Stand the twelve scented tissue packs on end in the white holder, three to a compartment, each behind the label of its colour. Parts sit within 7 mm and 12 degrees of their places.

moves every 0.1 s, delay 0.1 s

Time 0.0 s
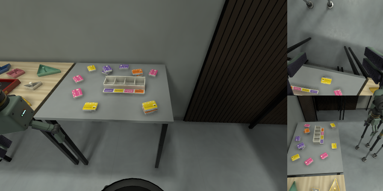C544 R426578288500600500402500479120e423540201

hold
R500497500
R500490500e500491500
R500483500e500482500
R500480500e500478500
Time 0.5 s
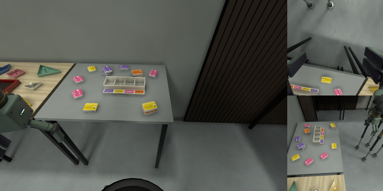C544 R426577288500600500402500479120e423541201

R500484500e500482500
R500490500e500489500
hold
hold
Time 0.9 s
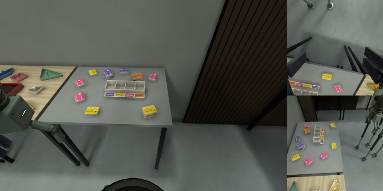C544 R426578288500600500402500479120e423540201

hold
hold
hold
Re494509503
Re490515505
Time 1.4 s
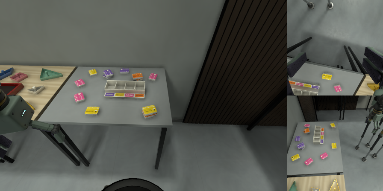C544 R426578288500600500402500479120e423540201

hold
hold
hold
B502501499
B508505497
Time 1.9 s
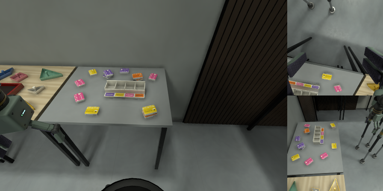C544 R426578288500600500402500479120e420544202

B518511493
B529518489
B539524484
B546529481
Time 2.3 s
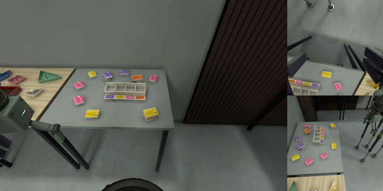C544 R426578288500600500402500479120e420544203

B551532480
B554533479
B556534478
B555533478
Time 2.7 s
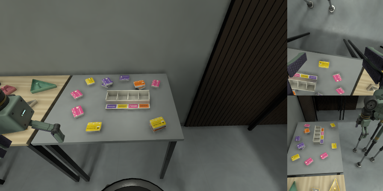C544 R426578288500600500402500479120e420544203

B551531480
B543527483
B535522485
B527517489
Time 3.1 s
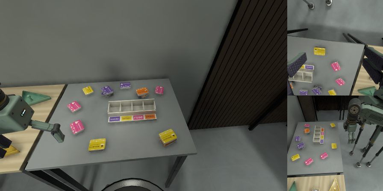C544 R426578288500600500402500479120e421544202

B516510494
hold
hold
hold
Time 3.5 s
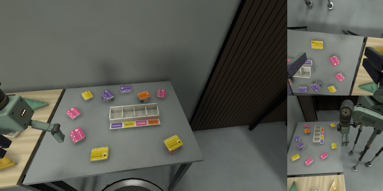C544 R426578288500600500402500479120e421544202

hold
hold
hold
R500500501500500500460
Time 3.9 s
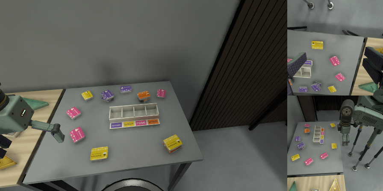C544 R426578288500600500402500479120e420544202

R502499507500500500460
R504498517500501500460
R508503532500506499460
R512510546500513498465e482495544
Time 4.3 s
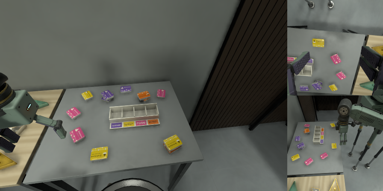C544 R427578294500600500402500480105e419543206

R514515554501518497500e480501552
R516518558502521497500e480508558
R516521559502522497500e482513559
R515522558502521497500e487513558
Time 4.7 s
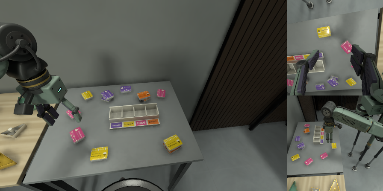C544 R433584317505600500400505507074e411543228

R515522557503519497500e492514556
R515522558503519497500e496516556
R515522557503518498500e500517555
R515523558504518498500e504518555
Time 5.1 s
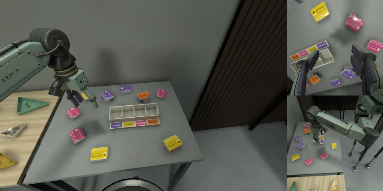C544 R440594342510600500407509536074e407549254

R515524558504517498500e508518553
R515524558504517497500e512519552
R515524557504518497500e516518552
R514525557504518498500e519518548
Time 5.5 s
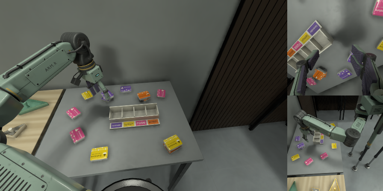C544 R446604366514599501420511559074e410556278

R515526558505519498500
R514525556505520498500
R514525555506522498500
R514525554507523497500e535516543
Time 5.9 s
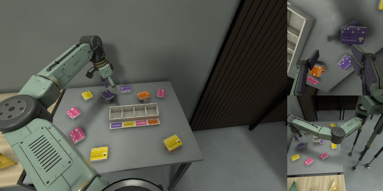C544 R452614391518598502441510580074e421565300

R512524549507525497500
R509520541508526497500
R506515526507520498500
R503508513505513499500
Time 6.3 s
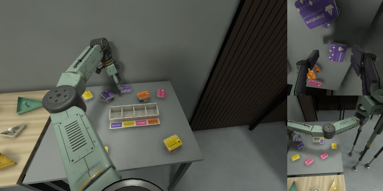C544 R457623410524597503474504596074e437571317

R500503505503507499500
R500501502502503500500
R499501500501501500500
hold
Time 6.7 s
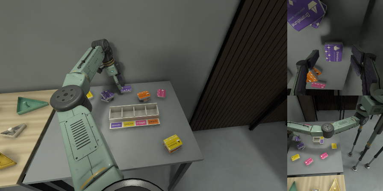C544 R458625412525597504483500599074e440573320

hold
hold
R502507499
R503515497
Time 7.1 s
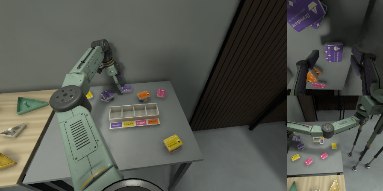C544 R458625412526597504483500599074e440573319

R503521498
R501521499e498507499
R501517499
R500510500
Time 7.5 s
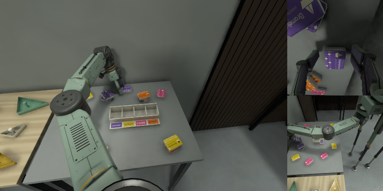C544 R459634411526597504483500599074e438577318

hold
R500501500
R500500500
hold
R500500500500500500476
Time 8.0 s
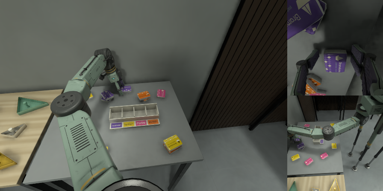C544 R459636411526597504483500599074e438579318

R500500500
hold
hold
hold
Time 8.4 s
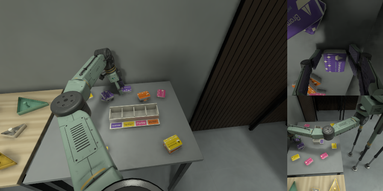C544 R459635411525597505483500599060e438578318

hold
R500502499500501500496
R500498498503504501500
R500492497508508502500
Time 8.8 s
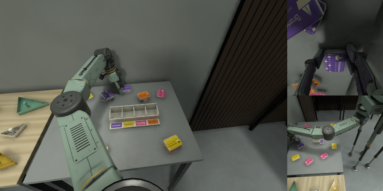C544 R459635411525597505484499599052e438578318

R500484493516516505500
R499477488523524510500
R499472481527528514500e457492453
R500470476527528516500e461490450
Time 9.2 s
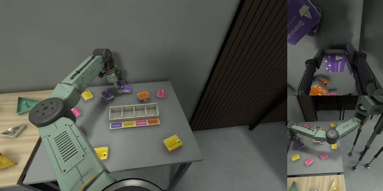C544 R459629408520596521508477597051e426577307

R501469472527529519500e465490447
R501469469525528522500e471490448
R501471468524526525500e477487450
R501472469523525527500
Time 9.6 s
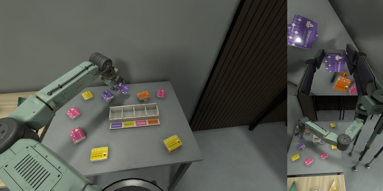C544 R458616397508585552554452569051e411573285

R501476471521523530500
R501479474521521532500
R501486480519517532500
R500492487516513529500
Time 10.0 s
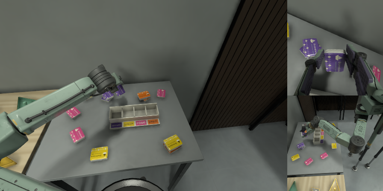C544 R458605384497564577591470529051e405567266

R500496493511509522500
R500498497507505514500
R500500499503502506500
hold
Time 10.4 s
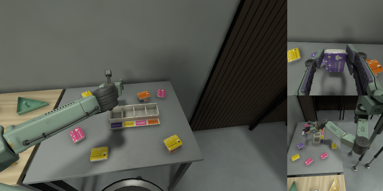C544 R459602380490547588599499512051e404567260

R499500500500500500500
hold
B498500500
B490500500
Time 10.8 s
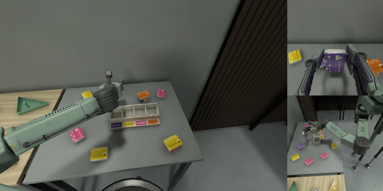C544 R458603380490546588599500512051e404567260

B476502500
R501498499 B461503500
B453504500
B454504500
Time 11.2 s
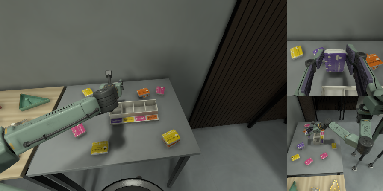C544 R458603380490546588599500512051e404567260

B465503499
B481501499
hold
hold
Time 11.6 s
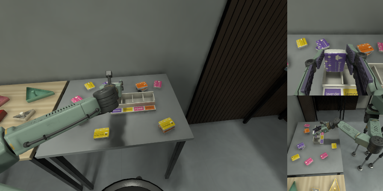C544 R458602380490546588599500512051e404567260

hold
hold
hold
hold
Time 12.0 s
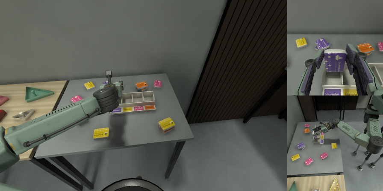C544 R458602380490546588599500512051e404567260

R499508500
R498517500
R497524501
R497527501
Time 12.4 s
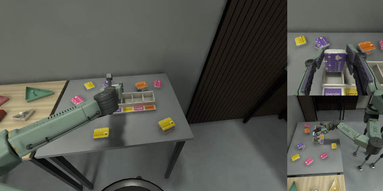C544 R458607380490546588599500512051e404570260

R498528502
R498529504
R499528505
R500525504
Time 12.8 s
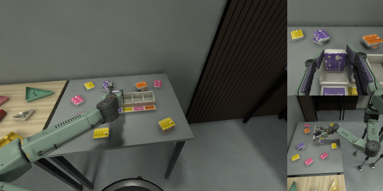C544 R457619382490546588599500512051e403579260

R500521501499500500508
R499519500
R499520500
hold
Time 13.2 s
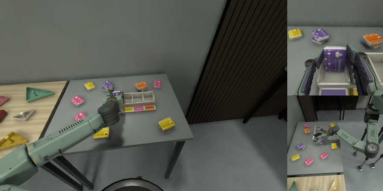C544 R457622383491542590599498511052e404586261

hold
hold
hold
R499516500
R499512500495500501500
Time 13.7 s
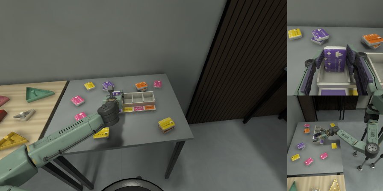C544 R457622383491542590599498511052e404586260

R499507499497500501500
R499503499498500501500
R500500499498500500500
R500498499
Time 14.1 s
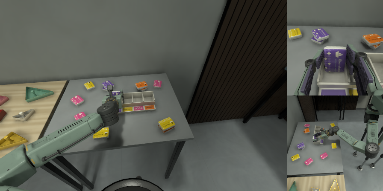C544 R457622382491543590599497511052e404585259

hold
hold
R499500500501500500500
R499500500
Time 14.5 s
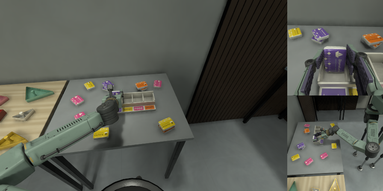C544 R457621382491544589599498511051e404583259

hold
R500500500500500500522
hold
R500500500
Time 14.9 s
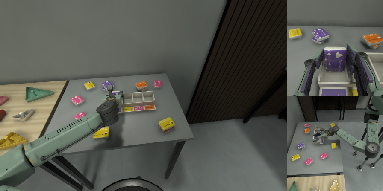C544 R457621382491543590599498511055e404584259

hold
hold
hold
R500499499499500500500
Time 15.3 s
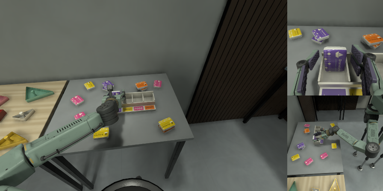C544 R457621382491543590599498511074e404584259

R500493498496499500500
R499486498491498499500
R497480501482495497500e505445521
R494477505476492495500e511439528
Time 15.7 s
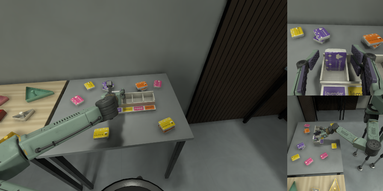C544 R456617381490552585599498514074e403576261

R496477507477485487500e512467532
R496484508483474477500
R495490510488465472500
R494493512490460473500
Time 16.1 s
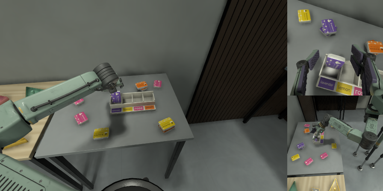C544 R454609385485577562588482543074e408562273

R494494513490458475500e514500534
R493495514490458478500e517495534
R492496515491457481500e519495534
R492498516491456484500e522498536
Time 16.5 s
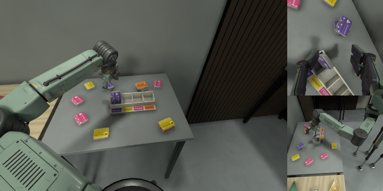C544 R451606390484591539535468588074e413562287

R492500517493456487500e522498532
R492501517497455488500e520498527
R491502517502455490500e515502520
R492504518506454491500e511505514
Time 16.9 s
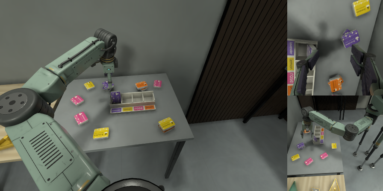C544 R447606398484597521466475591074e423561301

R493506518508454491500e509507512
R492507517508454491500e508506509
R493509516509454491500e507507509
R494511515509453490500e507511510
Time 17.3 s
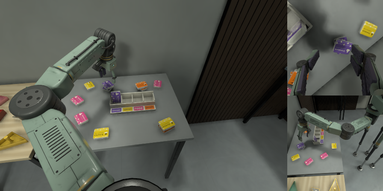C544 R444609405484597519414476544074e427563307

R495513512508454490500e506511508
R495514510508454491500e505510506
R497515508508455491500e504511506
R498515506507459492500e503511504
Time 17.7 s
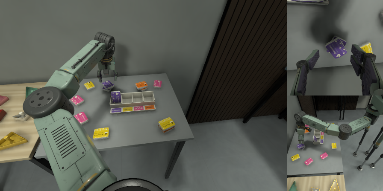C544 R442614410484597520404489476074e430568311

R499512503506468494500e500509500
R499508501504480496500e499505500
R500504500502490498500
R500502500501495499500
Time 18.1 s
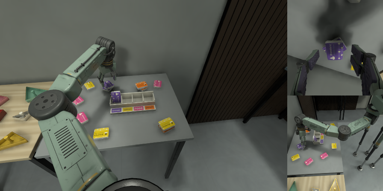C544 R441619411484597520421499439074e431572312

R500501500
hold
hold
R502508500
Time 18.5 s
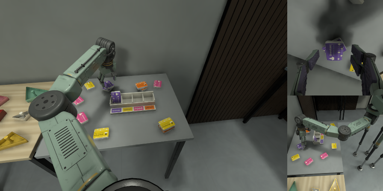C544 R441620411484597520423500437074e431572312

R503515499500501500500
R502521499
R500521500
R500517500
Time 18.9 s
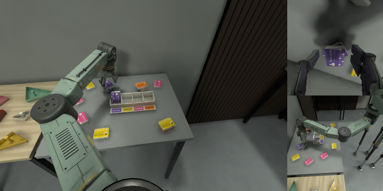C544 R442626411484597520422500437074e430575312

R500510500
hold
R500501500
hold
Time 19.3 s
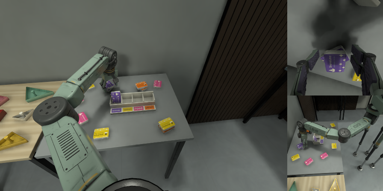C544 R442630411484597520422500437074e430578311

hold
R500500500500500500476
hold
hold
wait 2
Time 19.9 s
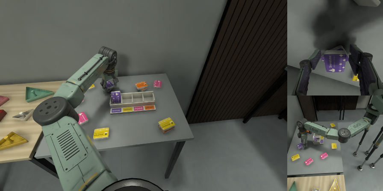C544 R442630411484597520422500437062e430578311

hold
hold
hold
R500497499500503500500
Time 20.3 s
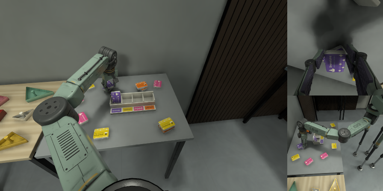C544 R442630411484597520422500437051e430578311

R500492499500507501500
R501486497501517504500e491491492
R502482495503531508500e484489483
R503479492504541512500e480487478
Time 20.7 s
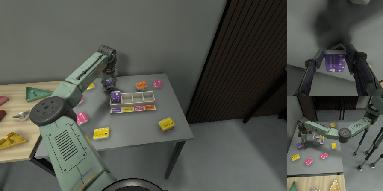C544 R442627410484596523415498448051e428576310

R505478489503545515500
R506478486503545517500
R507478483503545519500e480487471
R507478481503544520500e482483471
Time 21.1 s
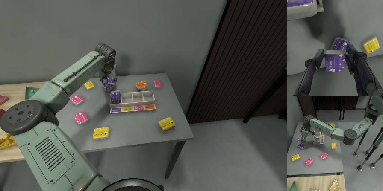C544 R444617406483591538403479508051e420571299

R508478480503543522500e483483469
R508480479503542524500e485484469
R509481479503540525500e487483469
R509481479504539526500
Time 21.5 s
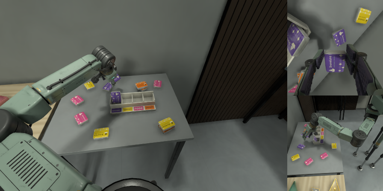C544 R448608397484583554438449560051e412564286

R509482478504538528500
R508484478504537530500e493481469
R508486479504536532500e496478470
R508489480504534533500e498478471
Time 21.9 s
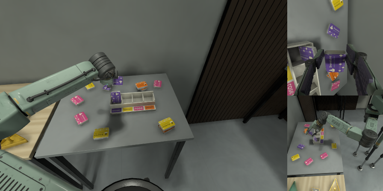C544 R452600388486573567505433574051e408556273

R508491481504533535500e500478472
R507493483505532536500e501481474
R506496485505531537500e497497477
R504499488505528537500e498500482
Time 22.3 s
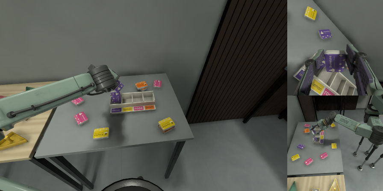C544 R455596380487560579570449550051e408547260

R503503492505524536500e498502487
R503503495504519529500e497509492
R501504498503511517500
R500504499502506509500
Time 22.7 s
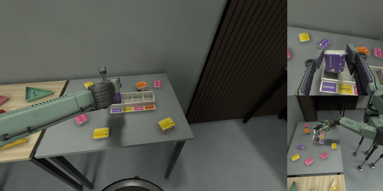C544 R457597376489549587598491517051e407549254

hold
R500501500500500501500
R500500500
R500500500500500500500
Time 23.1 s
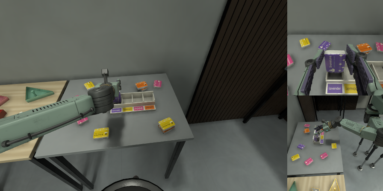C544 R457598375490546588599499512051e406550254

hold
hold
R500509501
R501519501
R501527501
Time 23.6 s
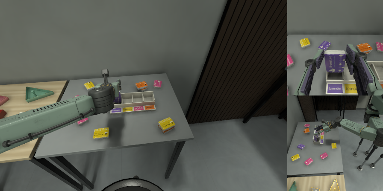C544 R457599375490546588599500512051e406551254

R500529501
R500530501500500501500
R500528501
R500521501
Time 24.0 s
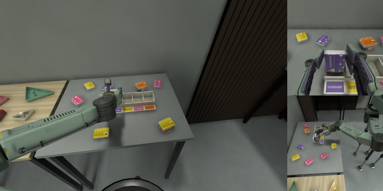C544 R457611376490546588599500512051e404562257

R500513501
R500506500
hold
hold
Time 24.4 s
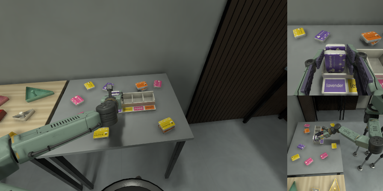C544 R457618376489546588599500512051e403568258

hold
R500500500500500500523
hold
hold
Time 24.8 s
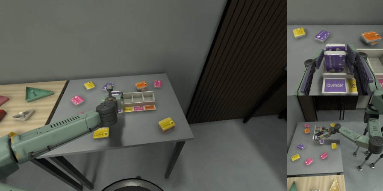C544 R457618376489546588599500512055e403567258

hold
hold
hold
R500496499499500498500
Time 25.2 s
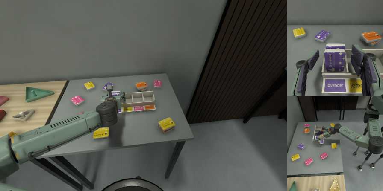C544 R457618376489546588599500512075e403567258

R500490498498498495500
R498484499495493486500
R496481501490486474500
R493481506486480465500
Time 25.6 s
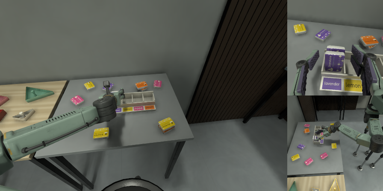C544 R456613376491553585597486519075e404564257

R491483511485476463500
R488488516484474464500
R485492520482471465500
R484496523482469468500
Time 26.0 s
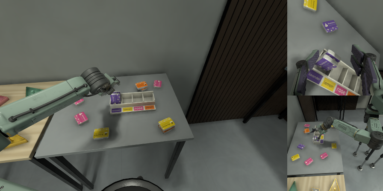C544 R451607381497574568564450558074e405558262

R484500525481467471500
R483504527480466474500
R482507527480464477500e519500547
R482510527480462480500e523499547
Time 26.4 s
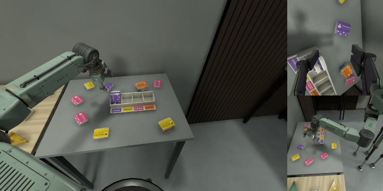C544 R444607392504590543505456590075e410559279

R482513527481461483500e526502546
R483517526486459485500e524505541
R483520524492456487500e517508527
R485522520495456490500e512510518
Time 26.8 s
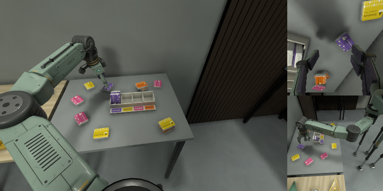C544 R437613404510597524443486581075e420560298

R489523515497459491500e507511512
R493521510498467493500e504509508
R496516505499480496500
R498510502500491498500
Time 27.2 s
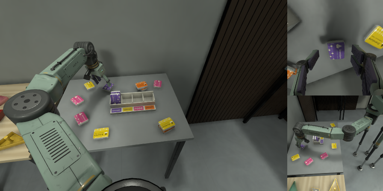C544 R434622409510597524408499540075e424565304

R499505501500496500500
R499502500
hold
R499500500
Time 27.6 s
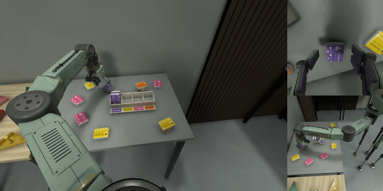C544 R433624410509597524406500535075e424566305

hold
hold
R501508501
R501516501
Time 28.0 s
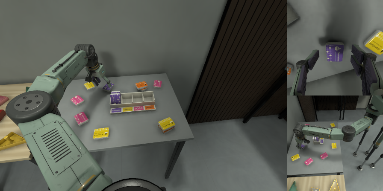C544 R433624410509597524406500535075e424566305

R501521501
R500520500
R500516500
R500510500
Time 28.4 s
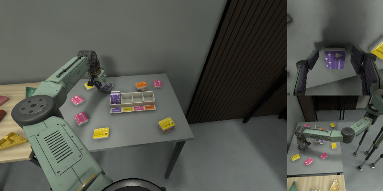C544 R433633410509597524406500535075e424570305

hold
R500501500
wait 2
R500500500500500499475
hold
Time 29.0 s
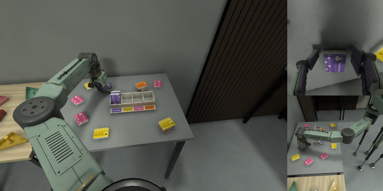C544 R433635410509597524406500535075e424572305

hold
hold
hold
hold
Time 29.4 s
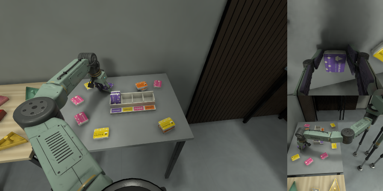C544 R433635410510597524406501535054e424572305

R499496499501502502500
R498489497502506504500e496490495
R495479494503515509500e494482491
R492471489505525516500e489477482
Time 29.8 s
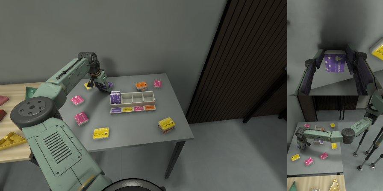C544 R433633410508597525408497539051e423570304

R492467486507533521500e485475474
R493467485508538523500e484475470
R496470485508539525500e486475470
R499472485508539526500e487476468
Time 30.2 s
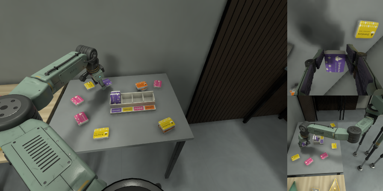C544 R430620404494594534439469573051e418560294

R503473485507537526500e489478467
R507474484507537528500e491478467
R512476482507536529500e491485467
R516477481508535529500e489496466
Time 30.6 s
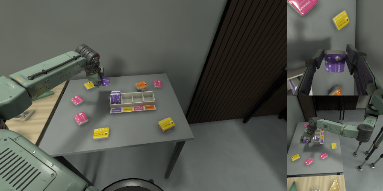C544 R431608397481583552504448585051e413550280

R519479480508535530500e490496465
R523481478509534531500e490503466
R528483475509531531500e491504467
R531486473510529531500
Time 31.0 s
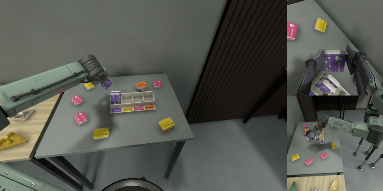C544 R439598388479566572567456560051e409548265

R532491472510527531500
R533498472510525529500
R526505478507518521500
R515510488504510512500
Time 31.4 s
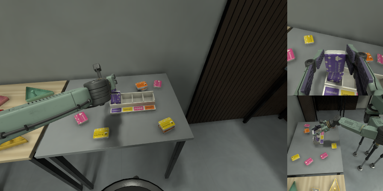C544 R453594376486546588597489521051e407548253

R506510496502504505500
R502507499
hold
hold
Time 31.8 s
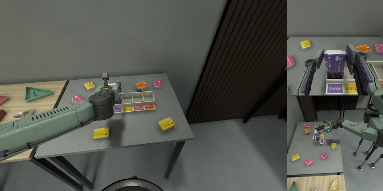C544 R457598373490541591599500511051e406551251

R500500500
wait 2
R500507499502500500500
R500515499504500501500
R499521498505500501500
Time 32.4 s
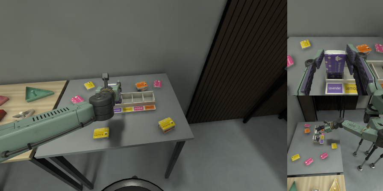C544 R457599373490540591599500511051e405553251

R500523498505500501500
R500523497505500500500
R501524497505500500500
R501523498505500501500
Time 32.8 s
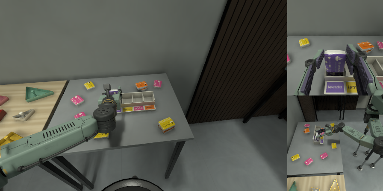C544 R457608372489533594599500511051e403569251

R500521499504500501500
R500517499
R500511499
hold
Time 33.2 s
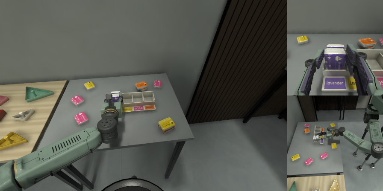C544 R458617371489527596599500511051e403582249

hold
R500500500500500500500
hold
hold
R500500500500500500523
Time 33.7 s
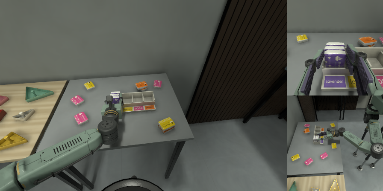C544 R458619371489527596599500511051e403583249

hold
hold
hold
hold
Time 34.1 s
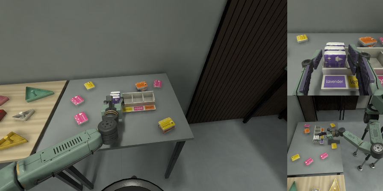C544 R458619371489527596599500511064e403583249

hold
R499498499
R499492497
R496484495499498498500
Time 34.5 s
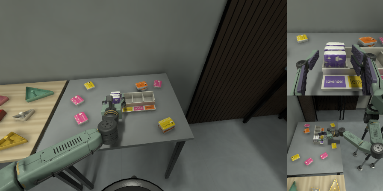C544 R458618371489527596599500511074e403583249

R484475490495493494500
R471471485491487490500
R460484483487481485500
R453501482484477480500
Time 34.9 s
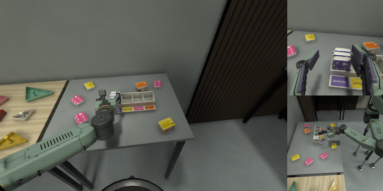C544 R451609367482535592597493522074e403570244

R453514480483474478500
R457521476482472476500
R466525472482472475500e501495495
R474526469482472474500
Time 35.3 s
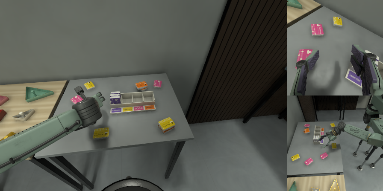C544 R431613358467564570576474559074e404558239

R485525466481471472500
R495522466480472470500
R507517467480473469500
R516511468480474468500
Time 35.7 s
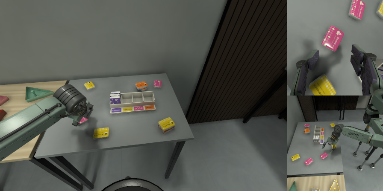C544 R424623344477590536533472590074e404560238

R524503473482478469500e498511502
R526497479484483471500e498511502
R520496487489489479500e499508504
R513498493493494487500e499507503
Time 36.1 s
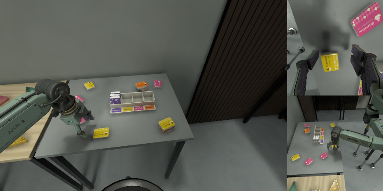C544 R432625332513599510492491599074e403564238

R507500497496497494500
hold
R501501499
R500501499500500499500
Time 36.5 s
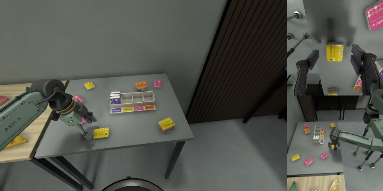C544 R436624330525597504485500599074e403566239

R500500500
R500500500500500500500
R500501500
R501508500
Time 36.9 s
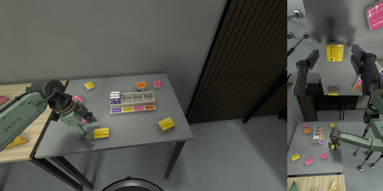C544 R436624330526596504485500599074e403567239

R502515501
R502520501
R501520500
R500516500e500504501
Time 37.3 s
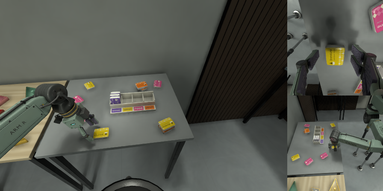C544 R437630330526597504485500599074e403570239

R499510500e500501500
R499504500
R500501500
hold
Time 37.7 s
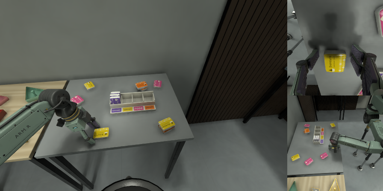C544 R437635330526597504485500599074e403572239

hold
R500500500500500500475
hold
hold
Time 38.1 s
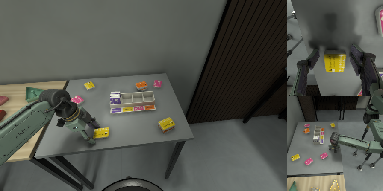C544 R437635330526597504485500599070e403572239

hold
hold
hold
hold
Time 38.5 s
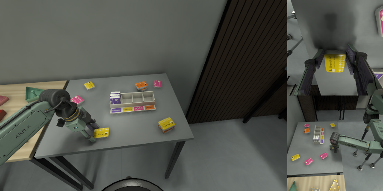C544 R437635330526597504485500599052e403572239

hold
R501497501502502501500
R502493503505505502500
R505487508511511503500
R510481515518518506500
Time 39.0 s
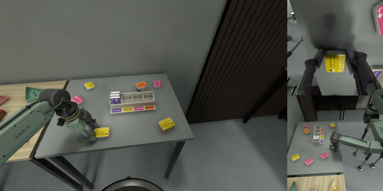C544 R437633331525597506489496599051e403571238

R516476523523523510500e501501495
R521473530525525512500e500500501
R524472535524525514500e499500511
R526471538523523516500e499497520
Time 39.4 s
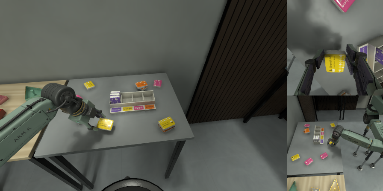C544 R443623340517594529522467592051e403571237

R528473539521522517500e499493525
R528473540520521518500e500488528
R529473540520520520500
R528475539520518522500
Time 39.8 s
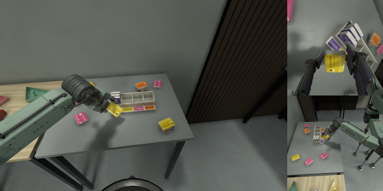C544 R455612357508584554560453564051e403569247

R528476539520518525500
R526479538520518528500
R521483532519516529500
R516488524517514529500
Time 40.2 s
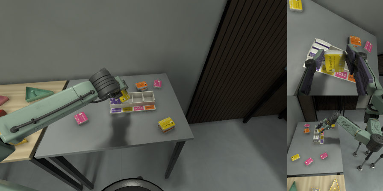C544 R467601374498567575589467531051e405562263

R510493515513510524500
R505497508509506516500
R501500503505502508500
R500501501502501504500
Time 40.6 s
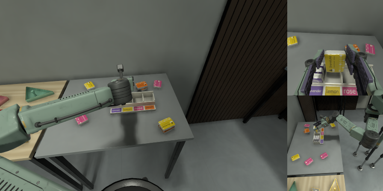C544 R472597381491549587599497512051e408559271

hold
hold
R500500500
hold
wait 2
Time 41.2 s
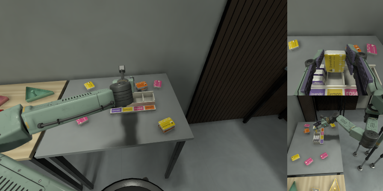C544 R472598381490547588599500511051e408559272

hold
R500508501
R499516503
R499522504
R499525504
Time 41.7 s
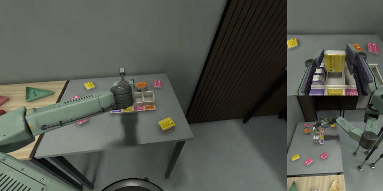C544 R472602382490547588599500511051e408561273

R500525503
R500523502
R500518501
R500511500
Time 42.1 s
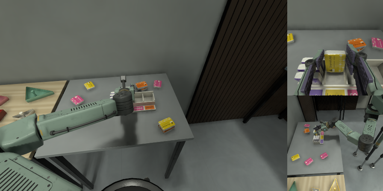C544 R472612383490547588599500511051e407568275

hold
hold
R500500500
hold
R500500500500500500523
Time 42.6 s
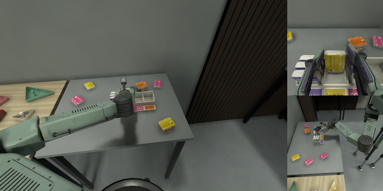C544 R472614383490547588599500511051e407571275

hold
hold
hold
hold
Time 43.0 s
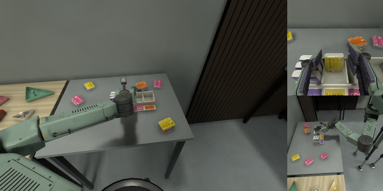C544 R472614383490547588599500511066e407571275

hold
R500499500
R498495500495499500500
R494490500489497499500
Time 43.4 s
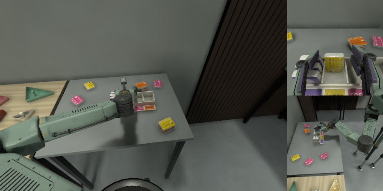C544 R472614383490548587599500512074e407570275

R484486503481493496500
R474485508476489491500
R473488511479480481500
R475493511486469474500e506497513
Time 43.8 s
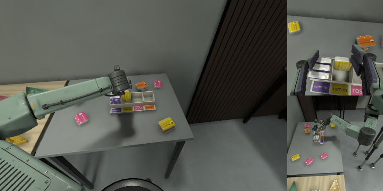C544 R463608386485571569597495525074e410555278

R474497511489463473500e506506517
R472498513491460475500e506506517
R471500514491460478500e509505521
R469501515491459480500e511504523
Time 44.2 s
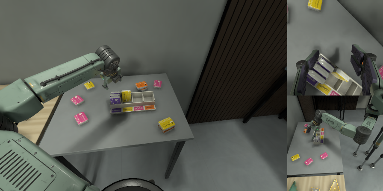C544 R452607391484586548561470574074e413556284

R468502516492457483500e514503526
R468503516492456486500e517502528
R467503517495455487500e517503527
R467505518499456489500e514505520
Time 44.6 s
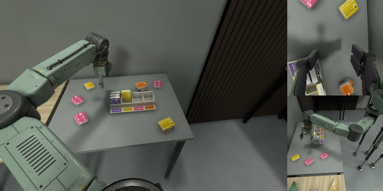C544 R438607398484595525495474596074e419557295

R467507518504455490500e510507515
R467508518507454491500e508508513
R468509517508455492500e507509511
R470510517508455492500e509509512
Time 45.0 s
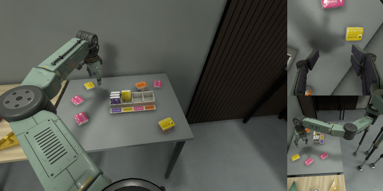C544 R424611405485597520433475570074e424560303

R472512516508453491500e510511512
R476513514508454491500e510511512
R478515512508453491500e510511511
R483516510508455492500e509510510
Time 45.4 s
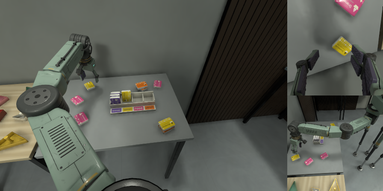C544 R413616412485597520402483507074e429565309

R487516508508456492500e507508508
R492515506507461493500
R495511503505471494500
R498507501504483497500
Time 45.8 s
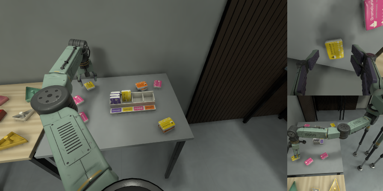C544 R408623415484597520415497448074e433568313

R500503500502491499500
R500501500501496499500
R500500500
hold
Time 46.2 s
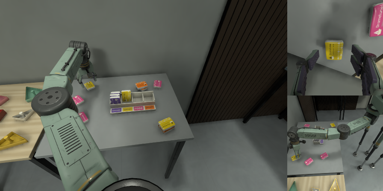C544 R408624415484597521422500437074e432570313

hold
hold
R502508499500501500500
R505515498
R504521499499501500500
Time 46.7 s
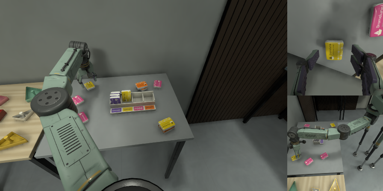C544 R408625415484597521421500438074e432570313

R501521500
R501517500
R500510500
R500504500
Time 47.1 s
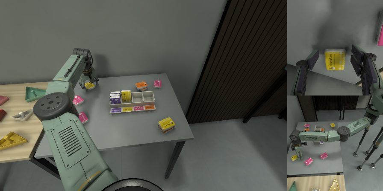C544 R409633414484597520421500439075e431575312

hold
hold
hold
R500500500500500500475
hold
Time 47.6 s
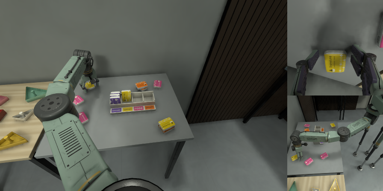C544 R409634414484597520421500439074e431576312

hold
hold
hold
hold
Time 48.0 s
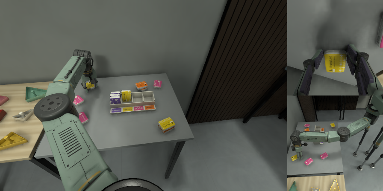C544 R409634414484597520421500439054e431576312

R501497500500503501500
R502491500500507503500
R504484500500516507500e493487494
R508479500499527511500
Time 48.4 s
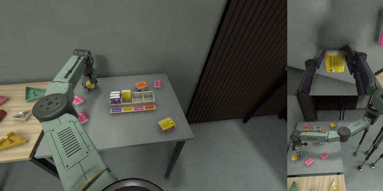C544 R410633414483596521418498443051e430575312

R511477499498535515500
R514477499497540517500
R515478498496541519500e489482485
R516479497497540519500e489480485
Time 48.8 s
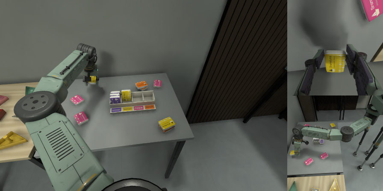C544 R414623414475593528403478488051e426568306

R519479495497540520500e488481481
R520480493496540521500e490482483
R522480493496540522500e491480481
R523480491496538522500e492480481
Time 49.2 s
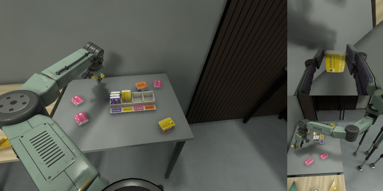C544 R422614412469586541424451544051e421560299

R526480489497538523500e493478480
R527481488497537524500
R529482485497536525500
R530482483498535525500e492491480
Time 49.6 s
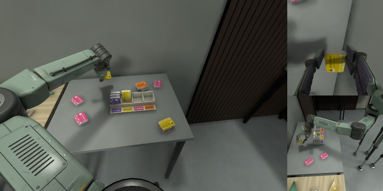C544 R433606408467577556480437575051e418551291

R530484481499534526500e491497480
R531485480499533527500e491498480
R534485477499532528500e490504481
R534487475500531528500e492500481
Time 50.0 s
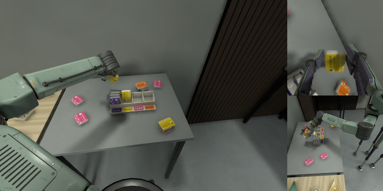C544 R447599399472565570544444570051e415547281

R534490473501530528500e491502480
R535492471502529528500e493499480
R534497470503527527500e493503482
R531503471503524525500e494506486
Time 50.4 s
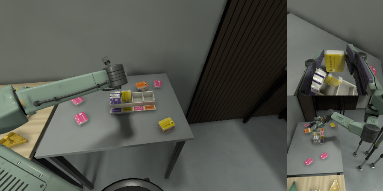C544 R462594387481554582588473539051e411548273

R524508478502518519500e495506491
R514510487501510510500e498505497
R505509495501504504500e498505499
R501506499e499502500
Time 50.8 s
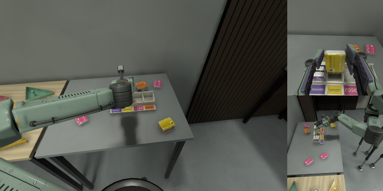C544 R472596378489547588599499513051e409550269

hold
hold
R500500500
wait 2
R500507500
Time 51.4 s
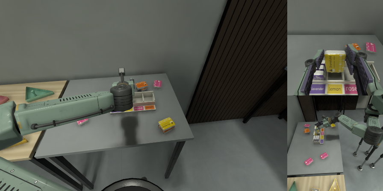C544 R473598377490546588599500512051e409550269

R500515500
R500523501
R500526501
R500526501
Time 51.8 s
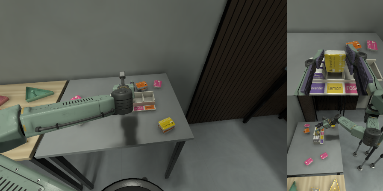C544 R472603378490546588599500512051e408555271

R499522501500500501500
R499516500
R500510500
R501505500
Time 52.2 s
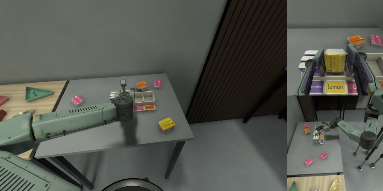C544 R472613378489546588599501512051e408562273

hold
hold
hold
R500500500500500500523
hold
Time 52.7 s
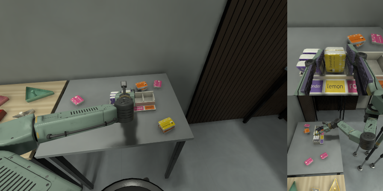C544 R472614378489546588599501512051e408563274

hold
hold
hold
hold
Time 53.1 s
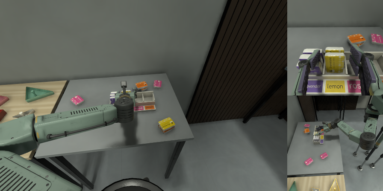C544 R472614378489546588599501512073e408563274

R501497499499500498500
R502493496497499494500
R505490492493495486500
R510489487486490476500
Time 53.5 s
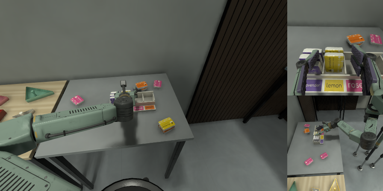C544 R473613377491548587599497512075e407562273

R517491481481487470500
R524494476478483468500
R529498473475480468500
R533502471474478470500
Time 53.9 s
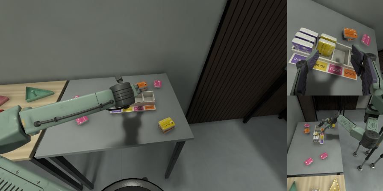C544 R480609370500570571586464535074e408558272

R535505469473477473500e508502523
R535507469473476477500
R535508469472475481500
R534511470470474483500e513502528
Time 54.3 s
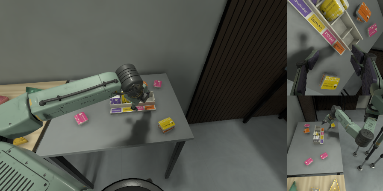C544 R494611357513590542549457576074e411560281

R534512470472470485500
R533512472478465489500
R529512476485464492500e510495515
R522511482489464494500e509491510
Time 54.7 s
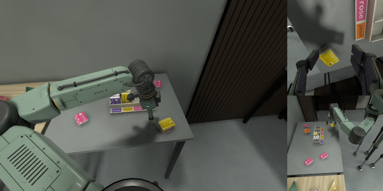C544 R509615344522597514502485599074e416560292

R514508488492471496500e507493507
R507505494495481497500e503497503
R502503498497490498500
R501502500499495499500
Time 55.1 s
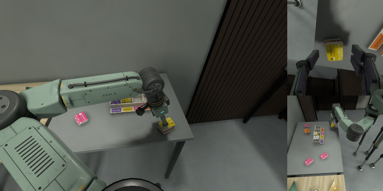C544 R516619338523597512460499592074e419557295

hold
R500500500
hold
hold
hold
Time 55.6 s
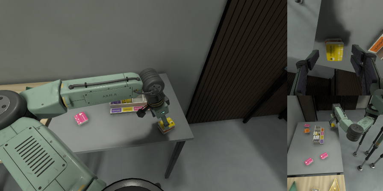C544 R516619338523597512456500590074e419557295

R500508499
R500516499
R500520499
R500520500
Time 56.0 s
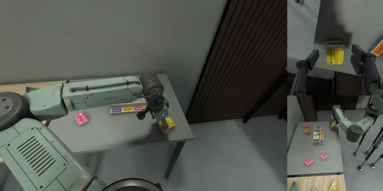C544 R516624338523597512456500590074e419559295

R500516500500501500500
R500510500
hold
R500501500
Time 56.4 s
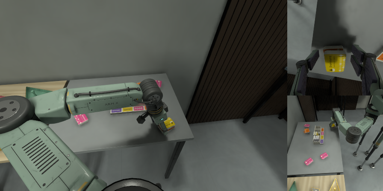C544 R516630338524597511457500590075e418562296

Re501495500
hold
hold
R500500500500500500475
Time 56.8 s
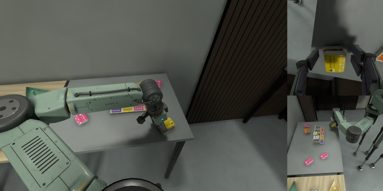C544 R516630338523597511456500590074e419562296

hold
hold
hold
hold
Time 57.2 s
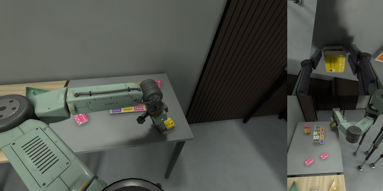C544 R516630338523597511456500590059e419561296

hold
hold
hold
R500499500
R498494503502503501500
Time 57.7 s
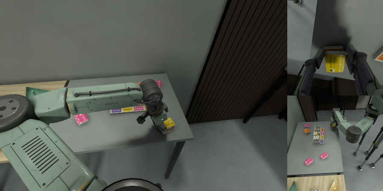C544 R516630338523597511456500590051e419561296

R495487508506507502500
R488481516513515505500
R480478524519522509500
R475476530523527513500e493484481
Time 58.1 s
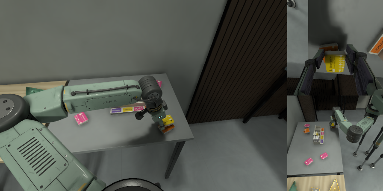C544 R513625341521596518467490594051e418559294

R474477531524529515500e493484479
R473478531524530519500e493485479
R472479530524529521500e494486479
R472481527523527523500e495485478
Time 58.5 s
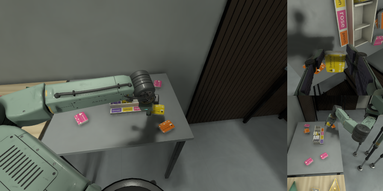C544 R502615355513589544515455588051e415552285

R471481526522526526500
R472481523521524529500e494498483
R472482521521523531500e493503483
R471483519520522534500e494501483
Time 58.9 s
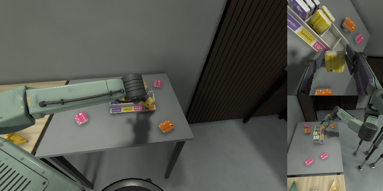C544 R490606366504574567563446556051e412548277

R471483516519519535500e495502484
R473485513517515534500e496500486
R477488509514512531500e499496489
R484493506510508523500e497503493
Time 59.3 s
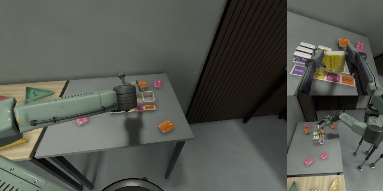C544 R478599373493552585595477521051e410548269

R492497503506504513500e495514498
R496500501503502506500e496513499
R498500500e498504498
R499500500500500501500e500501500
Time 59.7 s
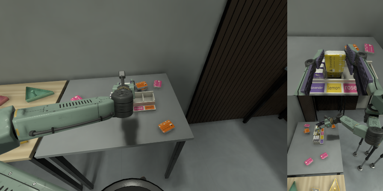C544 R473597374490541591599500512051e408551267

Re500501501
hold
hold
R500506500502500500500
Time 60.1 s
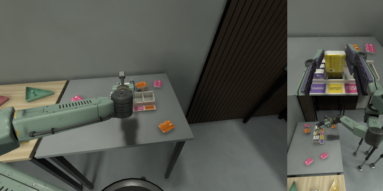C544 R473597375489541591599501511051e408551267

R500512499503500500500
R501517499504500500500
R501520498504500500500
R500521498505500500500
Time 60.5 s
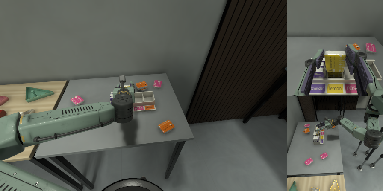C544 R473602374489537592599500512051e407557268

R500520498505500501500
R501520497505500501500
R501518497504500500500
R500513498503500500500
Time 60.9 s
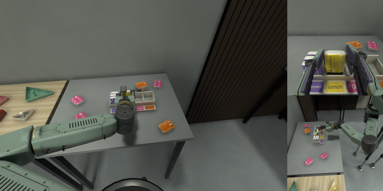C544 R473611373489530595599500511051e405569269

R499508500
R500504500
R500501500
hold
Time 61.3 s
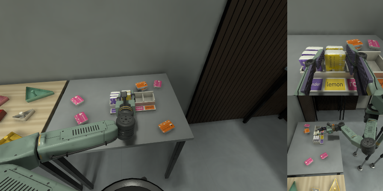C544 R473615373489528595599500511051e405574269

hold
hold
hold
hold
R500500501
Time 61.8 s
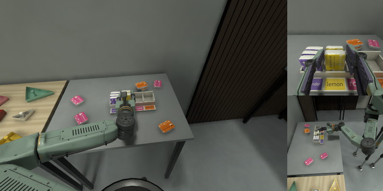C544 R473615373489528595599500511051e405574269

hold
hold
hold
R499500500501500500523
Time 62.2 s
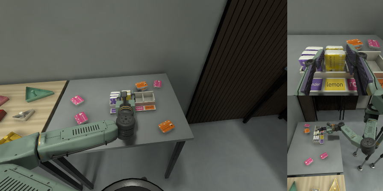C544 R473615373489528595599500511051e405574269

hold
R500500500
hold
hold
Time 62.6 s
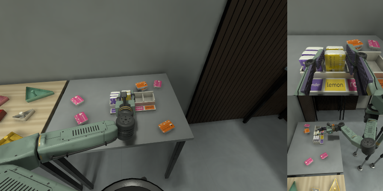C544 R473615373489527596599500511051e405575269

hold
hold
hold
hold
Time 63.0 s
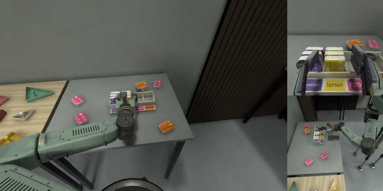C544 R473615373489527596599500511075e405575269

hold
R499496499499499498500
R498491497498498495500
R495487496496494486500
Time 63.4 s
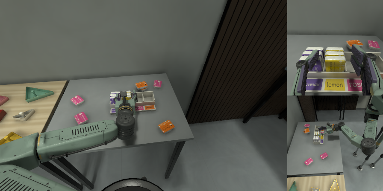C544 R473614373489528595599498512074e405574269

R492486497492488473500
R486487498489482463500
R481489499488478460500
R477492500489475461500
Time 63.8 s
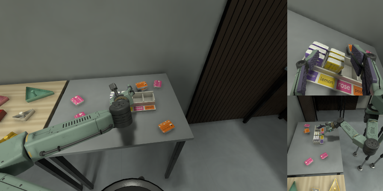C544 R468608372486545588585460534074e404575265

R472495501489472463500
R468498502489469464500
R467500503490468467500e502512507
R464502504490466470500e503508511
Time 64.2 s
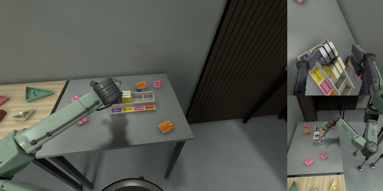C544 R455606372483567572531435569074e404582264

R463504505491464472500e503507512
R462506506491462474500
R460507506491460476500
R460508506491459479500
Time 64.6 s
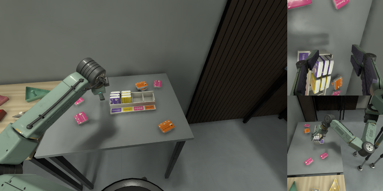C544 R439607374481584551464446576074e406585269

R461509506491458482500e507497522
R462510506491456485500e508494524
R463511506491456488500e507485521
R464512507496455489500e505485515
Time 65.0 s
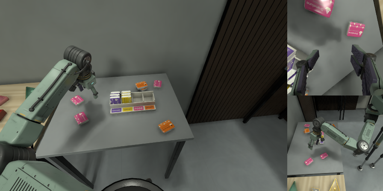C544 R423612377481595526413471541074e409585279

R466512507503455491500e503498507
R469513506508454493500e502510503
R471515506510453493500e502514502
R477514506510455493500e502513501
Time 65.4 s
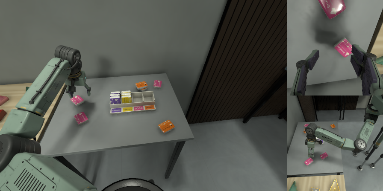C544 R409617379481597516404485475074e411583283

R483513504509458493500
R490510502507468495500
R495508501504480497500
R498505501502490499500
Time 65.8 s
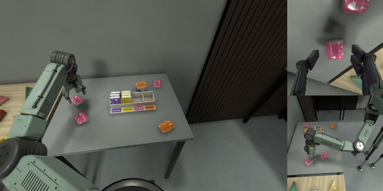C544 R402622381481597517431499428074e412589284

R499503500501496500500
hold
hold
R500500500500500500500
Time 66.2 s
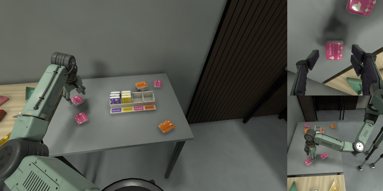C544 R402624381480597517436500423074e412591284

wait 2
R502507500
R504515499500501500500
R503520499
R502521500
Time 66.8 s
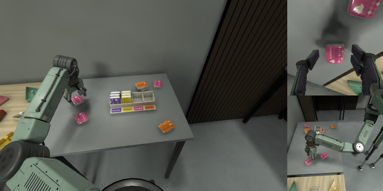C544 R403628381480597517435500424074e412593284

R501517500
R501511500e500503498
R500504500
hold
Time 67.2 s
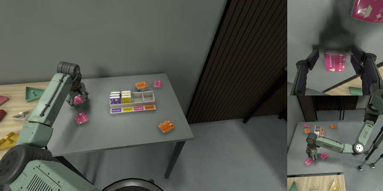C544 R403634381480597517435500424075e413597283

hold
R500500500500500500475
hold
hold
hold
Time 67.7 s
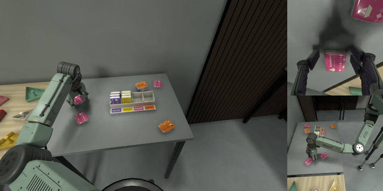C544 R403634381480597517435500424069e412596282

hold
hold
hold
hold
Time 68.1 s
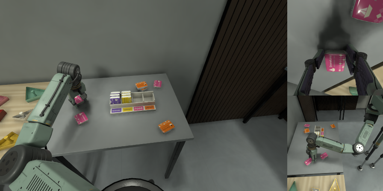C544 R403634381480597517435500424052e412596283

R500499500500501500500
R502494502500504502500
R505486505500510504500
R511478509500521509500
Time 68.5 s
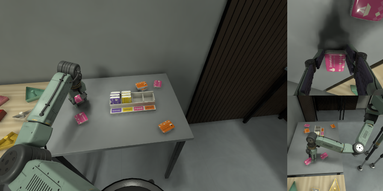C544 R404632381479596518432499427051e412596283

R517471513500532514500e497481503
R522469516499538518500e497477503
R524471516498539520500e497477501
R526473514497539521500e498476502
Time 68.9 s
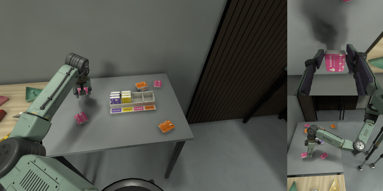C544 R411620387470591529408480466051e411588284

R528474513496540521500e498476500
R530476511495539522500e499476501
R532477510495539523500e500476501
R534479509495538524500e500478500
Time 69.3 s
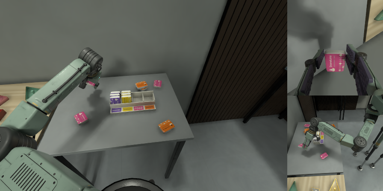C544 R424608392462581544417449523051e411577284

R534480506495536525500e501476500
R537483504495537526500e502476500
R538484503494537527500e503475500
R537484501495535527500e503472498
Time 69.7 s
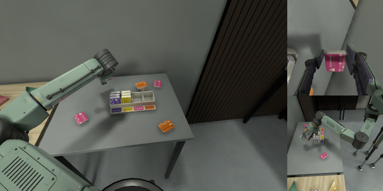C544 R439601395462571560467429562051e411567284

R538487498495534528500
R540488496495534529500
R542490494495534530500
R542492491496533531500
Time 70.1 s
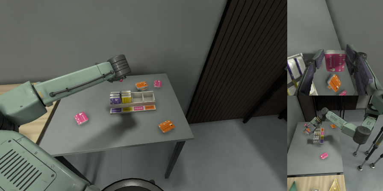C544 R456595394468560573531434569051e413556284

R542495489497532531500e506481500
R540498487497531531500e504491501
R541500485498531532500e501501502
R537503485499528529500e502501503
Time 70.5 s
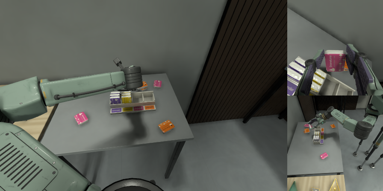C544 R474594389479551583584466542051e416547284

R533506485499524526500e499506504
R523508489500517518500e499507504
R513508494500509509500e500504503
R505505497500504504500
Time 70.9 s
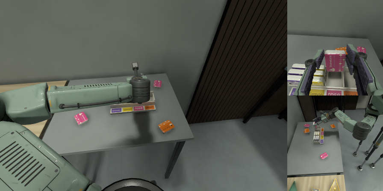C544 R486596384489546588599497514051e416550286

R502502499500502502500
R500501500
hold
hold
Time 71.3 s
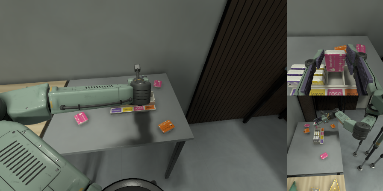C544 R487597383490546588599500511051e416549286

hold
R500507501
R500516502
R499523503
R499526504
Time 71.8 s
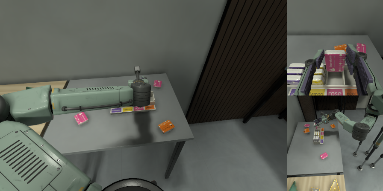C544 R487601383490546588599500511051e416552288

R500526503
R500524502
R500516501
R500511500
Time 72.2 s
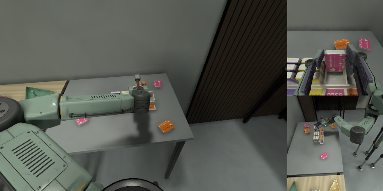C544 R487611385490546588599500511051e416559291

hold
hold
R501500500
hold
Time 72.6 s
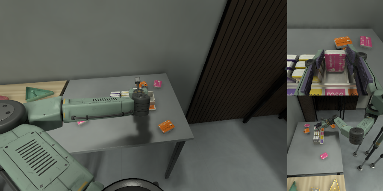C544 R487614385490546588599500511051e416561291

R500500500500500500523
hold
hold
hold
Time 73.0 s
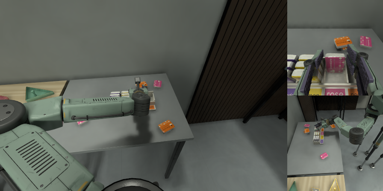C544 R487614385490546588599500511058e416561291

hold
hold
R499499500
R497494497
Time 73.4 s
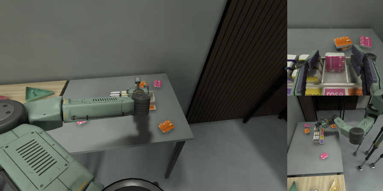C544 R487614385490546588599500511074e416561291

R491488494499500500500
R476487489493499496500
R460489486486498491500
R449493483481496488500e485474443
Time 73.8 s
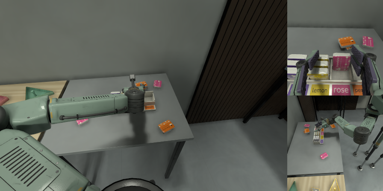C544 R480610381491553585599497513074e413556285

R445498483478495486500e488486448
R443502484477494486500e492491457
R441504484477494487500e496493468
R443507484477494489500
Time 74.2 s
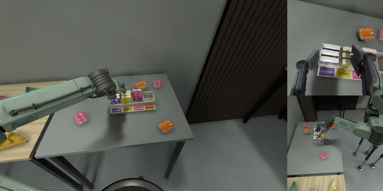C544 R456609374498577563596483524075e408549263

R444509484477493490500
R445512485477492491500
R445513485476492491500e500507512
R446516485474491492500e503504524
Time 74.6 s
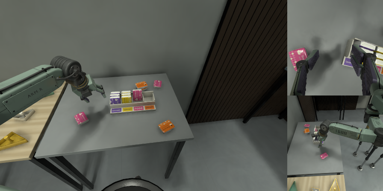C544 R431613368506594535589479540075e407551258

R448517486472490493500e505507533
R456519488471489495500e509509544
R466519490472490497500e513510549
R480515494478493499500e513510541
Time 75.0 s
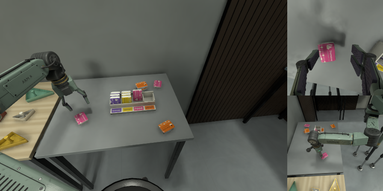C544 R411620362515599497580490559075e408554271

R492510497487495500500e509507526
R498506498493498501500e505504514
R499503499497499501500e502502506
Re501499503
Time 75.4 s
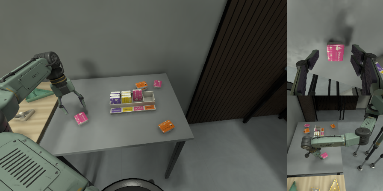C544 R407624360517597481577499564075e412557283

hold
hold
hold
R502507500500501500500
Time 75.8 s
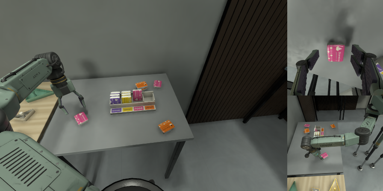C544 R407624360517597481576500565074e412557284

R503515500
R503521500500501500500
R501522499
R500516500
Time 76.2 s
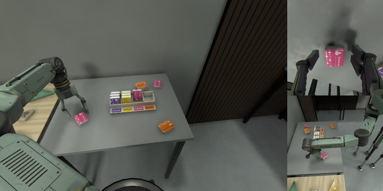C544 R408631360517597480577500564074e412560284

R500510500
R500504500
hold
hold
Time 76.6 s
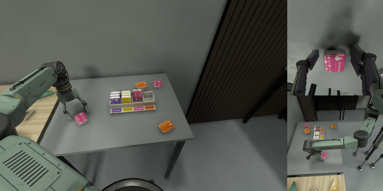C544 R408634360516597480577500564075e411563284

hold
R500500500500500500475
hold
hold
hold
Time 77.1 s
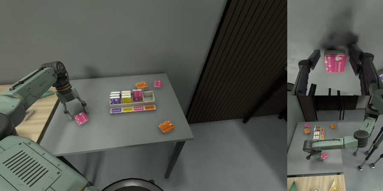C544 R408634360516597480577500564065e411563284

hold
hold
R502497501502501500500e500493497
R506491502506502501500e497489489
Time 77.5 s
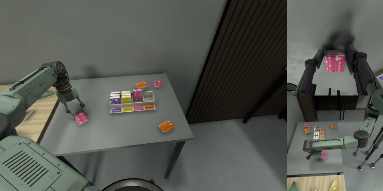C544 R408634360517597481577499564051e411563284

R515482504513504502500e492486475
R528473507520507503500e490481462
R539467510524509504500e492478460
R547465511524509504500e495481465
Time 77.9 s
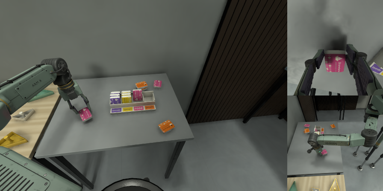C544 R417625363512599502582489556051e409556274

R552466512522508504500e499481474
R553468512520508505500e502482483
R556469512520508506500e500494491
R557470512520507506500e500500498
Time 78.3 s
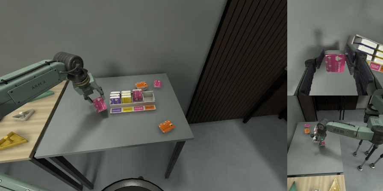C544 R439611368505594532590481540051e408548262

R555472513519506506500e501499505
R556473513519506508500e502503514
R557476513520506509500e505500521
R558480513522506511500e509495527
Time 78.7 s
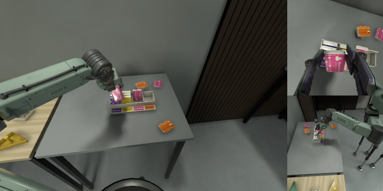C544 R463599373499581558595482526051e409547265

R553487512524506513500e508508535
R546496511526506515500e508517539
R533503509522505513500e510516535
R518507504514503508500e506512521
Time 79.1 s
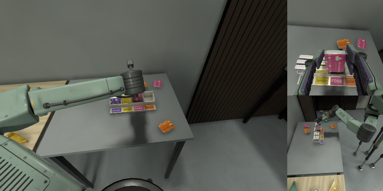C544 R485595378492555583599496513051e413550279

R506507501507501504500e503507510
R501505501
R500503501501500501500
R500501500
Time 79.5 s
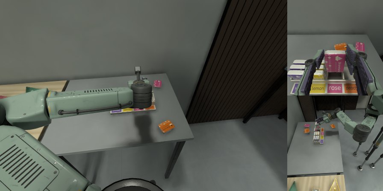C544 R488597379490547588599500512051e415553286

hold
hold
hold
R500508501
R500516501
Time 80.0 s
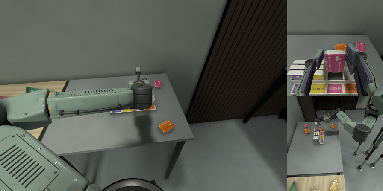C544 R488598379490546588599500512051e415553286

R500522501
R499525500
R499526501
R499523501
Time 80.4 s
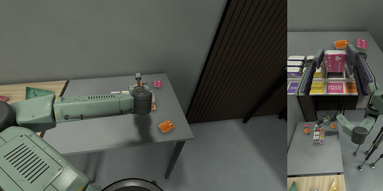C544 R488606379490546588599500512051e414559288

R500517500
R500510500
hold
hold
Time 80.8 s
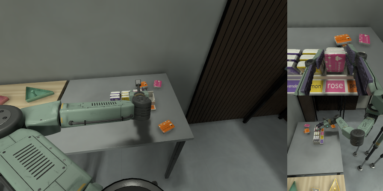C544 R488614380490546588599500512051e414564290

R500500500
hold
R500500500500500500523
hold
hold
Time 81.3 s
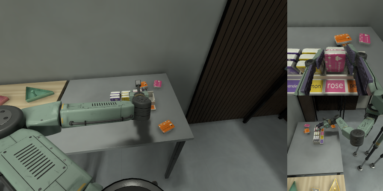C544 R488614380490546588599500512053e414564290

hold
hold
hold
R500500500499500499500
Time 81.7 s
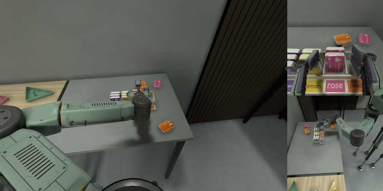C544 R488614380490546588599500512075e414564290

R501497501494501499500
R503492502488500497500
R509488508480497492500
R514486514475493485500
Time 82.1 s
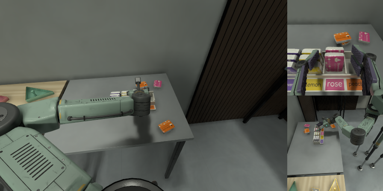C544 R488613380491554584599499511075e415560289

R517486518476483476500
R517490517480473471500
R517494518482467471500e521511531
R517495520482465474500e527506533
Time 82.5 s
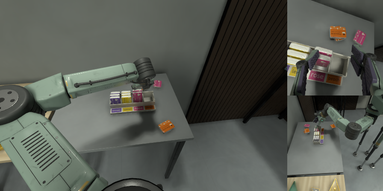C544 R495607387497580560589475538075e422556299

R518496522482463477500e532505535
R519497523482461479500e535505534
R519500524485461482500e535505530
R519501525488458484500e535505527
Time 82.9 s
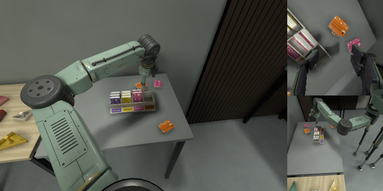C544 R502606396502594535543468584075e435559314

R518504525493456486500e531504522
R518507525497454488500e528505518
R516511524499454489500e525507515
R515514522499454488500e522507512
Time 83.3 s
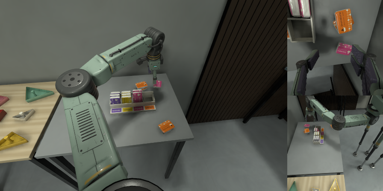C544 R511607407505597525476477594074e449561324

R512518519499455488500e518510510
R510522515499455489500e515512508
R507526511499457489500e510513506
R505526507499462490500
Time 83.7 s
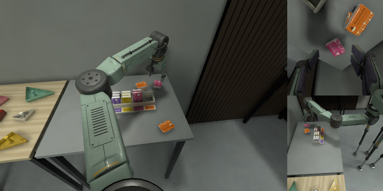C544 R516615415504597525419489557075e458565329

R503519504500474493500
R501512501500485496500
R500505500500493498500
R500503500500497499500
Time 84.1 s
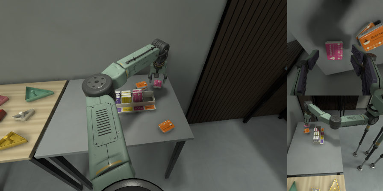C544 R518623417504597526402499520075e460570330

R500501500
hold
R500499500500500500500
R500500500
R500501500
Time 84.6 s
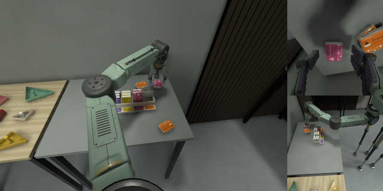C544 R518624417504597526401500517075e460570330

R501508500
R502515500
R502520500
R501520500
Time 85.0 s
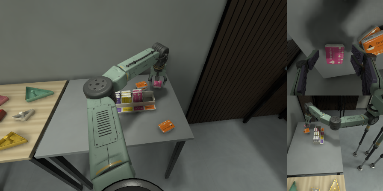C544 R518628417504597526401500517075e460572330

R501517500e500507500
R500510501e500503500
R500504500
hold
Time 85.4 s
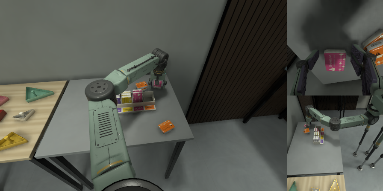C544 R518634418504597526401500517075e460576331

R500500500
hold
R500500500500500500475
hold
hold
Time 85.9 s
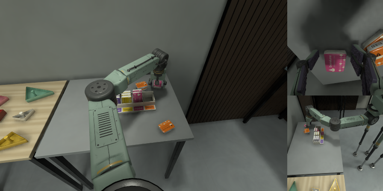C544 R518634418504597526401500517072e460576331

hold
hold
hold
hold
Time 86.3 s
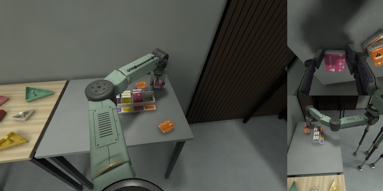C544 R519634418504597526401500517052e460576331

hold
R499499500500501500500
R499495499501504501500
R498488498503509503500
R496482495507519507500e486485494
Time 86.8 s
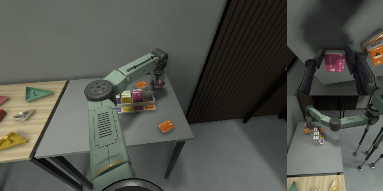C544 R518633417504596526402499519051e460576330

R493478492511530512500
R490475487513536516500
R487473483513538518500
R484473479513537520500e468474478
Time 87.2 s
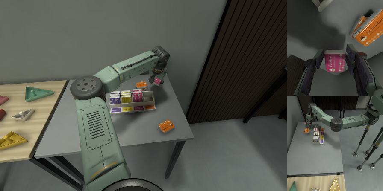C544 R516624414502592539418479554051e451568326

R482473476513535522500e468470474
R481474474512534523500e471470472
R481475474511533525500
R480476473511531526500
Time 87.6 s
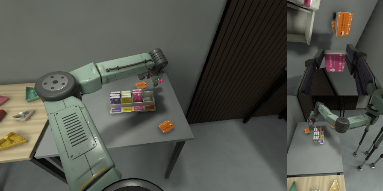C544 R508613404498583556468446578051e437557315

R480478472510530527500e476480468
R479479472510529530500e476486468
R480481473510528532500e477496470
R481483475510527534500e478498470
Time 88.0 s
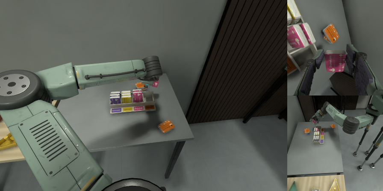C544 R499603392495571570529434569051e426548301

R482486477510525534500e481501472
R484490480510523536500e483503476
R485494481509523538500e486504478
R489498486508520536500e492500484
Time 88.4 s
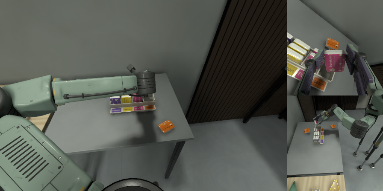C544 R492597381492556583581455538051e418548289

R493501491508516532500e496499491
R496504495505510522500e498504498
R498504498502504511500e497508501
R499503499501502505500e499506501
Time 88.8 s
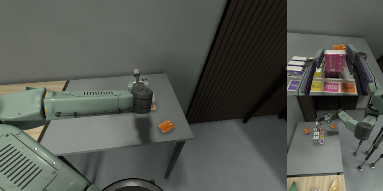C544 R488597376490542590599495513051e415549284

R500502500501501503500
hold
hold
R500500500
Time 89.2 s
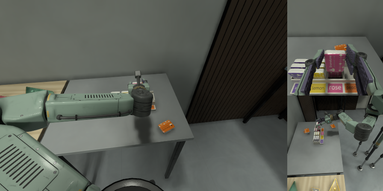C544 R488598376490541591599500511051e415550284

hold
R500501500
R500506500501500500500
R500512499503500500500
R500517498504500500500
R501519498504500500500
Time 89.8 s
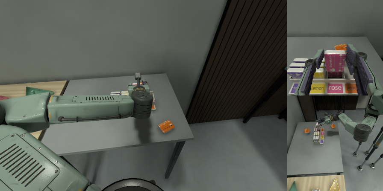C544 R488600376489539592599500511051e414553285

R501520499504500501500
R501521498505500501500
R500520497505500500500
R501517497504500500500
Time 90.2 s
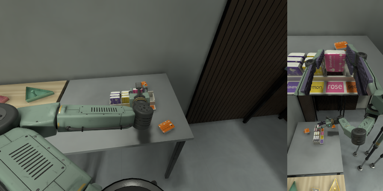C544 R488609375489532594599500511051e414562288

R501513498503500501500
R500508500
R499505500
hold
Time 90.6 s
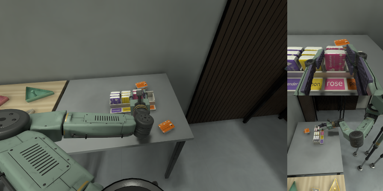C544 R489615375489528595599500511051e414568290

R500500500
hold
R500499500500500500523
hold
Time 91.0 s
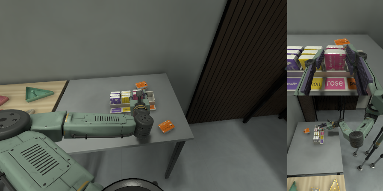C544 R488615375489528595599500511051e414568290

R500500500
hold
hold
hold
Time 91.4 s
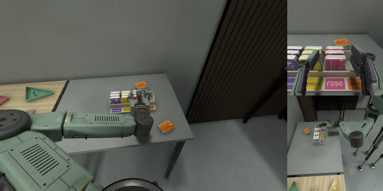C544 R488615375489528595599500511075e414568290

hold
R501497498497500503500
R504495495492501507500
R511494491482502514500
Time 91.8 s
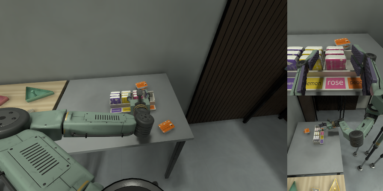C544 R489614374488531594599503511074e414566290

R519496486473504520500
R529499481468507522500e529465527
R536503477466510521500e529492533
R540508474465512519500e533498537
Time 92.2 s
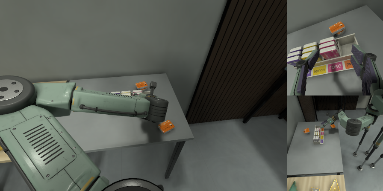C544 R498613368482561577594533496074e424549298

R542509473466514517500
R544510473466516514500
R543512474465517511500
R539513476464518509500
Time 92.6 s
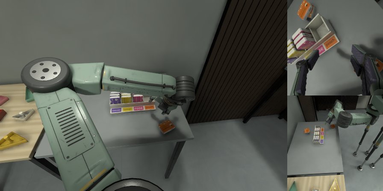C544 R516617356478587544579542456074e440547314

R535513478464520506500e536516527
R529512481466520503500e530515521
R520510486470517500500e522516515
R512507492478512499500
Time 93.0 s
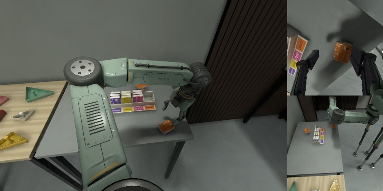C544 R530622347477597502559516421074e455552325

R505504497487507499500
R501502499495504499500
R500501499498502499500
hold
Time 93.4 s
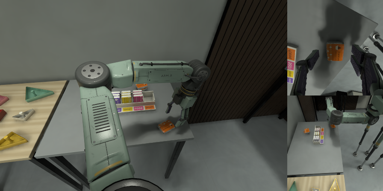C544 R532624346478597487550500413074e459557328

hold
R500508500
R500516499
R500521499500501501500e501507502
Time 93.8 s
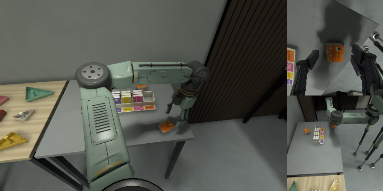C544 R532626346478597487550500413074e459558329

R501521500
R501515500
R500509500
R499505500
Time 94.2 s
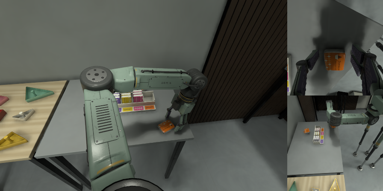C544 R533633346477596487549500413074e460562329

hold
R500500500
hold
R500500500500500500475
R500500500
hold
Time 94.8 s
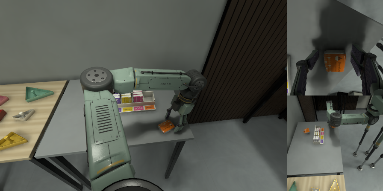C544 R532634346477597487549500413074e460563330

hold
hold
hold
R500499500501499500500
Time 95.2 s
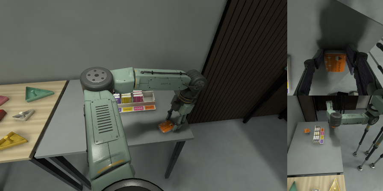C544 R532634346477597487549500413053e460563330

R499495502504497500500
R497489504508495500500
R492480511517488500500
R487472519526482499500e484467485
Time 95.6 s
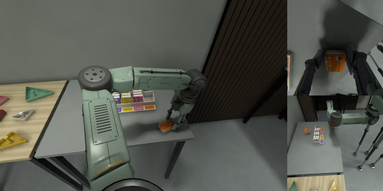C544 R532632346478597492553505415051e459561329

R481467525529480497500e479464480
R477464530529480495500
R475463534529480493500e472486479
R474464535528482491500e470499480
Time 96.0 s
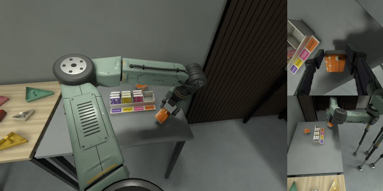C544 R524619357479594525574532442051e450547321

R472465536528482489500e467502478
R472467536529483487500e470501477
R473471536530484484500e470506477
R475476534530485481500
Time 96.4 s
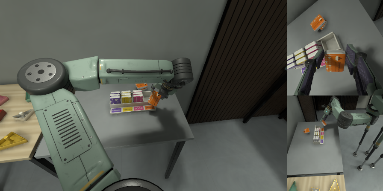C544 R513603372482580557591535479051e437547312

R480485527529487479500
R485493520527490480500
R492501511518494486500
R497504505510497492500
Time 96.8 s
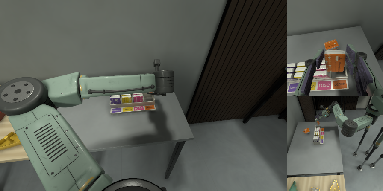C544 R504596384488554583599509508051e426556304

R500504501505499496500
R500502500
hold
hold
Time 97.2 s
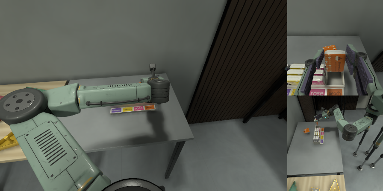C544 R503597385490546588599500511051e423562303

hold
R500508501
R500516503
R500523504
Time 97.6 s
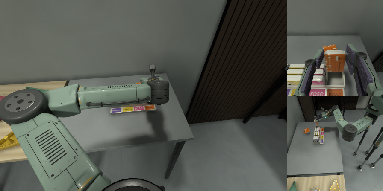C544 R503600385490547588599500511051e423563303

R499525504
R499526503
R500523502
R500517501
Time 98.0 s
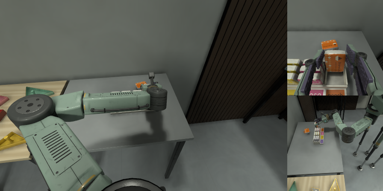C544 R502610387490546588599500511051e424569304

R500511500
R500505500
R500501500
hold
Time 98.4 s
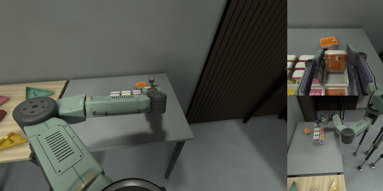C544 R502614387490547588599500511051e424572305

hold
R500500500500500500523
hold
hold
hold
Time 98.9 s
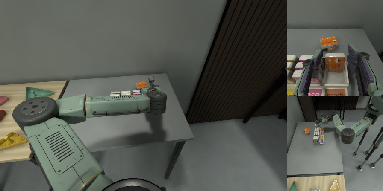C544 R502614387490547588599500511062e424572305

hold
hold
R499497500499499498500
R499492499498498495500
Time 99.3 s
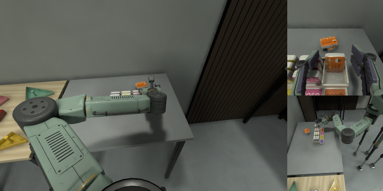C544 R502614387490547588599500512074e424572305

R498488500493496488500
R496486502486492477500
R494486507480487470500
R491487512477484468500
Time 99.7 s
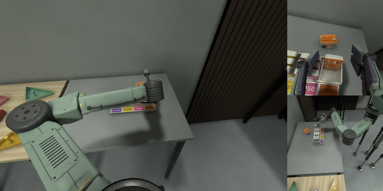C544 R501609388495561579595478523074e422573302

R488490516475481469500
R486493519474479471500e511506513
R485496522473477474500
R484500523472475477500
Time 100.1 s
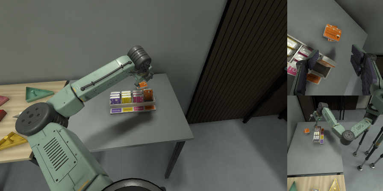C544 R496605395509585552567456560074e424577305

R484503524470473480500
R484506524470473484500
R484510524474470487500
R484516525480465491500
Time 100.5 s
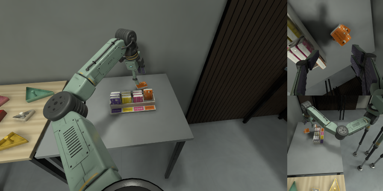C544 R489607405522596517524478594074e435577316

R485520522486463494500e517499512
R489523516491464496500e507503505
R492521511494471498500e502507500
R496516505497484500500
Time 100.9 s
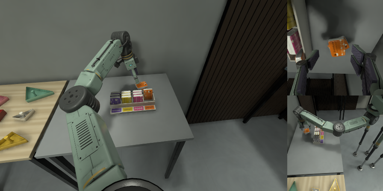C544 R484615413525596509472498596074e444576323

R498510502499493500500
R499506501500497500500
hold
hold
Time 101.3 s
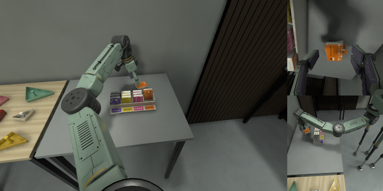C544 R483619414524596510462500592075e445579323

hold
R500508499
R501516499500499500500
R501521500
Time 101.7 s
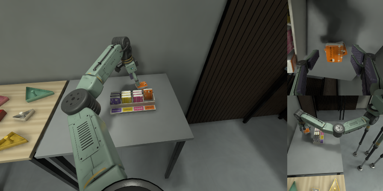C544 R483621414524597510462500592074e444579323

R500521500
R500516499
R500510500
hold
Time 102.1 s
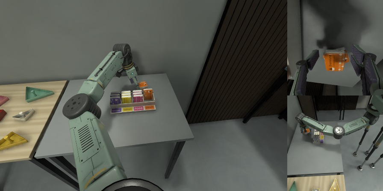C544 R483629414524596510461500592075e444584322

hold
hold
R500500500500500500475
hold
hold
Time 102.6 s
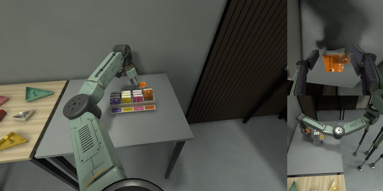C544 R483630414524596510461500592074e444585322

hold
hold
hold
hold
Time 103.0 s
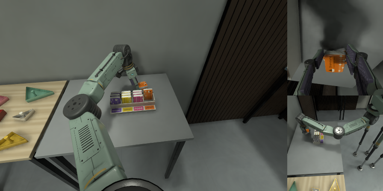C544 R483630414524596510461500592052e444585322

hold
R500499500500501501500
R500493499502503503500
R500486499504506505500e496488499
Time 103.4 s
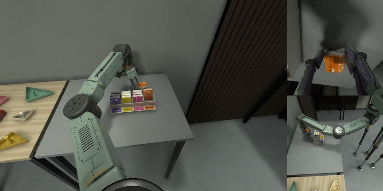C544 R483629414523597510462499593051e444585322

R499476497509514512500e492481497
R498469495513522519500e488476493
R499466492516527523500e484474489
R501468491516530525500
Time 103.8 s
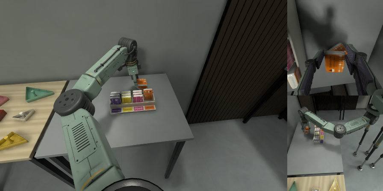C544 R483618412506597522488479597051e441578320

R504469490516530526500
R507469488515530526500
R510471483515530527500e486472484
R514473480515530527500
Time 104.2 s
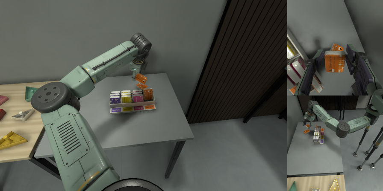C544 R485604407485587547543463582051e434566314

R517476477514529526500
R521479473514529526500
R523483468514528526500
R524488465513527525500e491476481
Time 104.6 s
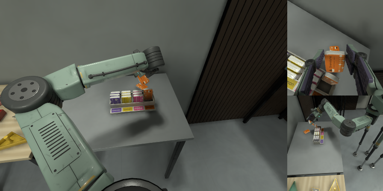C544 R493595396480566572585475547051e428556307

R524497464512524522500e493481484
R520506469509519517500e496490490
R513512480505512510500e499497496
R506511491503505504500
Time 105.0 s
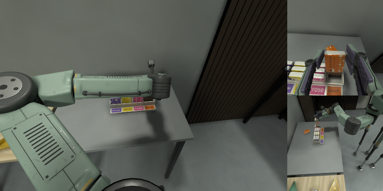C544 R502594382489548587599498514051e425548300

R502508497501501501500
hold
R500501500
hold
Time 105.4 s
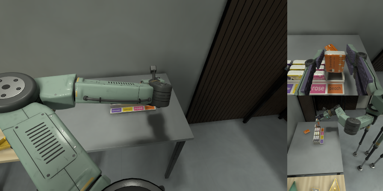C544 R503597381490546588599500512051e425549300

hold
R500508500
R500516501501500499500
R500523501
R500526501501500499500
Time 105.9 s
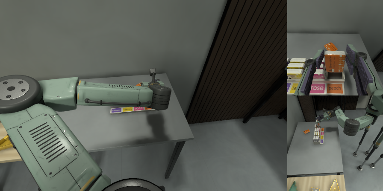C544 R503602381490546588599499512051e425551301

R501526500
R500523501
R500517501
R500511500
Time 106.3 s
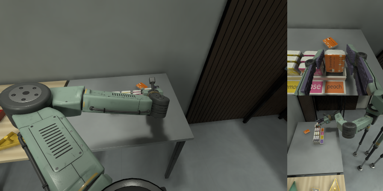C544 R503612382490545589599498512051e426558304

R500505500
hold
hold
R500500500500500500523
hold
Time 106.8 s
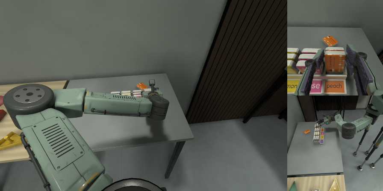C544 R503614382490545589599498512051e426560305

hold
hold
hold
hold
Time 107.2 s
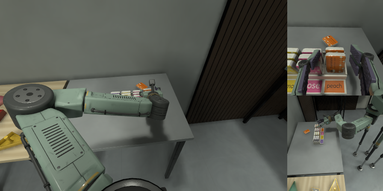C544 R503614382490545589599498512073e426560305

R500499500499500500500
R499496500494499500500
R499492501488497499500
R498489506480492494500
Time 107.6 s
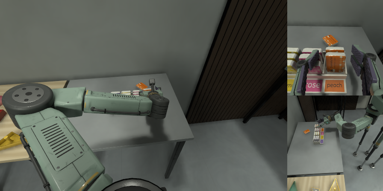C544 R503614382490549587599499513074e426559305

R498487510475486488500
R499488511480478480500
R499491510486469474500e511510514
R498494511490463474500e511513515
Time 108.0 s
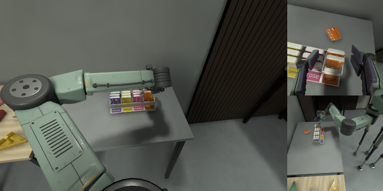C544 R502608385485574566593488534074e429555307

R498494513491460475500e515511517
R498496514491459478500e518509518
R497496515491457480500e521508519
R497498515491457483500e523506519
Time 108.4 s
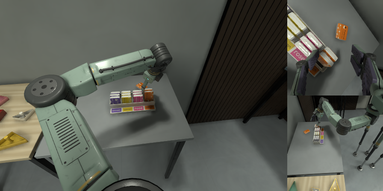C544 R501606391484588544549468581074e436560315

R497499516492456485500e524504518
R497500516496456488500e522503515
R497501516501455490500e518505512
R498502517505454490500e514505509
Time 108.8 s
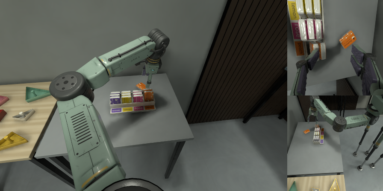C544 R500605397484596523482474595074e445562322

R498505517507454490500e511505507
R497508516508455491500
R498510515509455491500
R498512514509454491500
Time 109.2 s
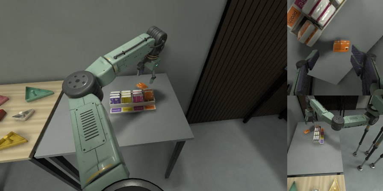C544 R499607404483597519423475559074e451564326

R498515513508454490500e506511504
R498518511508454490500e504512503
R498520508508456491500e502514502
R499522506508458492500
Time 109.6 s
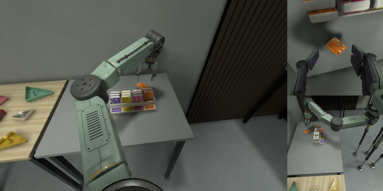C544 R498613410484597519401485493074e454570328

R500523504507462493500
R501516502505473494500
R500509500503484496500
R499504500502493498500
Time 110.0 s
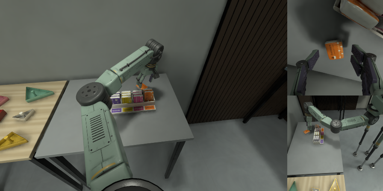C544 R498623412484597520418498442074e454577328

R500503500501497500500
R500501500500499500500
hold
hold
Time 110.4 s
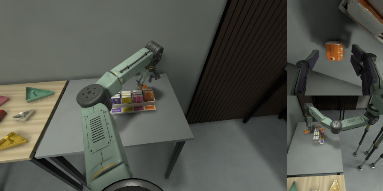C544 R498624412484597520423500436074e454579328

R503507500500497500500
R505515500500495500500e504503502
R504520501500496500500
R500521501
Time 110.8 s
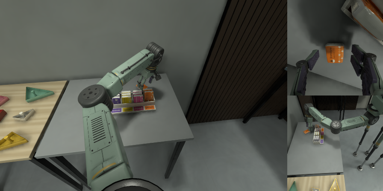C544 R499627412483597520425500434074e455579328

R500516500
R500511499
hold
hold
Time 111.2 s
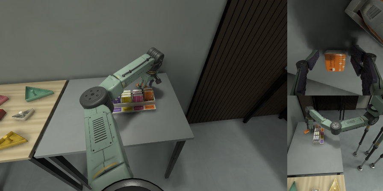C544 R499633412483597519426500432074e455582328

R500500500
hold
R500500500500500500475
hold
hold
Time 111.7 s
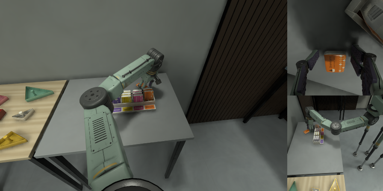C544 R499633412483597519426500432074e455582328

hold
hold
hold
hold
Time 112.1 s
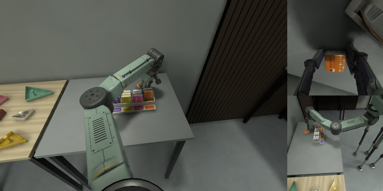C544 R499633412483597519426500432053e455582328

hold
R500499500
R499493500500505502500
R498486500501512505500
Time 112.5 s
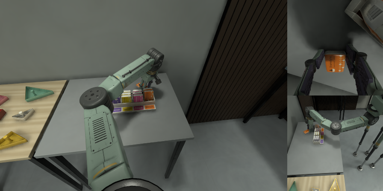C544 R499633412483597519426500433051e455582328

R496478499501524509500
R495474498501536514500e486478494
R495472497501542518500e483475491
R495473495501543519500e484475491
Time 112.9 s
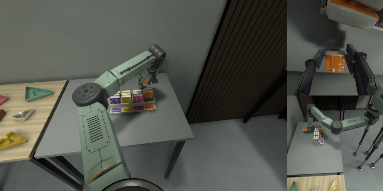C544 R497624411477593530406487469051e452577327

R496475494500543521500e482475488
R497476493500543523500e484475488
R498475492499542525500e485473487
R499478490499540526500e487475487
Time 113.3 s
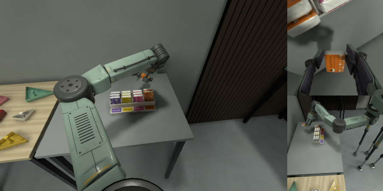C544 R496613409473584547415456529051e444566322

R500479489499540528500e488471485
R501480487499539529500e489471484
R503480485498538530500e491469483
R503482484498536531500e490479484
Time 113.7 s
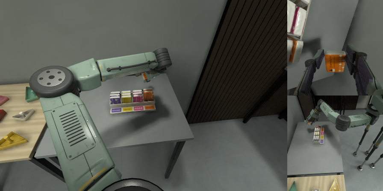C544 R496604403472573563470431566051e439554316

R504483483499535533500e487489485
R505485482500534533500e486496486
R506486479500534535500e485500486
R507487477500533537500e485501486
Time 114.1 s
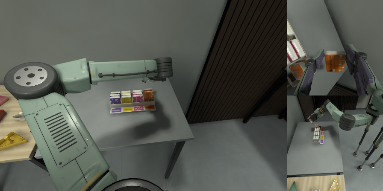C544 R498597395476560576541435564051e434547309

R508490475501531538500e486505488
R508493474502529537500e487502487
R508500474502527536500e488502488
R508505476502523533500e490501491
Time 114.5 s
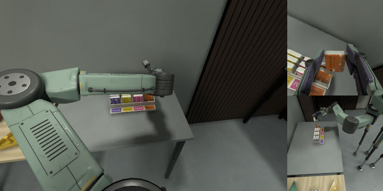C544 R502593384484547587591472532051e428548303

R505510483502515522500e494507496
R503511492501507511500e496510501
R501509497500503504500
R501505499500501501500
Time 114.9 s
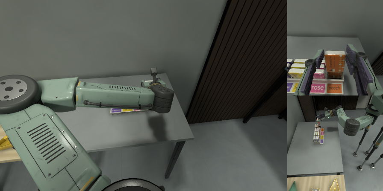C544 R504597378489541590599499513051e425551301

hold
R500500500500500500500
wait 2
R500506500501500500500
R500512499503500501500
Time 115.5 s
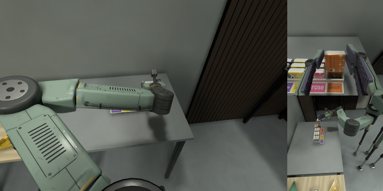C544 R504597378489541591599500512051e425551301

R500517498504501501500
R500520498504501500500
R500521498505500500500
R500521498505500501500
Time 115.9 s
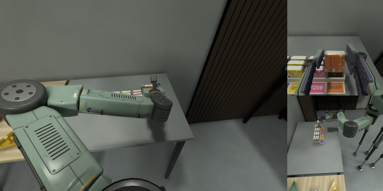C544 R504604377489536593599500511051e425556303

R500520498504500501500
R500518498504500500500
R500513499503500500500
R500508499502500501500
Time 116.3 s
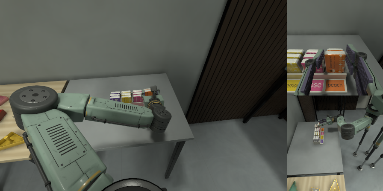C544 R504612377489530595599500511051e426563306

R500504499
hold
hold
hold
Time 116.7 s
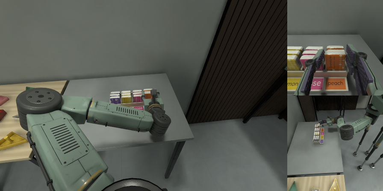C544 R504615376489528595599501511051e427565307

R501499500500500500523
hold
R500500500
hold
hold
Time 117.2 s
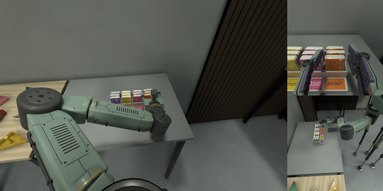C544 R504615376489528595599501511063e427565307

hold
R500495499
R499487496499500499500
R495476492493500499500
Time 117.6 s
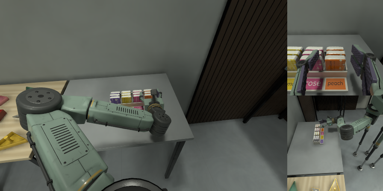C544 R504614376489528595599500511075e427565307

R489467487485499499500
R482465481481500498500
R475469477479500497500
R475478480483500497500
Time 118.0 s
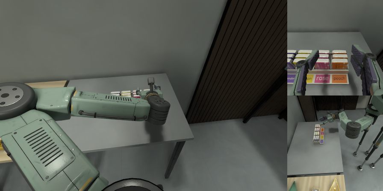C544 R499601371489545589599501512074e420552295

R481486486488500498500e485492466
R488493492493500499500e490504482
R495498497e495505494
hold
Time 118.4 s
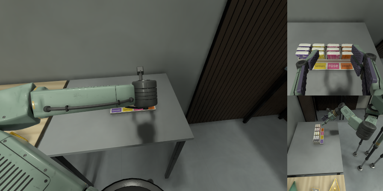C544 R491594364491561578599500511074e414547280

hold
hold
hold
hold
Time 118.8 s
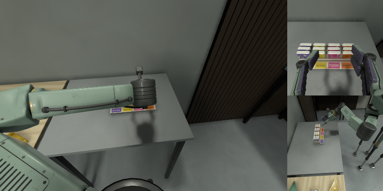C544 R491595364491562578599500512074e414547280

hold
hold
hold
hold
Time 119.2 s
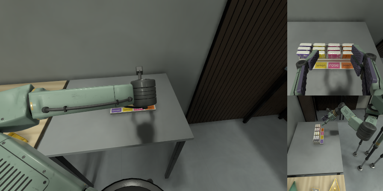C544 R491595364491562578599500512074e414547280

done
